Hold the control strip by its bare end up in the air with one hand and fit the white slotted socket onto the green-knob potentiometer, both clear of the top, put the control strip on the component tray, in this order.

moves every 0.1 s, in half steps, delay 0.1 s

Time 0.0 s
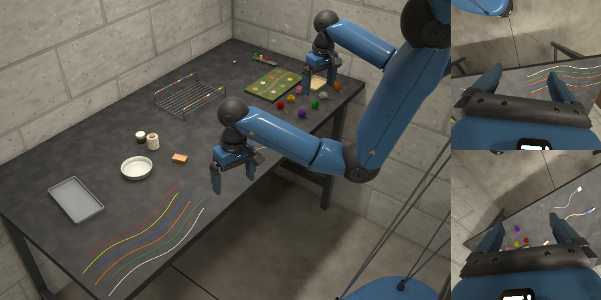C539 R575700572500600500413500450094e640658529 L502711470500600500413500450094e576675449

hold
B501499501
B503498503
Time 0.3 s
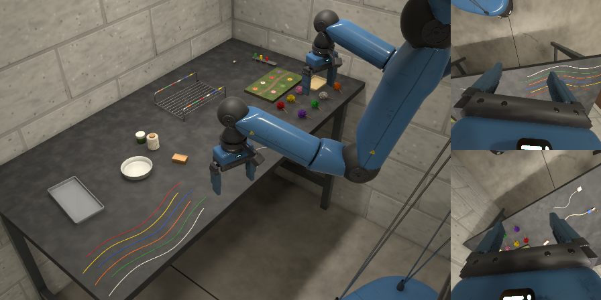C539 R575700572500600500413500450094e640658529 L502711470500600500413500450094e576675449

B506496505
B510495508
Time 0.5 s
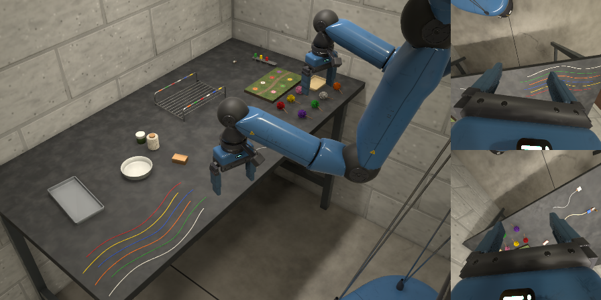C539 R574700572500600500414500449094e640658530 L502711470500600500414500449094e576675450

B513493511
B516491514
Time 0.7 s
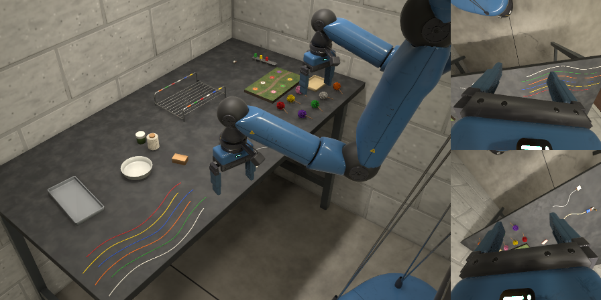C539 R572700574500600500415500448094e638658533 L502711470500600500415500448094e576675452

B518489516
B521487519
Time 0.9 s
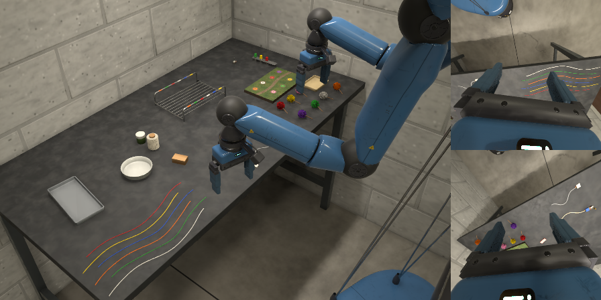C539 R569700577500600500416500446094e636658537 L501711472500600500416500446094e576675455

B524486521
B526485523
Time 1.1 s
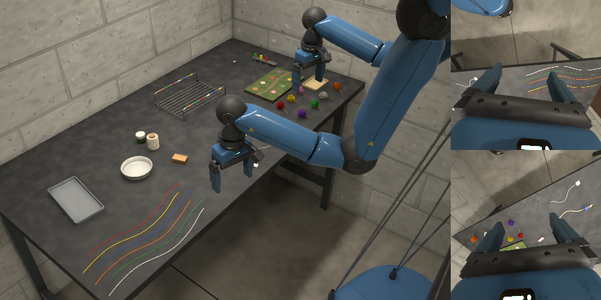C539 R565700581500600500418500443094e634658543 L501711473500600500418500443094e576675458

B528484524
B530483526
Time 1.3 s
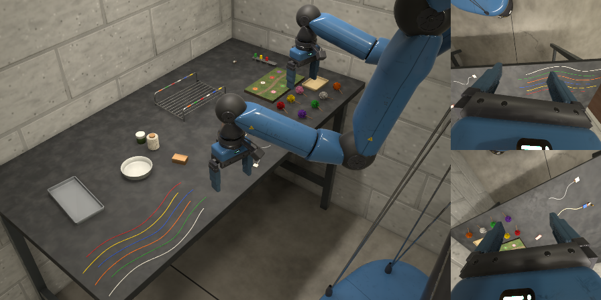C539 R561700585500600500420500440094e630658550 L501711474500600500420500440094e576675463

B532482528
B534481530
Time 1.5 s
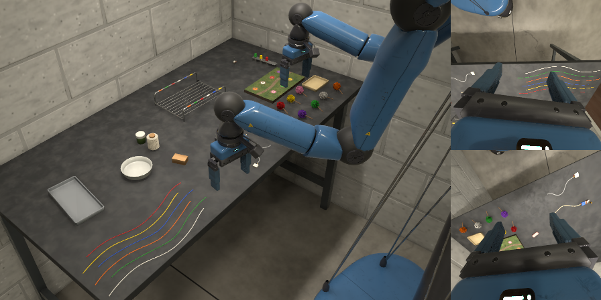C539 R553700590500600500423500436094e626658557 L499711477500600500423500436094e576675468

B535480531
B536479532
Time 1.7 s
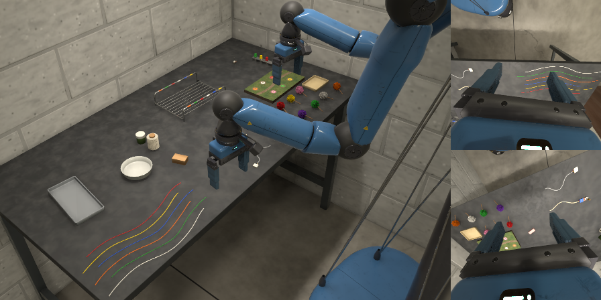C539 R548700593500600500426500433094e621658565 L499711478500600500426500433094e575675473

R500500500 B537479532
B537479532
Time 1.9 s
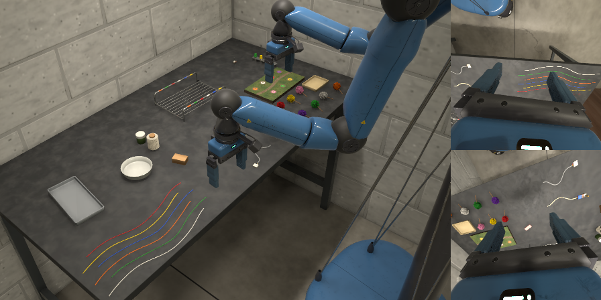C539 R541700597500600500429500429094e616658573 L498711480500600500429500429094e574675479

B537479533
B538479533
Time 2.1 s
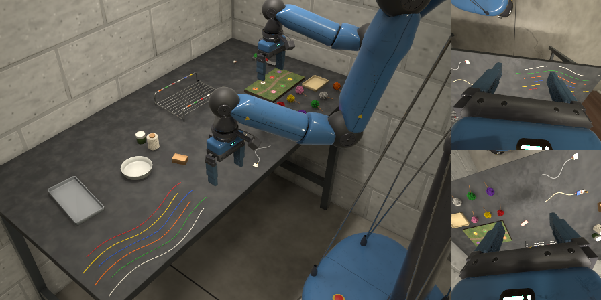C539 R534700601500600500433500426094e610658580 L497711482500600500433500426094e573675485

B537479532
B536479532
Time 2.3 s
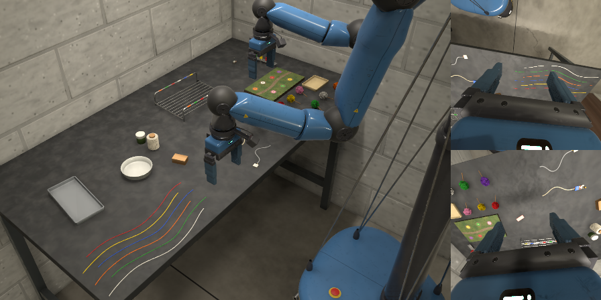C539 R527700605500600500437500422094e603658588 L495711483500600500437500422094e571675490

B536480531
L502498499 B535481530
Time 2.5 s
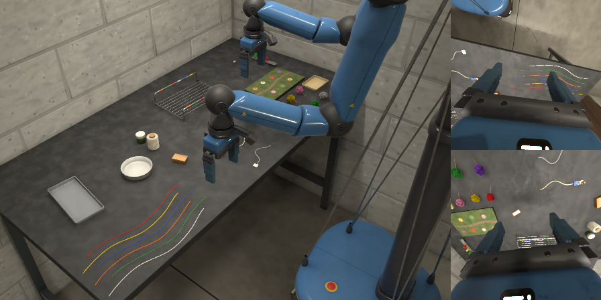C539 R519700608500600500441500419094e596658595 L494711485500600500441500419094e570675496

B533481529
B531482528
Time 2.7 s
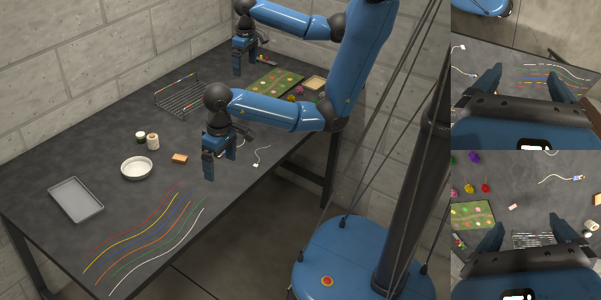C539 R512700611500600500445500417094e590658601 L492711487500600500445500417094e568675501

B530483526
B528484524
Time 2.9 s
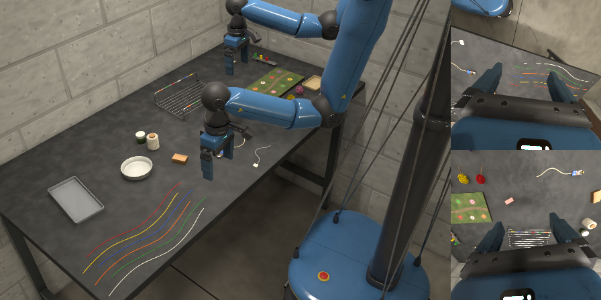C539 R506700612500600500448500415094e584658606 L491711488500600500448500415094e566675505

B525485522
B522487520
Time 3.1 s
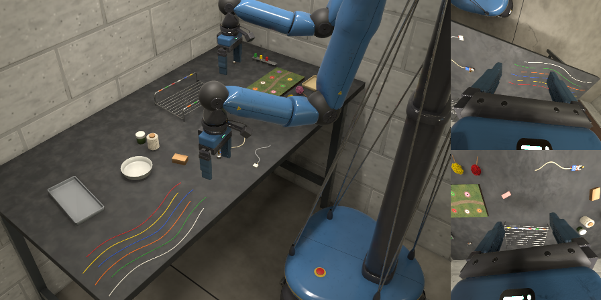C539 R500700614500600500451500413094e579658610 L490711489500600500451500413094e564675509

B520488518
B517490515
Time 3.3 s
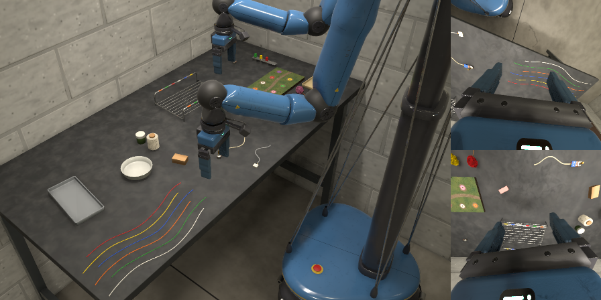C539 R496700615500600500454500411094e574658613 L489711490500600500454500411094e563675511

B515492513
B512493510
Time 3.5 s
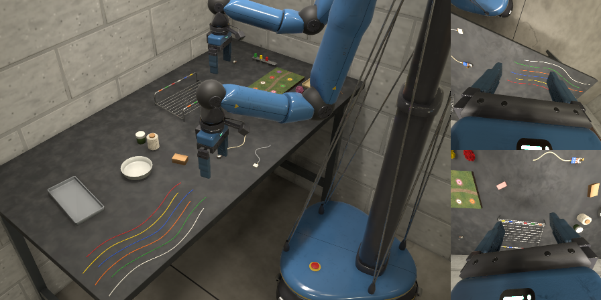C539 R492700616500600500456500410094e571658616 L488711490500600500456500410094e562675513

B508495507
B505497505
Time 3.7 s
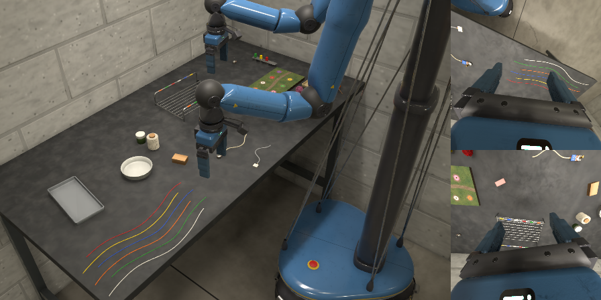C539 R490701616500600500457500410094e569658617 L488711491500600500457500410094e561675515

hold
hold
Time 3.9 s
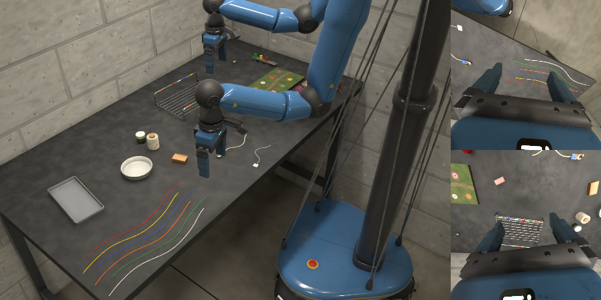C539 R490700616500600500457500410094e568658617 L488711491500600500457500410094e561675515

hold
hold
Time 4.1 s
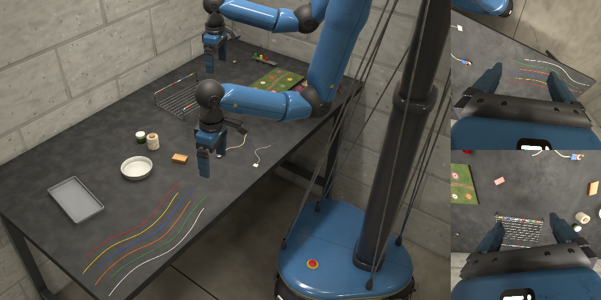C539 R490700616500600500457500410094e568658617 L488711490500600500457500410094e561675515

hold
hold
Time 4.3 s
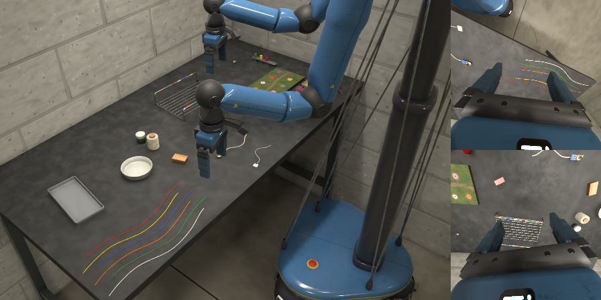C539 R490700616500600500457500410094e568658617 L488711490500600500457500410094e561675515

R505502511502502504460 L501504502500508500460
R513506523503504507460 L504510505500520500460
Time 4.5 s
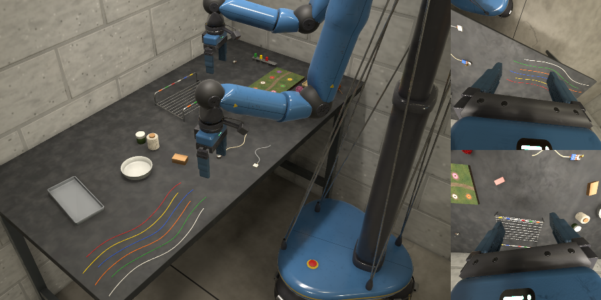C539 R491701617498600501456500410094e569658617 L488711491500600500453500412094e561675515

R525512543505506511460 L513520518500538500460
R537518564507506514500 L523530533500554500500
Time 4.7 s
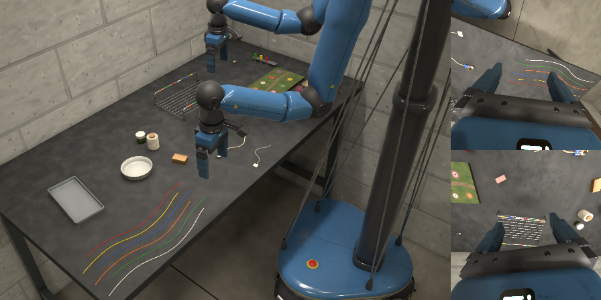C539 R494702623494600503454500411088e574662619 L490714493500600500438500421076e563675516

R550524585507506514500 L537536558500568500460
R556528599508508512463 L551540580500576500472
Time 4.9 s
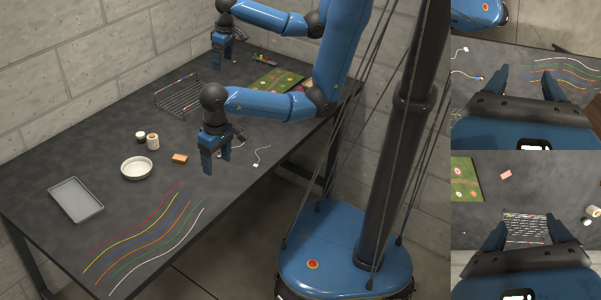C539 R498705630489599505452500412067e582666621 L493718498501600500423500436055e568676518

R558530603507506510500 L560542593501574502500
R560532602507504510500 L564544600501572502500
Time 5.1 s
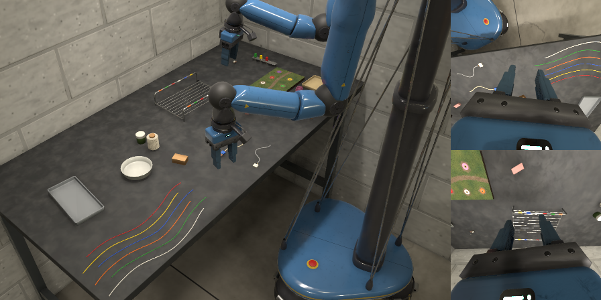C539 R505708642485599508450500413044e590670624 L500722509500600500408500461041e578677521

R561532599506506508500 L564544602500570500500
R560532598506506508500 L564544600500568500500
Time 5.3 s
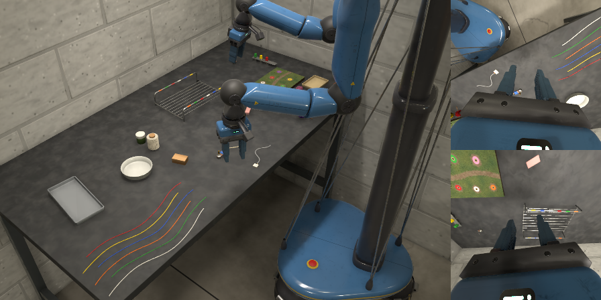C539 R513712656481598511448500415044e597672626 L509729523500600499400500494041e587676521

R558532599506504508500 L563548599502570499500
R559534600506504508500 L561552595502570499500
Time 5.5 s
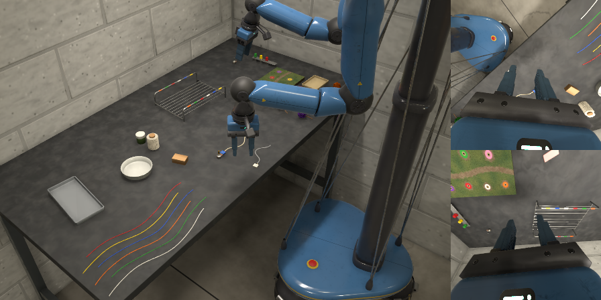C539 R518715664479597513447500415044e603674627 L514733531500600499401500515041e593676518

R559536600506506508500 L552556581502554499500
R559536600506506508500 L539556563502534499500
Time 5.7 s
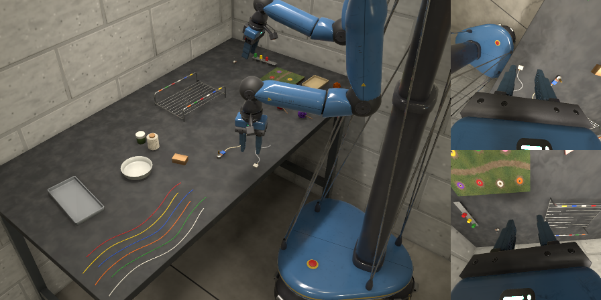C539 R527720678476596515445499417044e608675628 L521741542500600499408501539041e596675515

R558536599508504507500 L523546540503516501500
R556538599508504507500 L511532519
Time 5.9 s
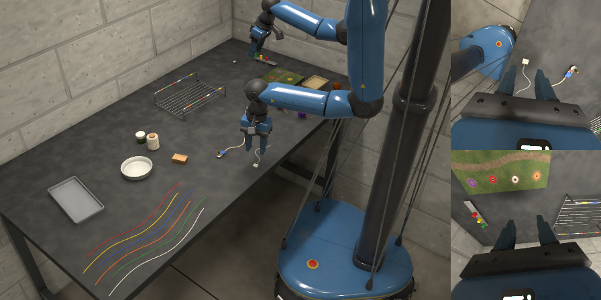C539 R532723687473595517444500417044e611675628 L523744545500600499410500543041e596675513

R556540599506506508500 L503516507502500499500
R557542597506506508500
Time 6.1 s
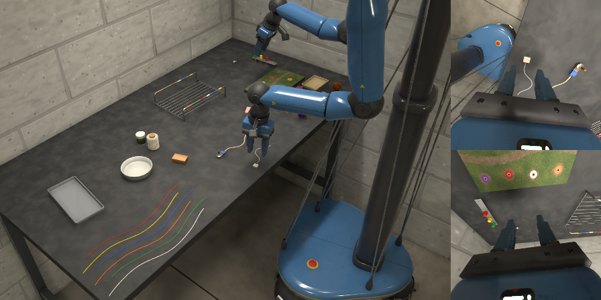C539 R538728698471594520442499418044e612675630 L524746546500600500410500544041e595675513

R557546597508504507500 L500500500
R554550594508504507500
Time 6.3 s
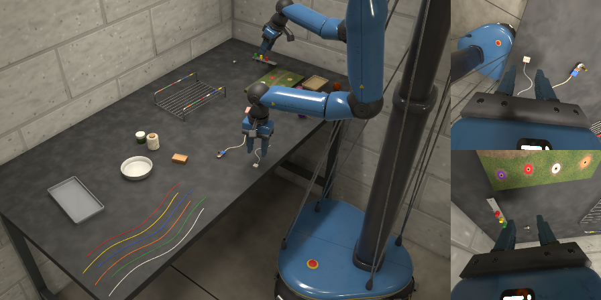C539 R546735711468592524441500419044e613675632 L524746546500600500410500543041e595675513

R547550580505504506500
R536546561
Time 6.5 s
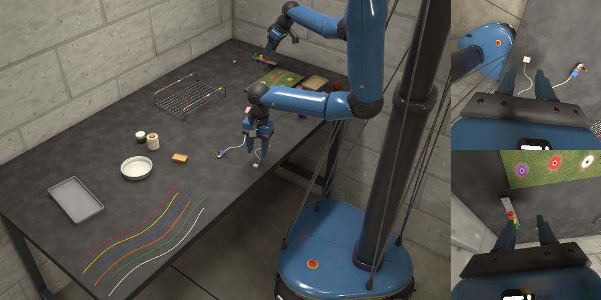C539 R550739718466591525440500420044e613674636 L524746546500600500410500543041e595675513

R522538536
R511526519
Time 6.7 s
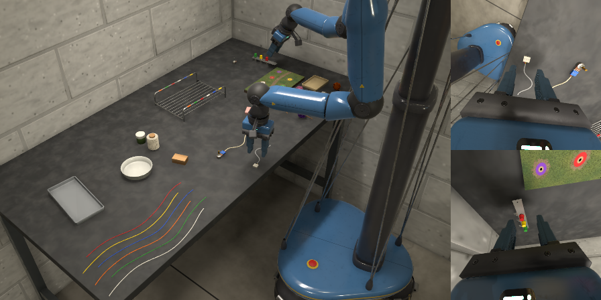C539 R554744723466591525440500420044e612673640 L524746546500600500410500543041e595675513

R503512507
hold
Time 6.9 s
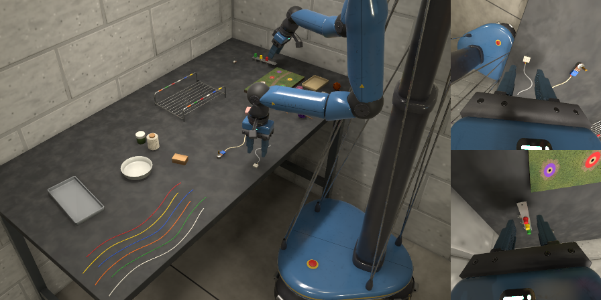C539 R554745723466591525440500420044e612673641 L524746546500600500410500543041e595675513

hold
hold
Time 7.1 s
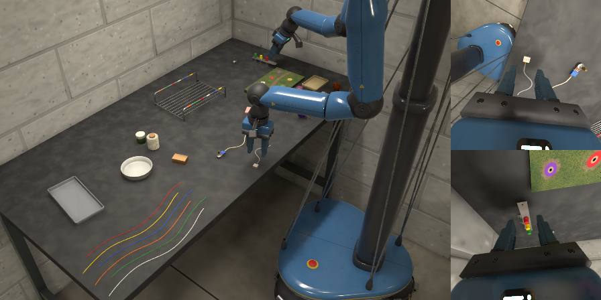C539 R554745723466591526440500420044e612673641 L524746546500600500410500543041e595675513

hold
R497508504500500500492 L500508500500502500488
R495518504 L500516500500504500500
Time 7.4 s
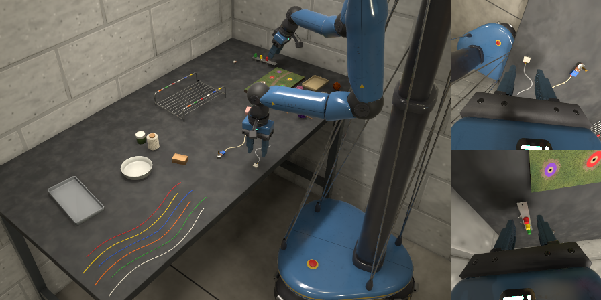C539 R554745723466591526440500420044e611673641 L524747546500600500410500544041e595675513

R493528508 L500526500500506500500
R492538511 L502536499500506500500
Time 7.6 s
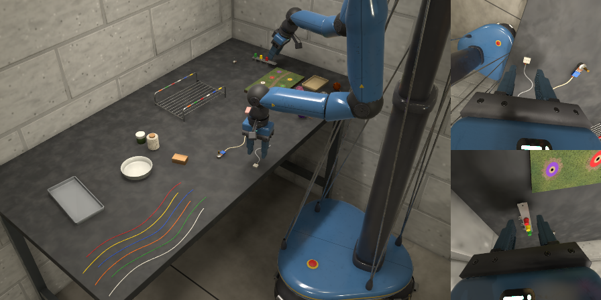C539 R553749724466591525440500420043e610672643 L524750546500600500411500546028e595675513

R493538508 L500536500501504502500
R497534504 L500530500
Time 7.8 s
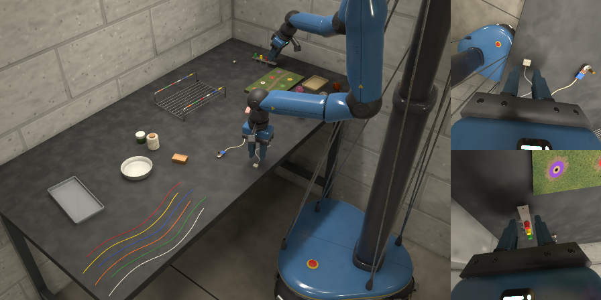C539 R552754725466591525440500420036e609671646 L524754546500600500412500547029e594675513

R500524500 L500520500
R500512500 L500512500
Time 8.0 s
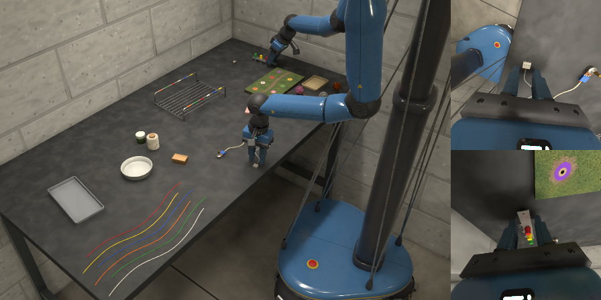C539 R552756725466591525440500420036e608671647 L524757546500600500412500548029e594675514

R500504500
hold
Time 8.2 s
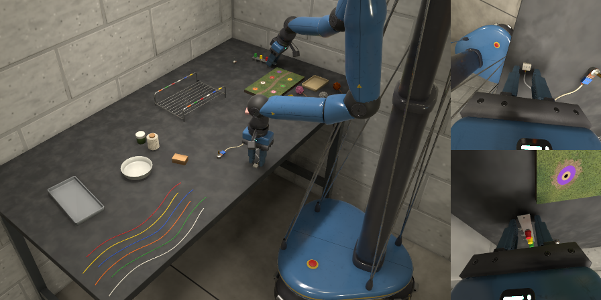C539 R552757726466591525440500420036e608670648 L524758546500600500412500547029e593675514

hold
L500502500
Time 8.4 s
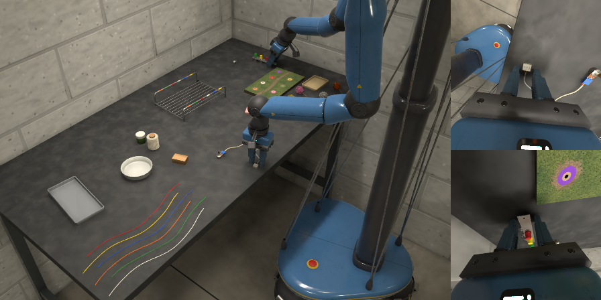C539 R552757726466591526440500420036e608670648 L524758546500600500412500547029e593675514

L500504500499500498500
L500506500499498498500
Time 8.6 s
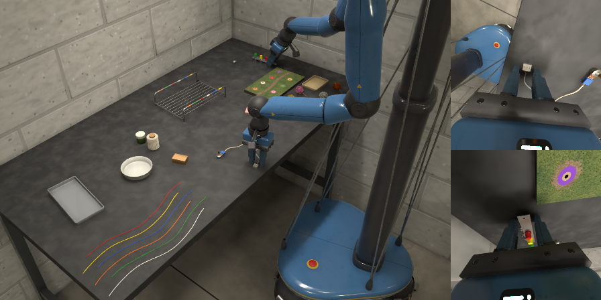C539 R552757726466591525440500420036e608670648 L524758546500600500412500547029e593675514

L499508498
L501510497
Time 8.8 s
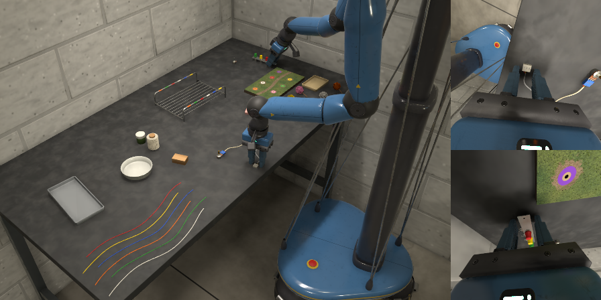C539 R552757726466591525440500420036e608670648 L524759546500600500412500547028e593675514

L502508499
L500500500
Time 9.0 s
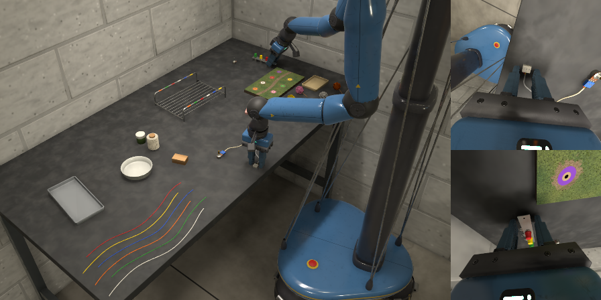C539 R552757725466591525440500420036e608670648 L524759546500600500412500547028e593675514

hold
L500500500
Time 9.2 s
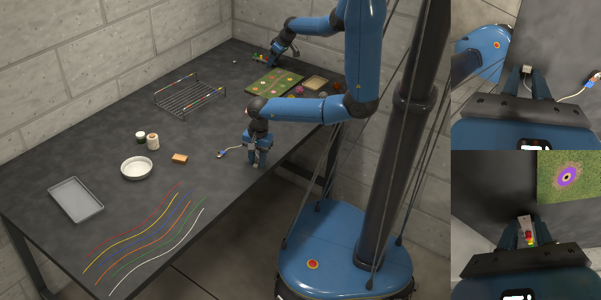C539 R552757726466591526440500420036e608670648 L524759546500600500412500547028e592675514

hold
hold
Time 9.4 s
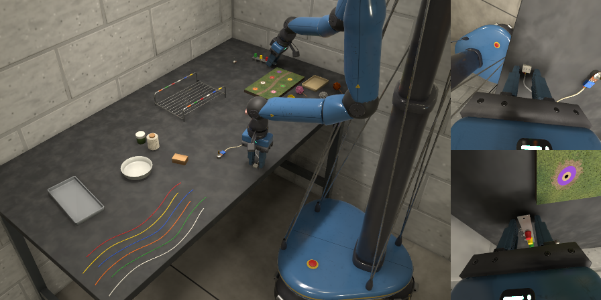C539 R552757726466591526440500420036e608670648 L524759546500600500412500547029e593675514

hold
R500500500500500500464 L502500499500502500472
L504500500501504502500
L504500500500504500500
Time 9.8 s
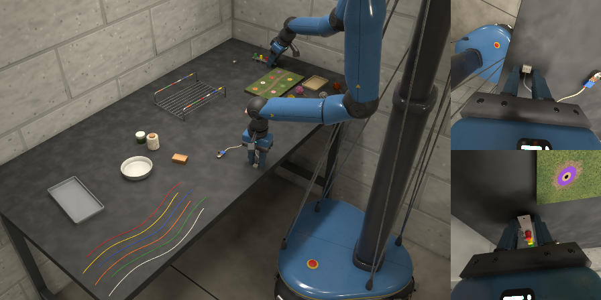C539 R552757726466591525440500420036e608670648 L524759546500600500412500548029e593675514

L502500499500502500500
hold
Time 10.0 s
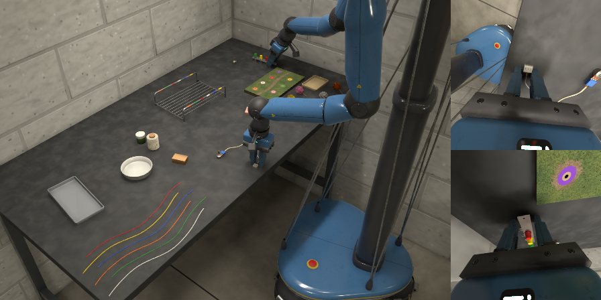C539 R552757726466591526440500420031e607670648 L524759546500600500413500549016e593675514

hold
hold
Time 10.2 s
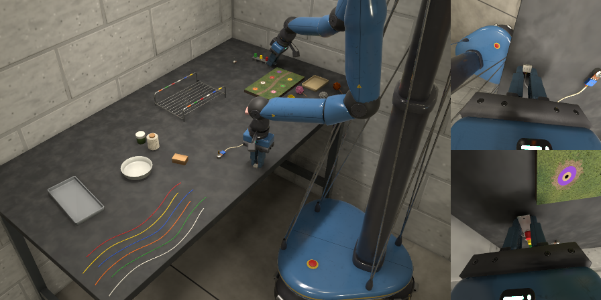C539 R552757726466591525440500420021e608670648 L524759546500600500413500549016e593675514

hold
R501486497 L499486503
R500470491500498500500 L496472506
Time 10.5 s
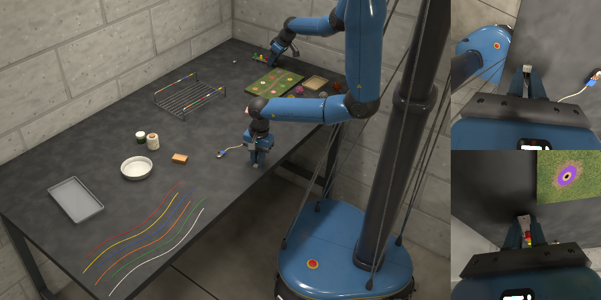C539 R552756725466591525440500420021e608671647 L524758546500600500413500549016e594675513

R498448477500492500500 L492452520500494500500
R494430456500480500500 L486434536500486500500
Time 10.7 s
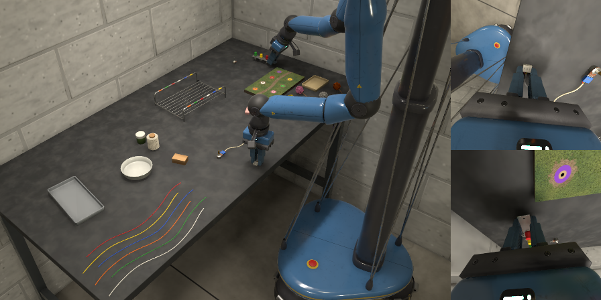C539 R552751723466591525442500419021e610672643 L523753548499600500412499547016e593675513

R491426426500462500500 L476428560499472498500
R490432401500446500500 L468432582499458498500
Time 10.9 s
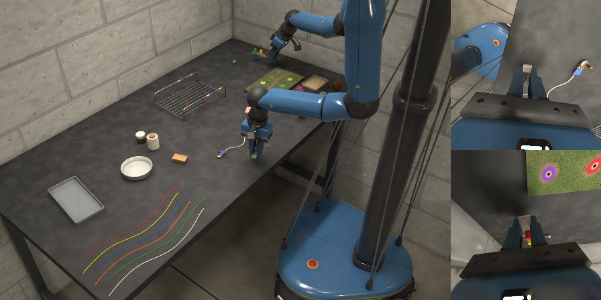C539 R551744718464591522449500414021e613674636 L522747552499600500409499541016e589676514

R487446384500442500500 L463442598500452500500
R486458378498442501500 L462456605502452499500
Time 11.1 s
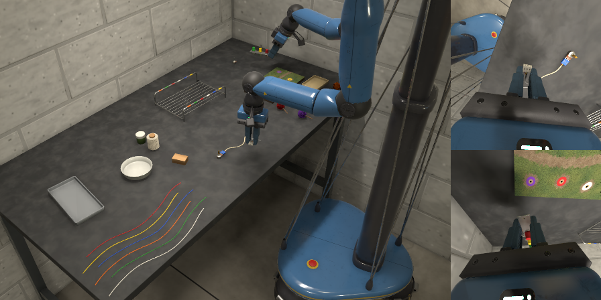C539 R550736703460591512474501403021e617676629 L517738565499600499402499520016e582677518

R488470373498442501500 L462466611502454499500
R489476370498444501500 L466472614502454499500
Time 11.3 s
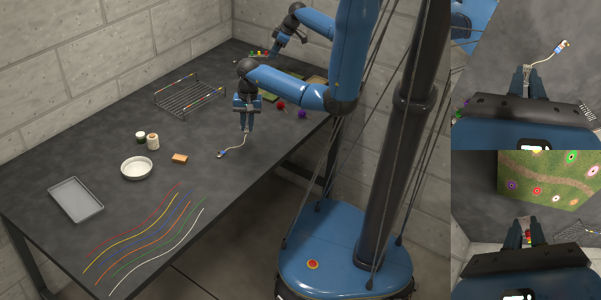C539 R548732689458591502496501400021e621677623 L513734578500600499400500502016e573677525

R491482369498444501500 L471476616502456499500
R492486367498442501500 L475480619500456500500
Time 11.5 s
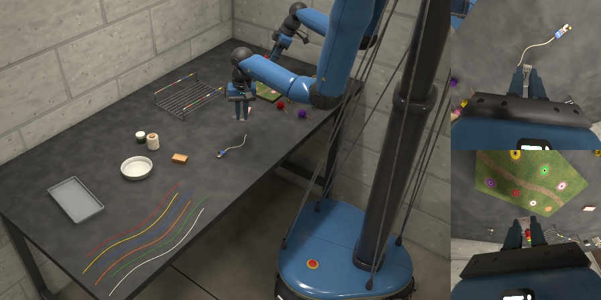C539 R547730678458591496511501401021e624677618 L510732587500600499401500489016e565675534

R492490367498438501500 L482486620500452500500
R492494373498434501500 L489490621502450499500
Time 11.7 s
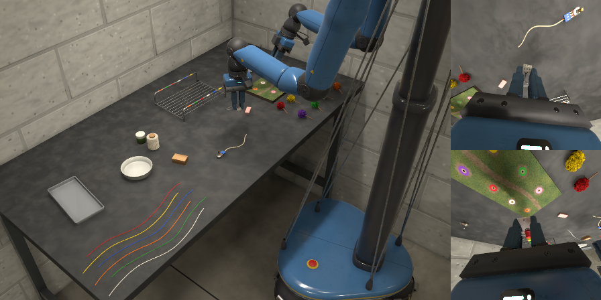C539 R546729663461591487533501406021e628677615 L508730601500600499404500472016e559672544

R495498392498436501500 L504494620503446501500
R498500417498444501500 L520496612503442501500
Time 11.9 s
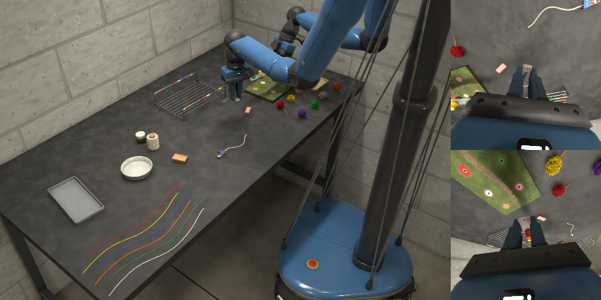C539 R546729649465591477556501417021e630677614 L507730614500600499412500453016e554667553

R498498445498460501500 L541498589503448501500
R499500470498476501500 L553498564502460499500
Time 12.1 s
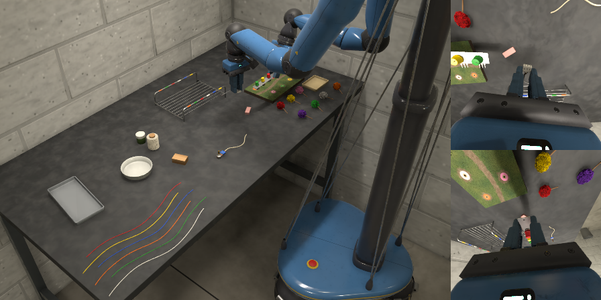C539 R545729642470591471571500429021e630677615 L510729626500600499424500435016e554664560

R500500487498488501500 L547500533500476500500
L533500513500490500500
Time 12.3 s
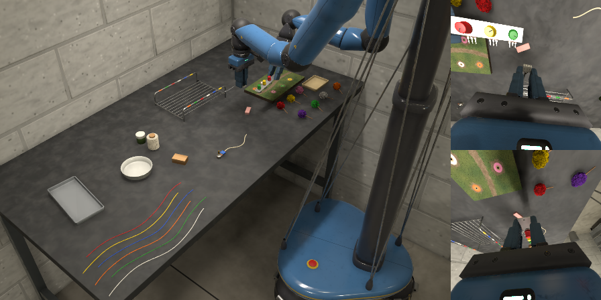C539 R545729639472591468576500435021e629677615 L517729633500600499434499425016e555663563

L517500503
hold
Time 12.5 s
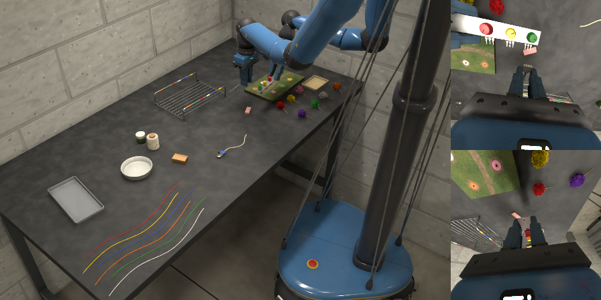C539 R545729639472591468576500435021e629677615 L519729633500600499435500424016e556664563

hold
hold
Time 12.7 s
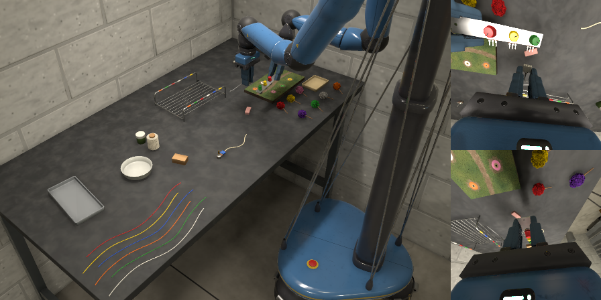C539 R545729639472591468576500435021e629677615 L519729633500600500435500424016e556664563

hold
R502498499497500504500 L504498498505500506500
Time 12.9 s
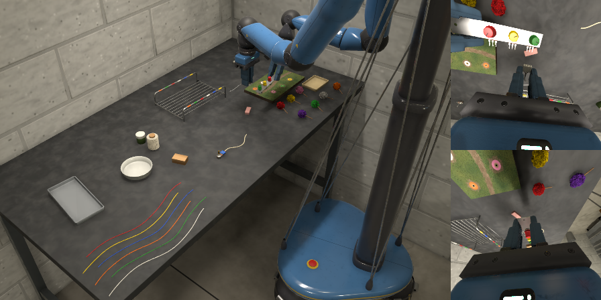C539 R545729639472591468576500435021e629677615 L519729633500600499435500424016e556664563

R501498497493500508500 L505498496510500511500
R499498498487500511500 L507496492514500515500
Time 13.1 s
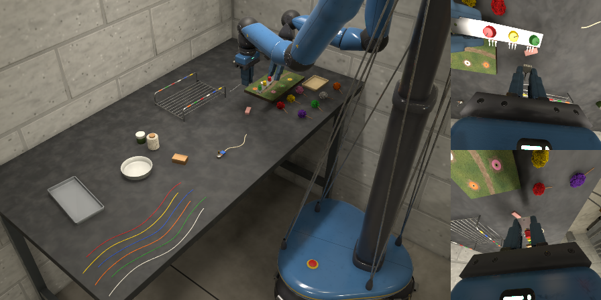C539 R545729639470589465576500435021e630677615 L520729633496600503435500424016e558666560

R500498500487500511500 L509496491515500517500
R500498500489500510500 L509498491514500515500
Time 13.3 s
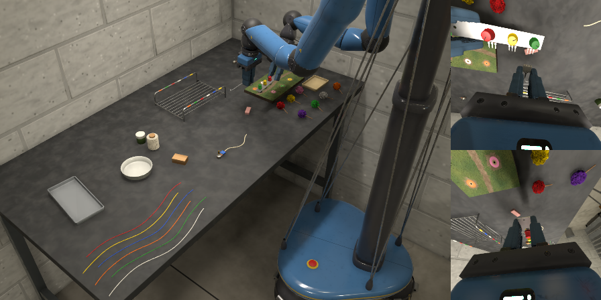C539 R545728639467586462576500435021e629677614 L521729632491599508435500424016e562669554

R499500498493500508500 L507500492510500511500
R500500500495500504500 L506500495505500506500
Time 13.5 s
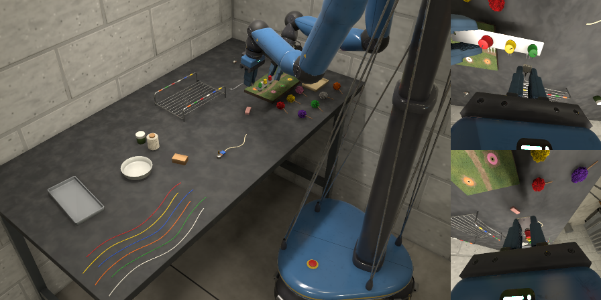C539 R545728639464584459576500435021e630677614 L521729631486598513435500424016e564671550

L505500497
hold
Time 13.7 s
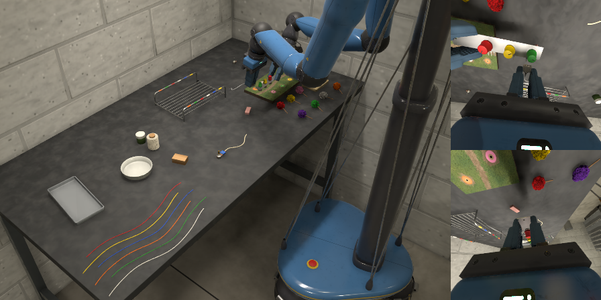C539 R545728639463583458576500435021e629677614 L522728631484598514435500424016e565671549

hold
hold
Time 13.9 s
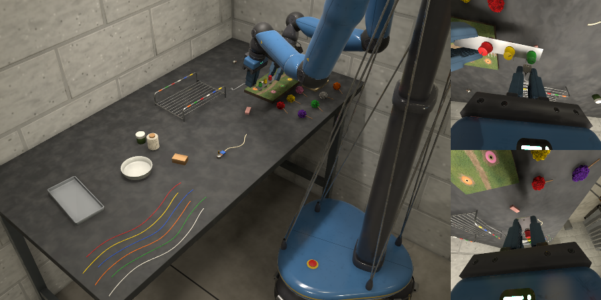C539 R545728639463583458576500435021e629677614 L522729630484598514435500424016e565671549

hold
L501498497
L503498496501500502500
L505498496
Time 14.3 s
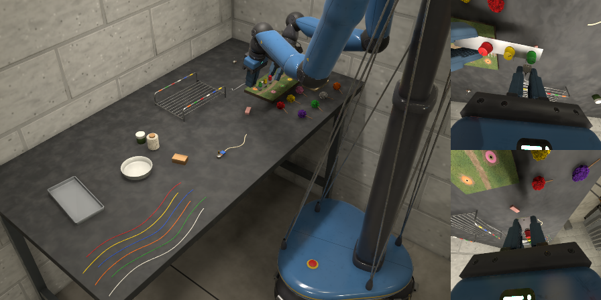C539 R545728639463583458576500435021e629677614 L522729630484598514435500424016e565672549

hold
L505500496
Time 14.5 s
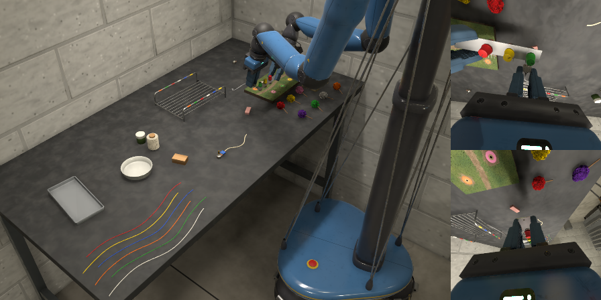C539 R545728639463583458576500435021e629677614 L523728630483598514435500424016e566672548

L506500495500498500500
R498498501 L505500493497496499500
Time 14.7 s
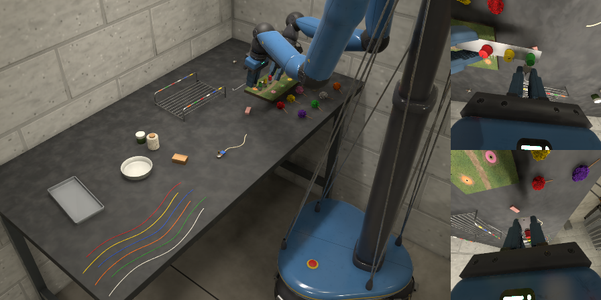C539 R545728639464583457576500435021e629677614 L523728629483597514436500423016e566672548

R498498501 L507500492
L509500491498496496500
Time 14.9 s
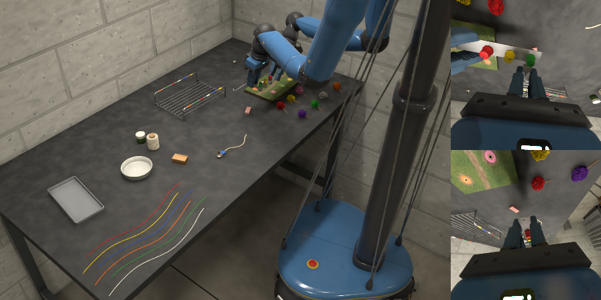C539 R545728639464583457577500436021e629677614 L524728629483598514436500423016e566672547

L511500490498496496500
L511500490498496496500
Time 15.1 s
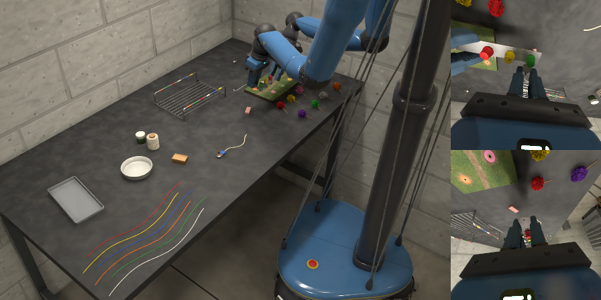C539 R546728638464583456577500437021e629677614 L524728628484598513438500422016e566672547

L513500489498496496500
L513502489497498495500
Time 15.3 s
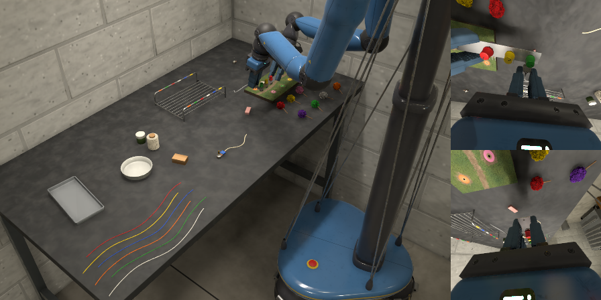C539 R546728638465583456578499437021e629677614 L525728627484598513439500421016e567673546

L512502492497500493500
L510500493497496495500
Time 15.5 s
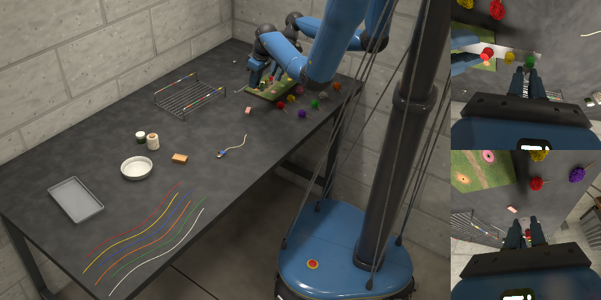C539 R546728638466583455578499438021e629677614 L526728627485598512439501421016e567673546

L510500493498490501500
L508500494499492503500
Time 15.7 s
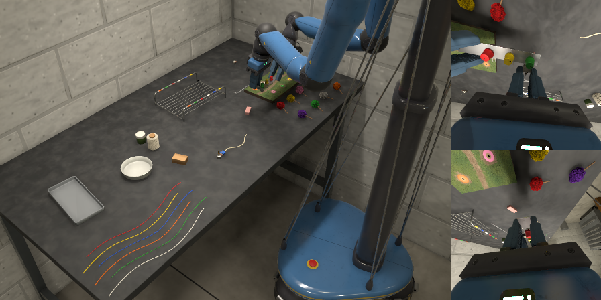C539 R546728638465583456578499438021e629677614 L526728626484598512442500418016e567673546

L508500494499500498500
L506500495497502495500
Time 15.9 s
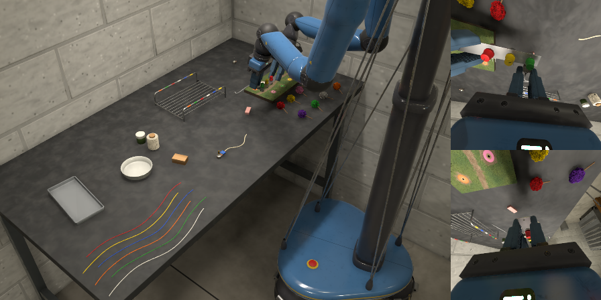C539 R546728638466583455578499438021e629677615 L526728626483598512442500418016e567673545

hold
hold
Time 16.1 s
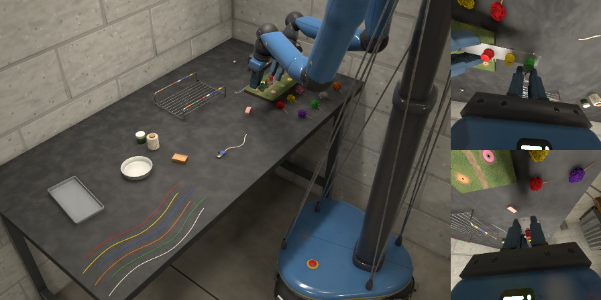C539 R546728638465583455578499438021e629677615 L526728626484598512442500418016e567673546

L507502497
hold
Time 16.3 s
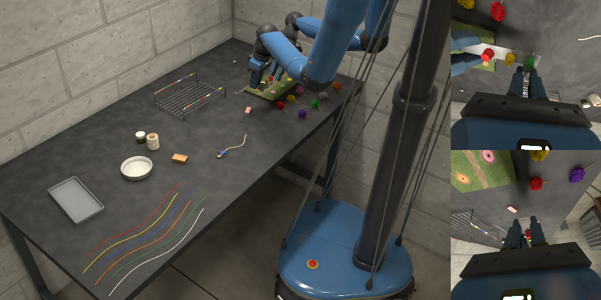C539 R546728638466583455578499438021e629677615 L526728626484598511442500418016e567673546

hold
L504500498499502498500
L503502501499506498500
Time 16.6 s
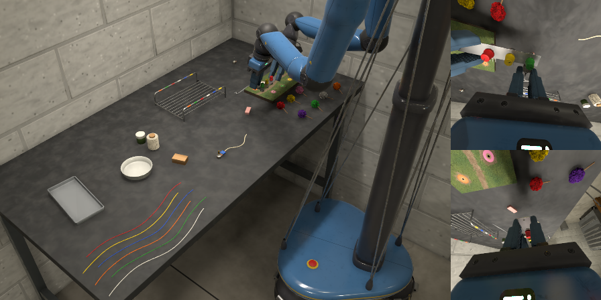C539 R546728638466583456578499438021e629677615 L526728626484598512442500418016e567673546

L500502504499508498500
L499502507500508500500
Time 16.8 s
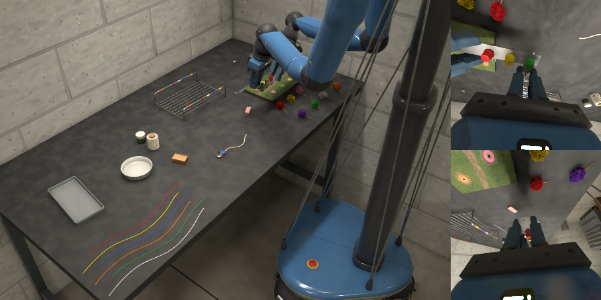C539 R546729638465583456578499437021e629677614 L526729627484598512440500420016e567672546

L497502508502508499500
L497500508502508499500
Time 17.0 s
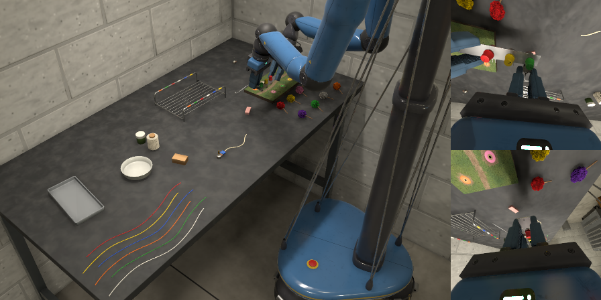C539 R545729639464583457576500436021e629677614 L525729628484598513437500422016e566672547

L497500508501506502500
hold
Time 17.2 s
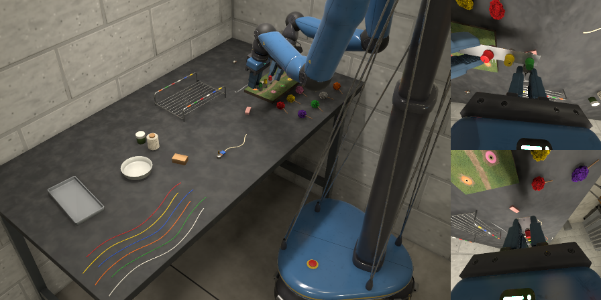C539 R545728639464583458576500435021e629677614 L525729628485598514436500423016e566672547

hold
hold
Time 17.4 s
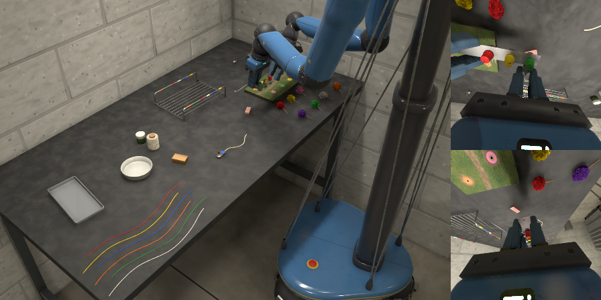C539 R545728639463583458576500435021e629677614 L525729629484598514435500424016e566672547

L501500502502500499510
L501500502500500500508
hold
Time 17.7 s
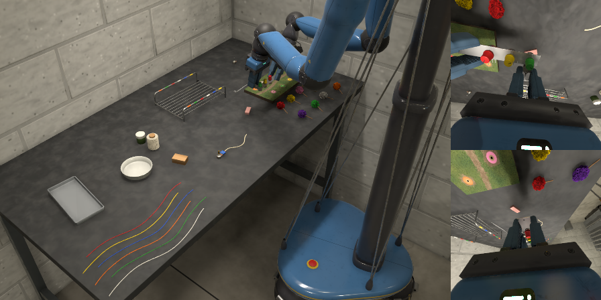C539 R545728639463583458576500435021e629677614 L525729629484598514435501424016e566672547

hold
hold
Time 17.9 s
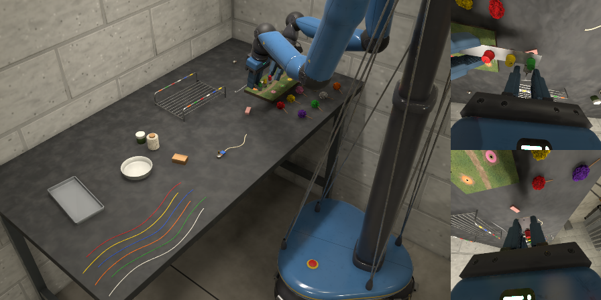C539 R545728639463583458576500435021e629677614 L525729629484598514435500424024e566672548

hold
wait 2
L500492500
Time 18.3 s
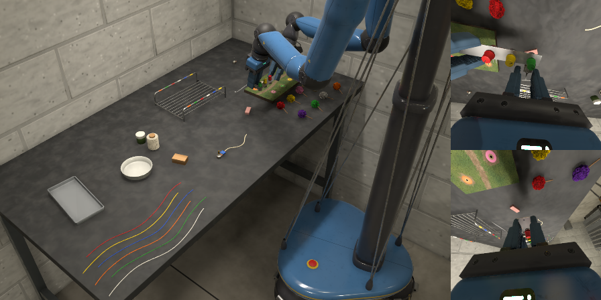C539 R545728639463583458576500435021e629677614 L525729629484598514435500424024e566672548

L498484501
L498478501
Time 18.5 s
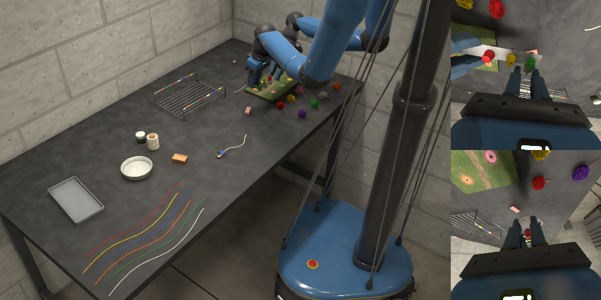C539 R545728639463583458576500435021e629677614 L525728629484598514435500424024e566672548

L496476502
R498500501500508500500 L485478505
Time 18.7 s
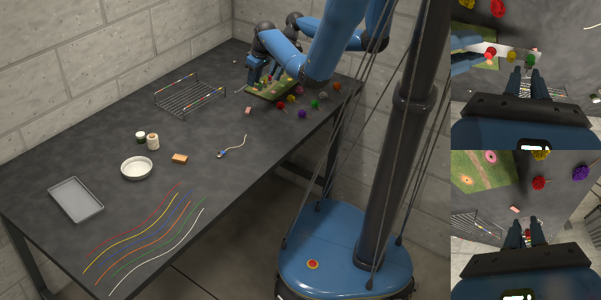C539 R545728639463583458576500435021e629677614 L524725629484598514435500424024e566672548

R497498504500520500500 L469480508
R494498510500536500500 L444482498
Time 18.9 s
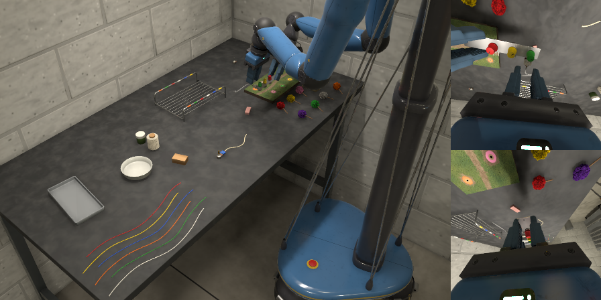C539 R545728639461583459573500431021e631676613 L522723630484598514435500424024e564671550

R487498519498552501500 L427486486
R479494530498566501500 L437492479
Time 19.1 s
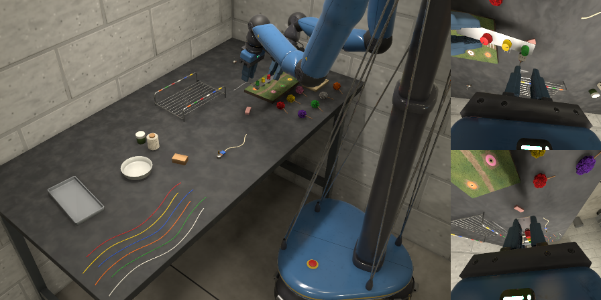C539 R544728641455583466560500420021e634676611 L515721629484598514435500424024e561670551

R473492542500574500500 L459500480
R470490554500578500500 L481502487
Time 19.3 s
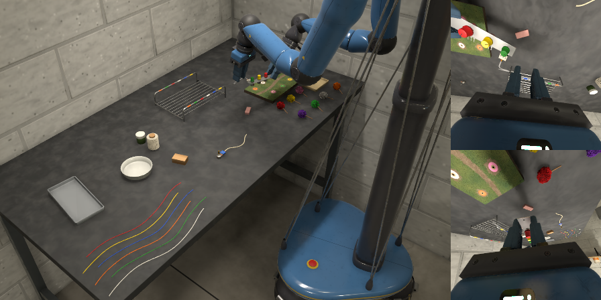C539 R540727646447583483530500405021e637676609 L508721626484598514435500424024e559670551

R468488562501580502500
R464486568501580502500
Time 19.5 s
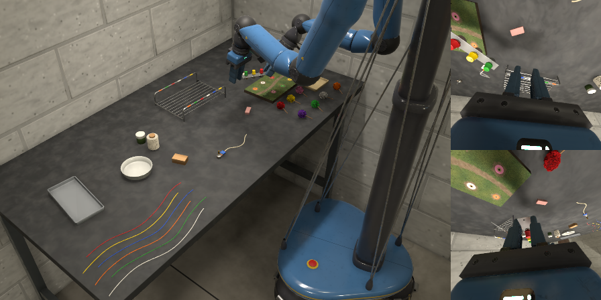C539 R538727651444583496507499400021e637676610 L507721626484598514435500424024e559670551

R461486572500578500500
R461486572500578500500
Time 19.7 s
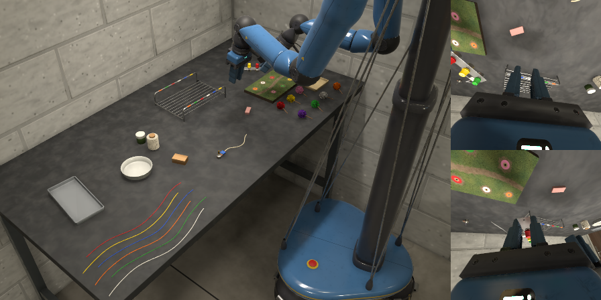C539 R534725659445583513476499403021e634676613 L507721626484598514435500424024e559670551

R463486571501580502500
R468488567501580502500
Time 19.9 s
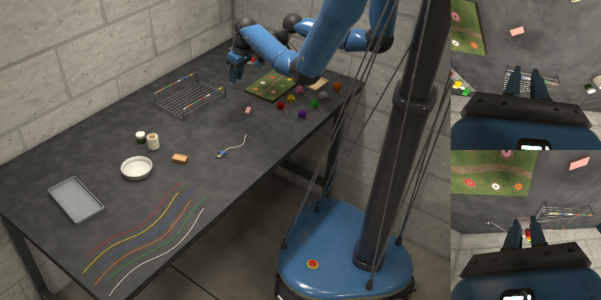C539 R530724667451583529448499414021e628677616 L507721626484598514435500424024e559670551

R472488562500578500500
R476486556500568500500
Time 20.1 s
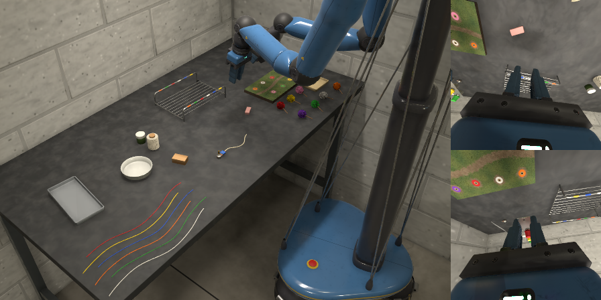C539 R526723674462582542425499434021e620677620 L507721626484598514435500424024e559670551

R480488547500554500500
R483492535500534500500
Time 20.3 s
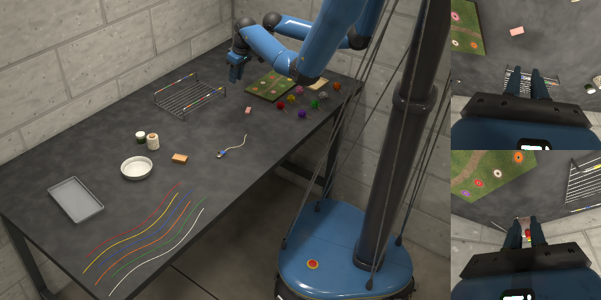C539 R523721682476582551409499458021e612676623 L507721626484598514435500424024e559670551

R487494524500514500500
R494496512500504500500
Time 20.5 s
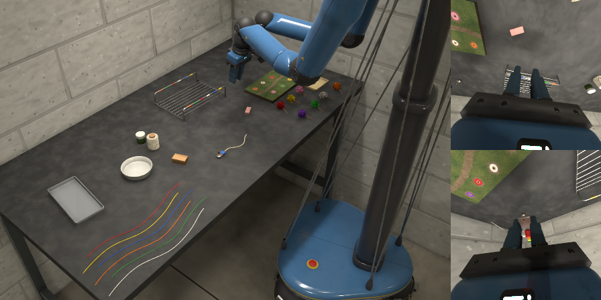C539 R521721684479582553407499463021e608675624 L507721626484598514435500424024e559670551

hold
hold
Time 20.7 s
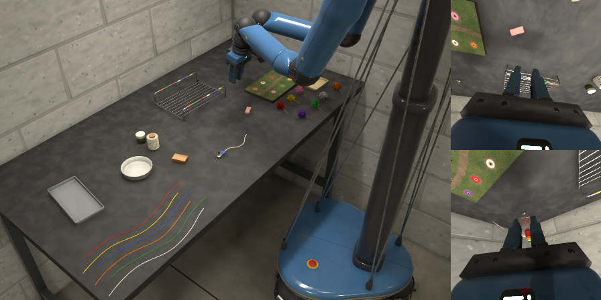C539 R521720685479582553407499464021e608675625 L507721626484598514435500424024e559670551

hold
hold
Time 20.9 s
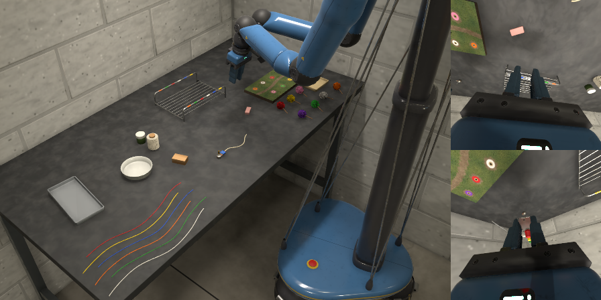C539 R521720685479582553407499464021e608675625 L507721626484598514435500424024e559670551

hold
B502503502
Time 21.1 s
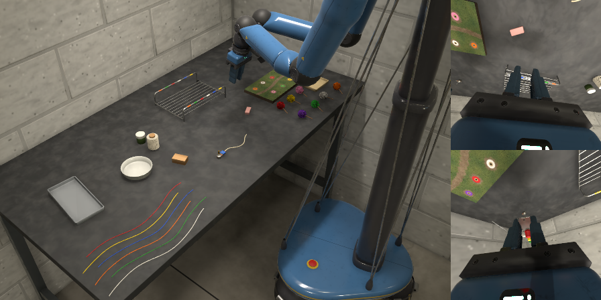C539 R521720685479582553407499464021e608675625 L507721626484598514435500424024e559670551

B505509505
B508516508
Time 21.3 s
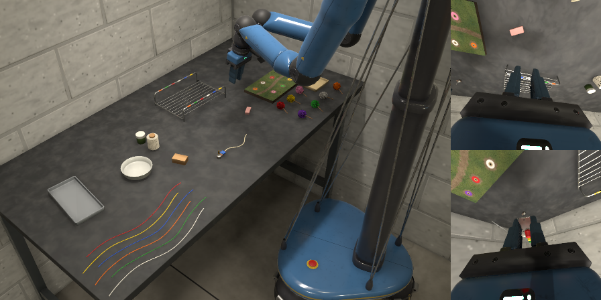C539 R519720683478582552407499463021e606675623 L506721624484598513436500423024e557670549

R496498495502500499500 B511522512
B514528516
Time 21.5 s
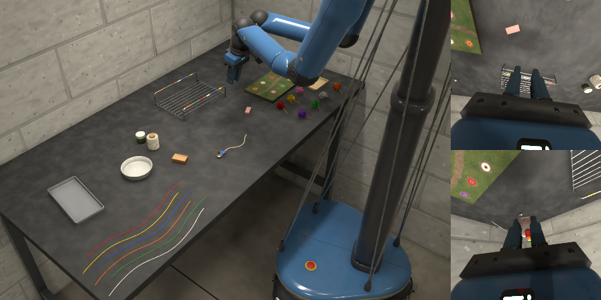C539 R513720678477582552408499462021e600675620 L500721619483598513437500422024e554670545

B517534519
B519539521
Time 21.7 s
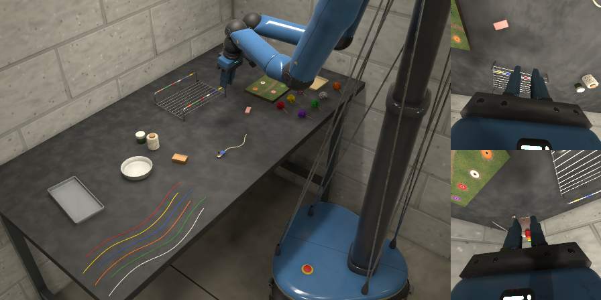C539 R505720672477582552408499460021e592675614 L494721613483598513439500421024e547670538

B521544524
B524548527
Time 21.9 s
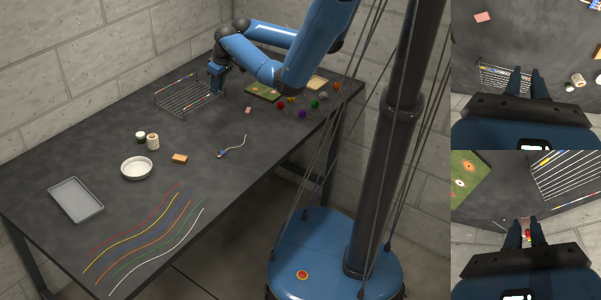C539 R490720659474582551410499456021e582675606 L481721599483598512442500418024e540670528

B526552529
B527556530
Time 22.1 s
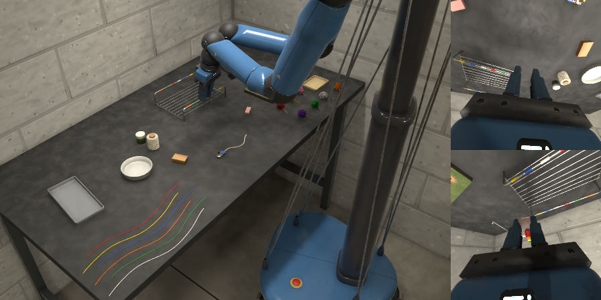C539 R476720645472582549412499452021e569675597 L470721585482598511446500416024e531670517

B528559532
B529561534
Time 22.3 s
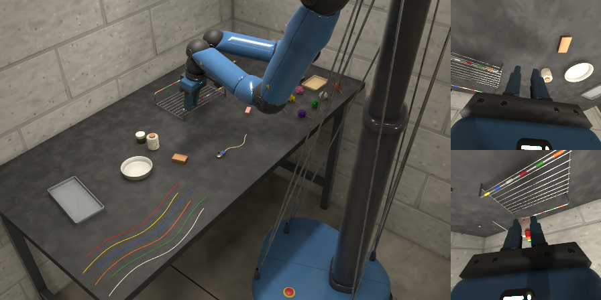C539 R464720633470582548414499449021e556675585 L460721573482598511449500414024e522670503

B530562534
B530563534
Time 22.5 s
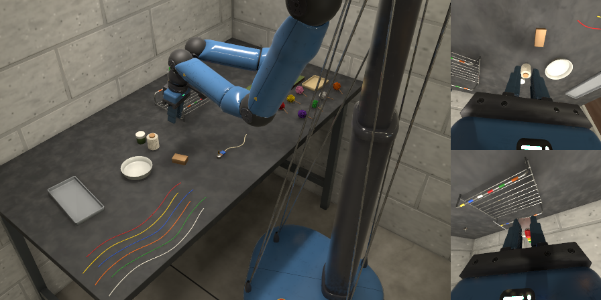C539 R448720615468582547417499444021e543675572 L448721554481598510454500411024e513670488

B530563535
B530562534
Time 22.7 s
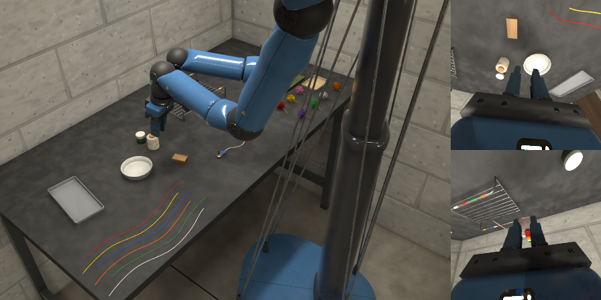C539 R433720595465582545420499440021e530675558 L436721535481598509459500409024e505670473

B530560533
B528559533
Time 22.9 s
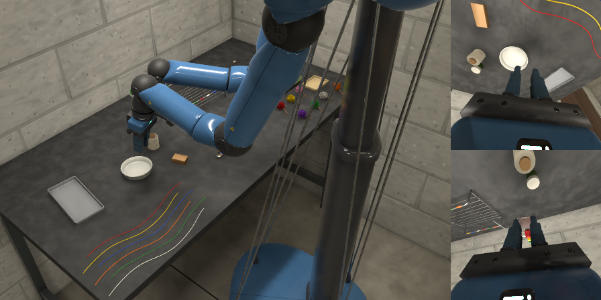C539 R419720576463582543424499436021e518675544 L425721516481598508464500407024e498670458

B527556531
B526553529
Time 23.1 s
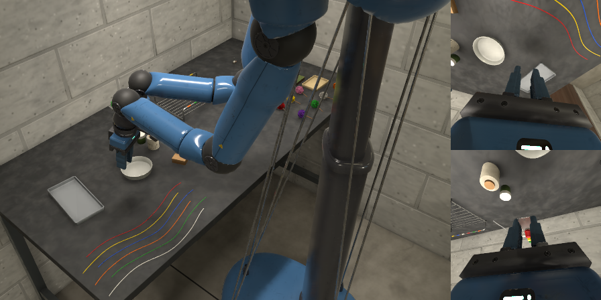C539 R407721556461582541427500432021e508675530 L416721497480598507469500405024e492670443

B524549527
B522545525
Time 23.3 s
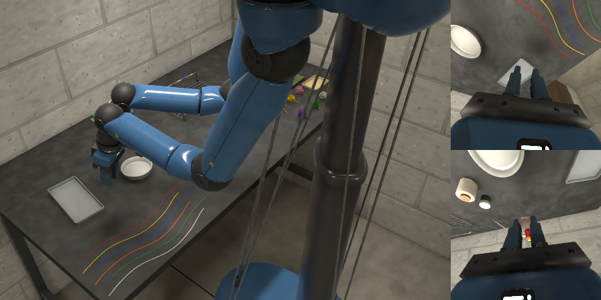C539 R396720535459582539431500428021e500675518 L408721476480598506474500404024e487670430

B520540523
B517535519
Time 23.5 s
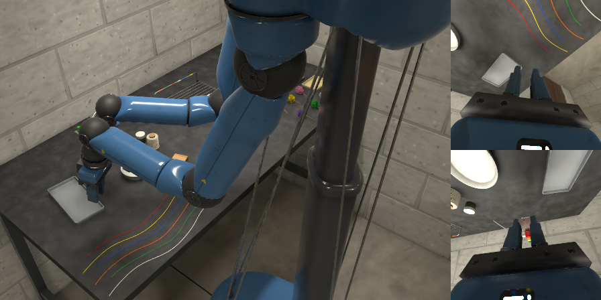C539 R390720524458582538433500426021e493675507 L404721465480598505477500403024e484670419

B515529516
B512523513
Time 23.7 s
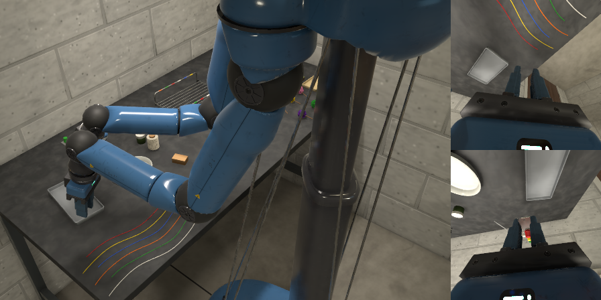C539 R385720512457582537435500424021e489675499 L400721454480598505479500402024e482670411

B509517510
B505511506
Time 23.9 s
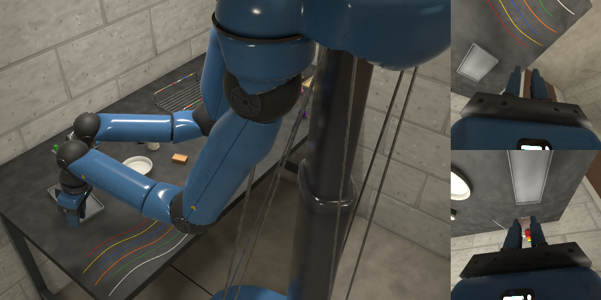C539 R381720504456582536436500423021e486675494 L398721446480598504481500402024e481670406

hold
hold
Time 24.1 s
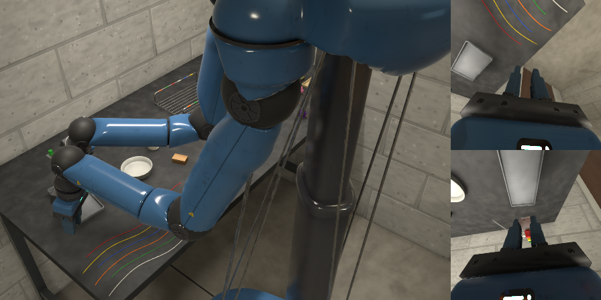C539 R380720501456582536437500422021e486675493 L397721443480598504482500402024e480670404

hold
hold
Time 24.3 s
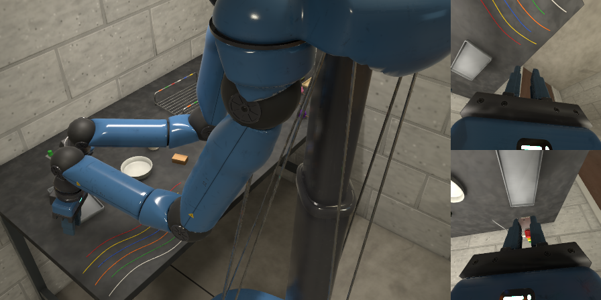C539 R381720502455582535437499422021e486675493 L398721444479598504482500402024e480670405

hold
hold
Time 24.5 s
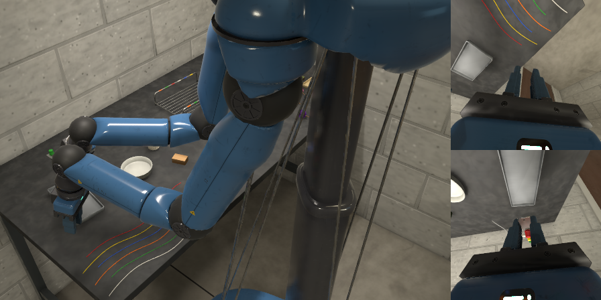C539 R381720502455582535437499422021e486675493 L398721444479598504482500402024e480670405

hold
hold
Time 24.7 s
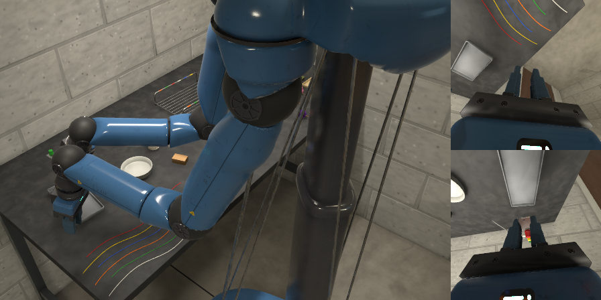C539 R380720502456582536437499422021e486675493 L398721444479598504482500402024e480670405

hold
hold
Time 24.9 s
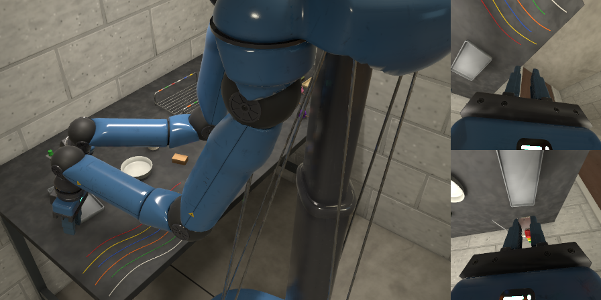C539 R380720502456582536437499422021e486675493 L398721444479598504482500402024e480670404

R501512497
R499528494
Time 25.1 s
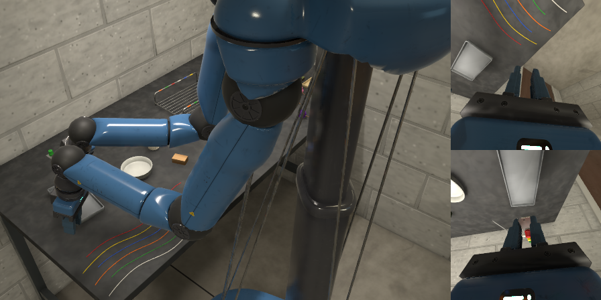C539 R381721502455582535437499422021e486675493 L398721444479598504482500402024e480670405

R498550487
R497568484
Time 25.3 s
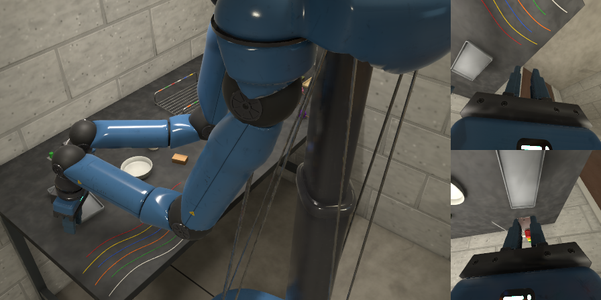C539 R380725501456582536437499423021e485675493 L398721444479598504482500402024e480670405

R498574486
R498570487
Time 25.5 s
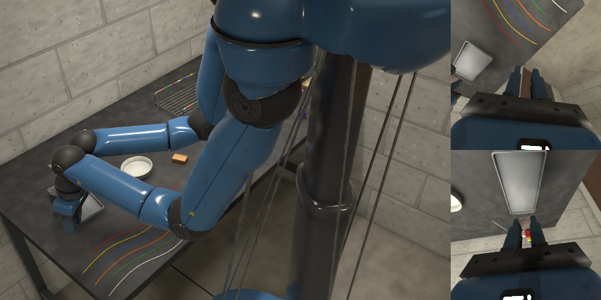C539 R380733499456582536437500423021e484675492 L398721444479598504482500402024e480670405

R500560491
R502554495
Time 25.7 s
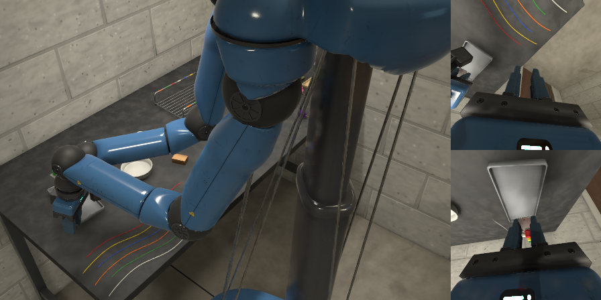C539 R380743498456582536437500423021e482674492 L398721444479598504482500402024e480670405

R501548497
R502546499
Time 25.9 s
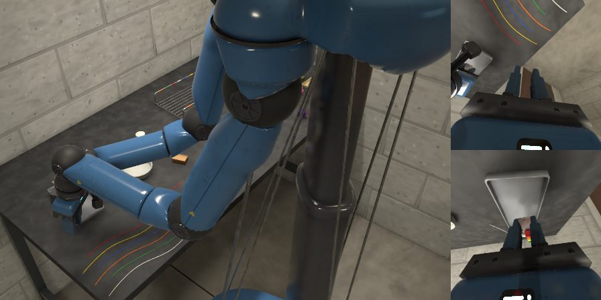C539 R380748498456582536437500422021e480674491 L398721444479598504482500402024e480670405

R502538499
R500528500
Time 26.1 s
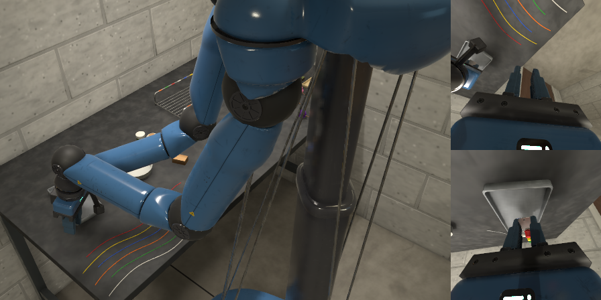C539 R380753498456582536437500422021e478673491 L398721444479598504482500402024e480670405

R500518500
R501510502
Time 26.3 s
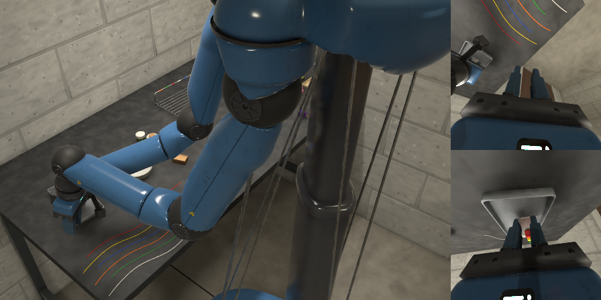C539 R380756498456582536437499422021e477673491 L398721444479598504482500402024e480670405

hold
hold
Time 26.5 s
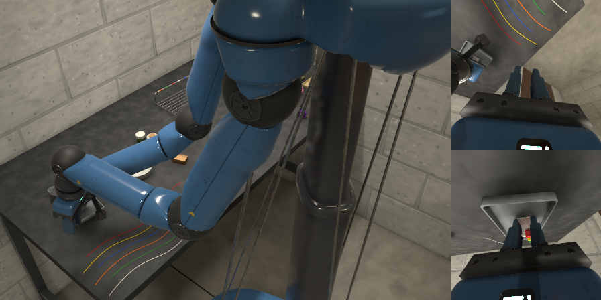C539 R380756498455582535437499422021e477673491 L398721444479598504482500402024e480670405

hold
hold
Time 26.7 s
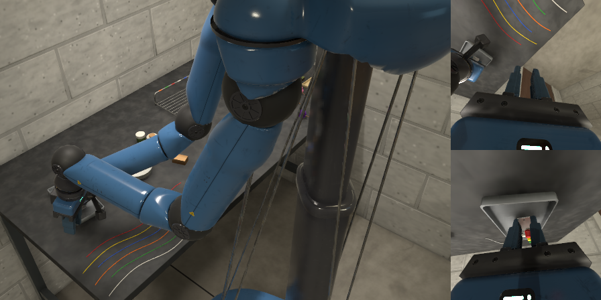C539 R380756498456582535437499422021e477673491 L398721444479598504482500402024e480670405

hold
R500500500500500500512
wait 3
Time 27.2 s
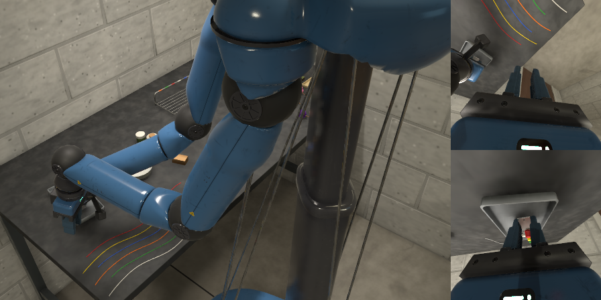C539 R380756498456582535437499422029e477673491 L398721444479598504482500402024e480670405

hold
hold
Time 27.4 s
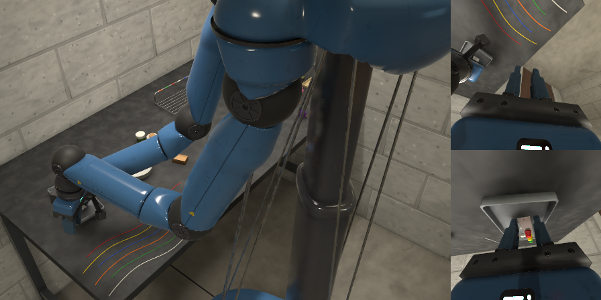C539 R380756498456582535437499422033e477673491 L398721444479598504482500402024e480670405

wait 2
R504488498
R505476496
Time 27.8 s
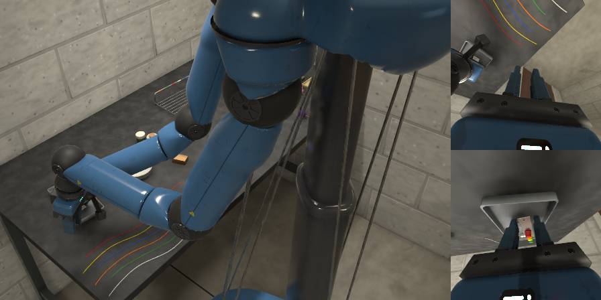C539 R380755498456582536437499422033e477673491 L398721444479598504482500402024e480670405

R508456494
R512438492
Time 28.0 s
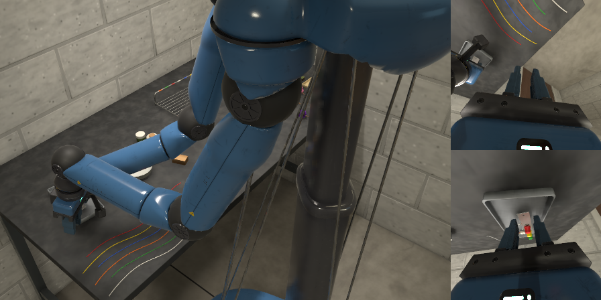C539 R381750497456582535437499422033e480674491 L398721444479598504482500402024e480670405

R511432490
R509436491
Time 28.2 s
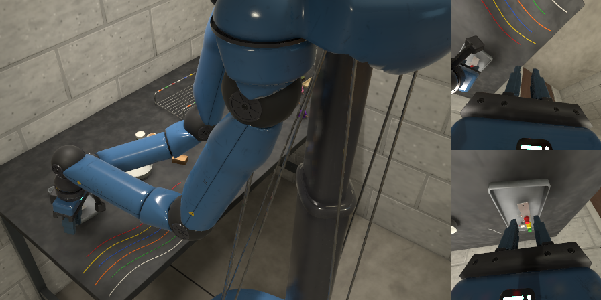C539 R382743496455582535437499422033e484675492 L398721444479598504482500402024e480670405

R506452495
R505470497
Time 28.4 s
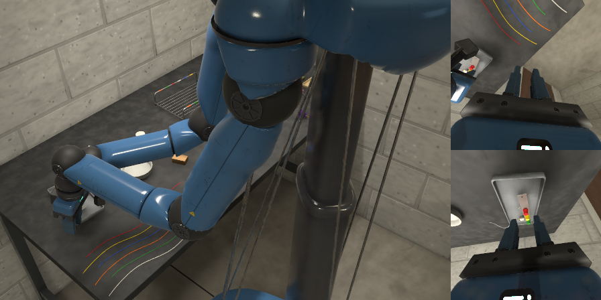C539 R383736495455582535437499422033e486675492 L398721444479598504482500402024e480670405

R504486498
hold
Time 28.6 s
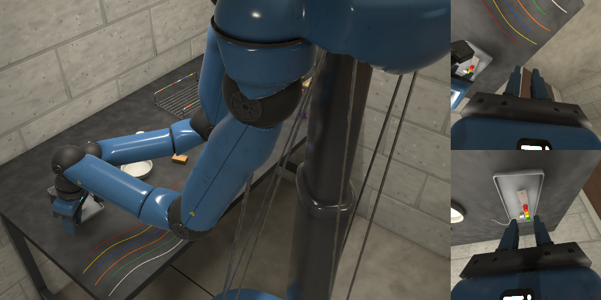C539 R383735495455582535437499422033e487675492 L398721444479598504482500402024e480670405

hold
hold
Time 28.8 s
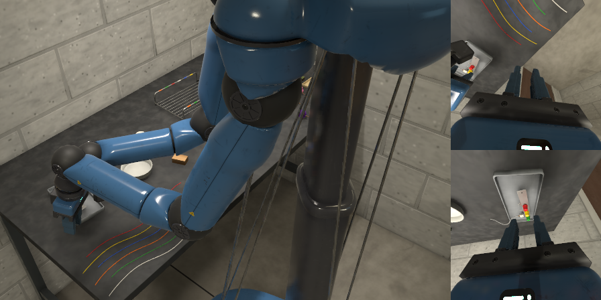C539 R383735495456582535437499422033e487675492 L398721444479598504482500402024e480670405

hold
hold
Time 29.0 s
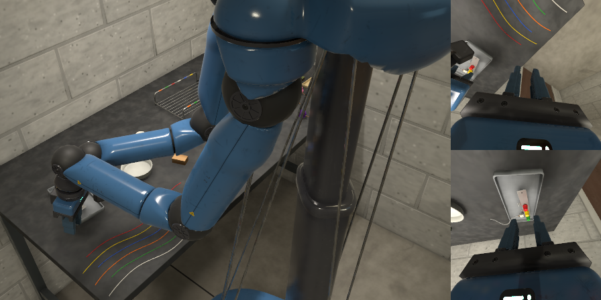C539 R383735495456582535437499422033e487675492 L398721444479598504482500402024e480670405

hold
hold
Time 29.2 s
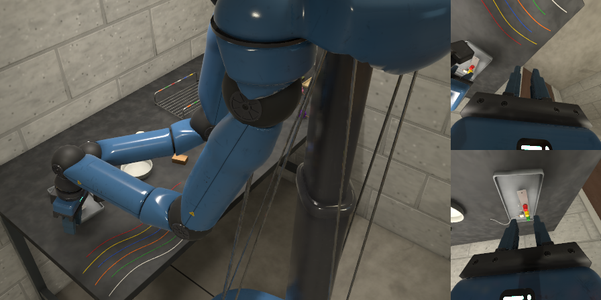C539 R383735495456582535437499422033e487675492 L398721444479598504482500402024e480670405

hold
hold
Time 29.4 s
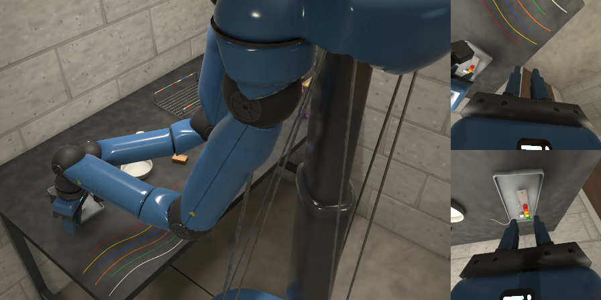C539 R383735495456582535437499422033e487675492 L398721444479598504482500402024e480670405

done
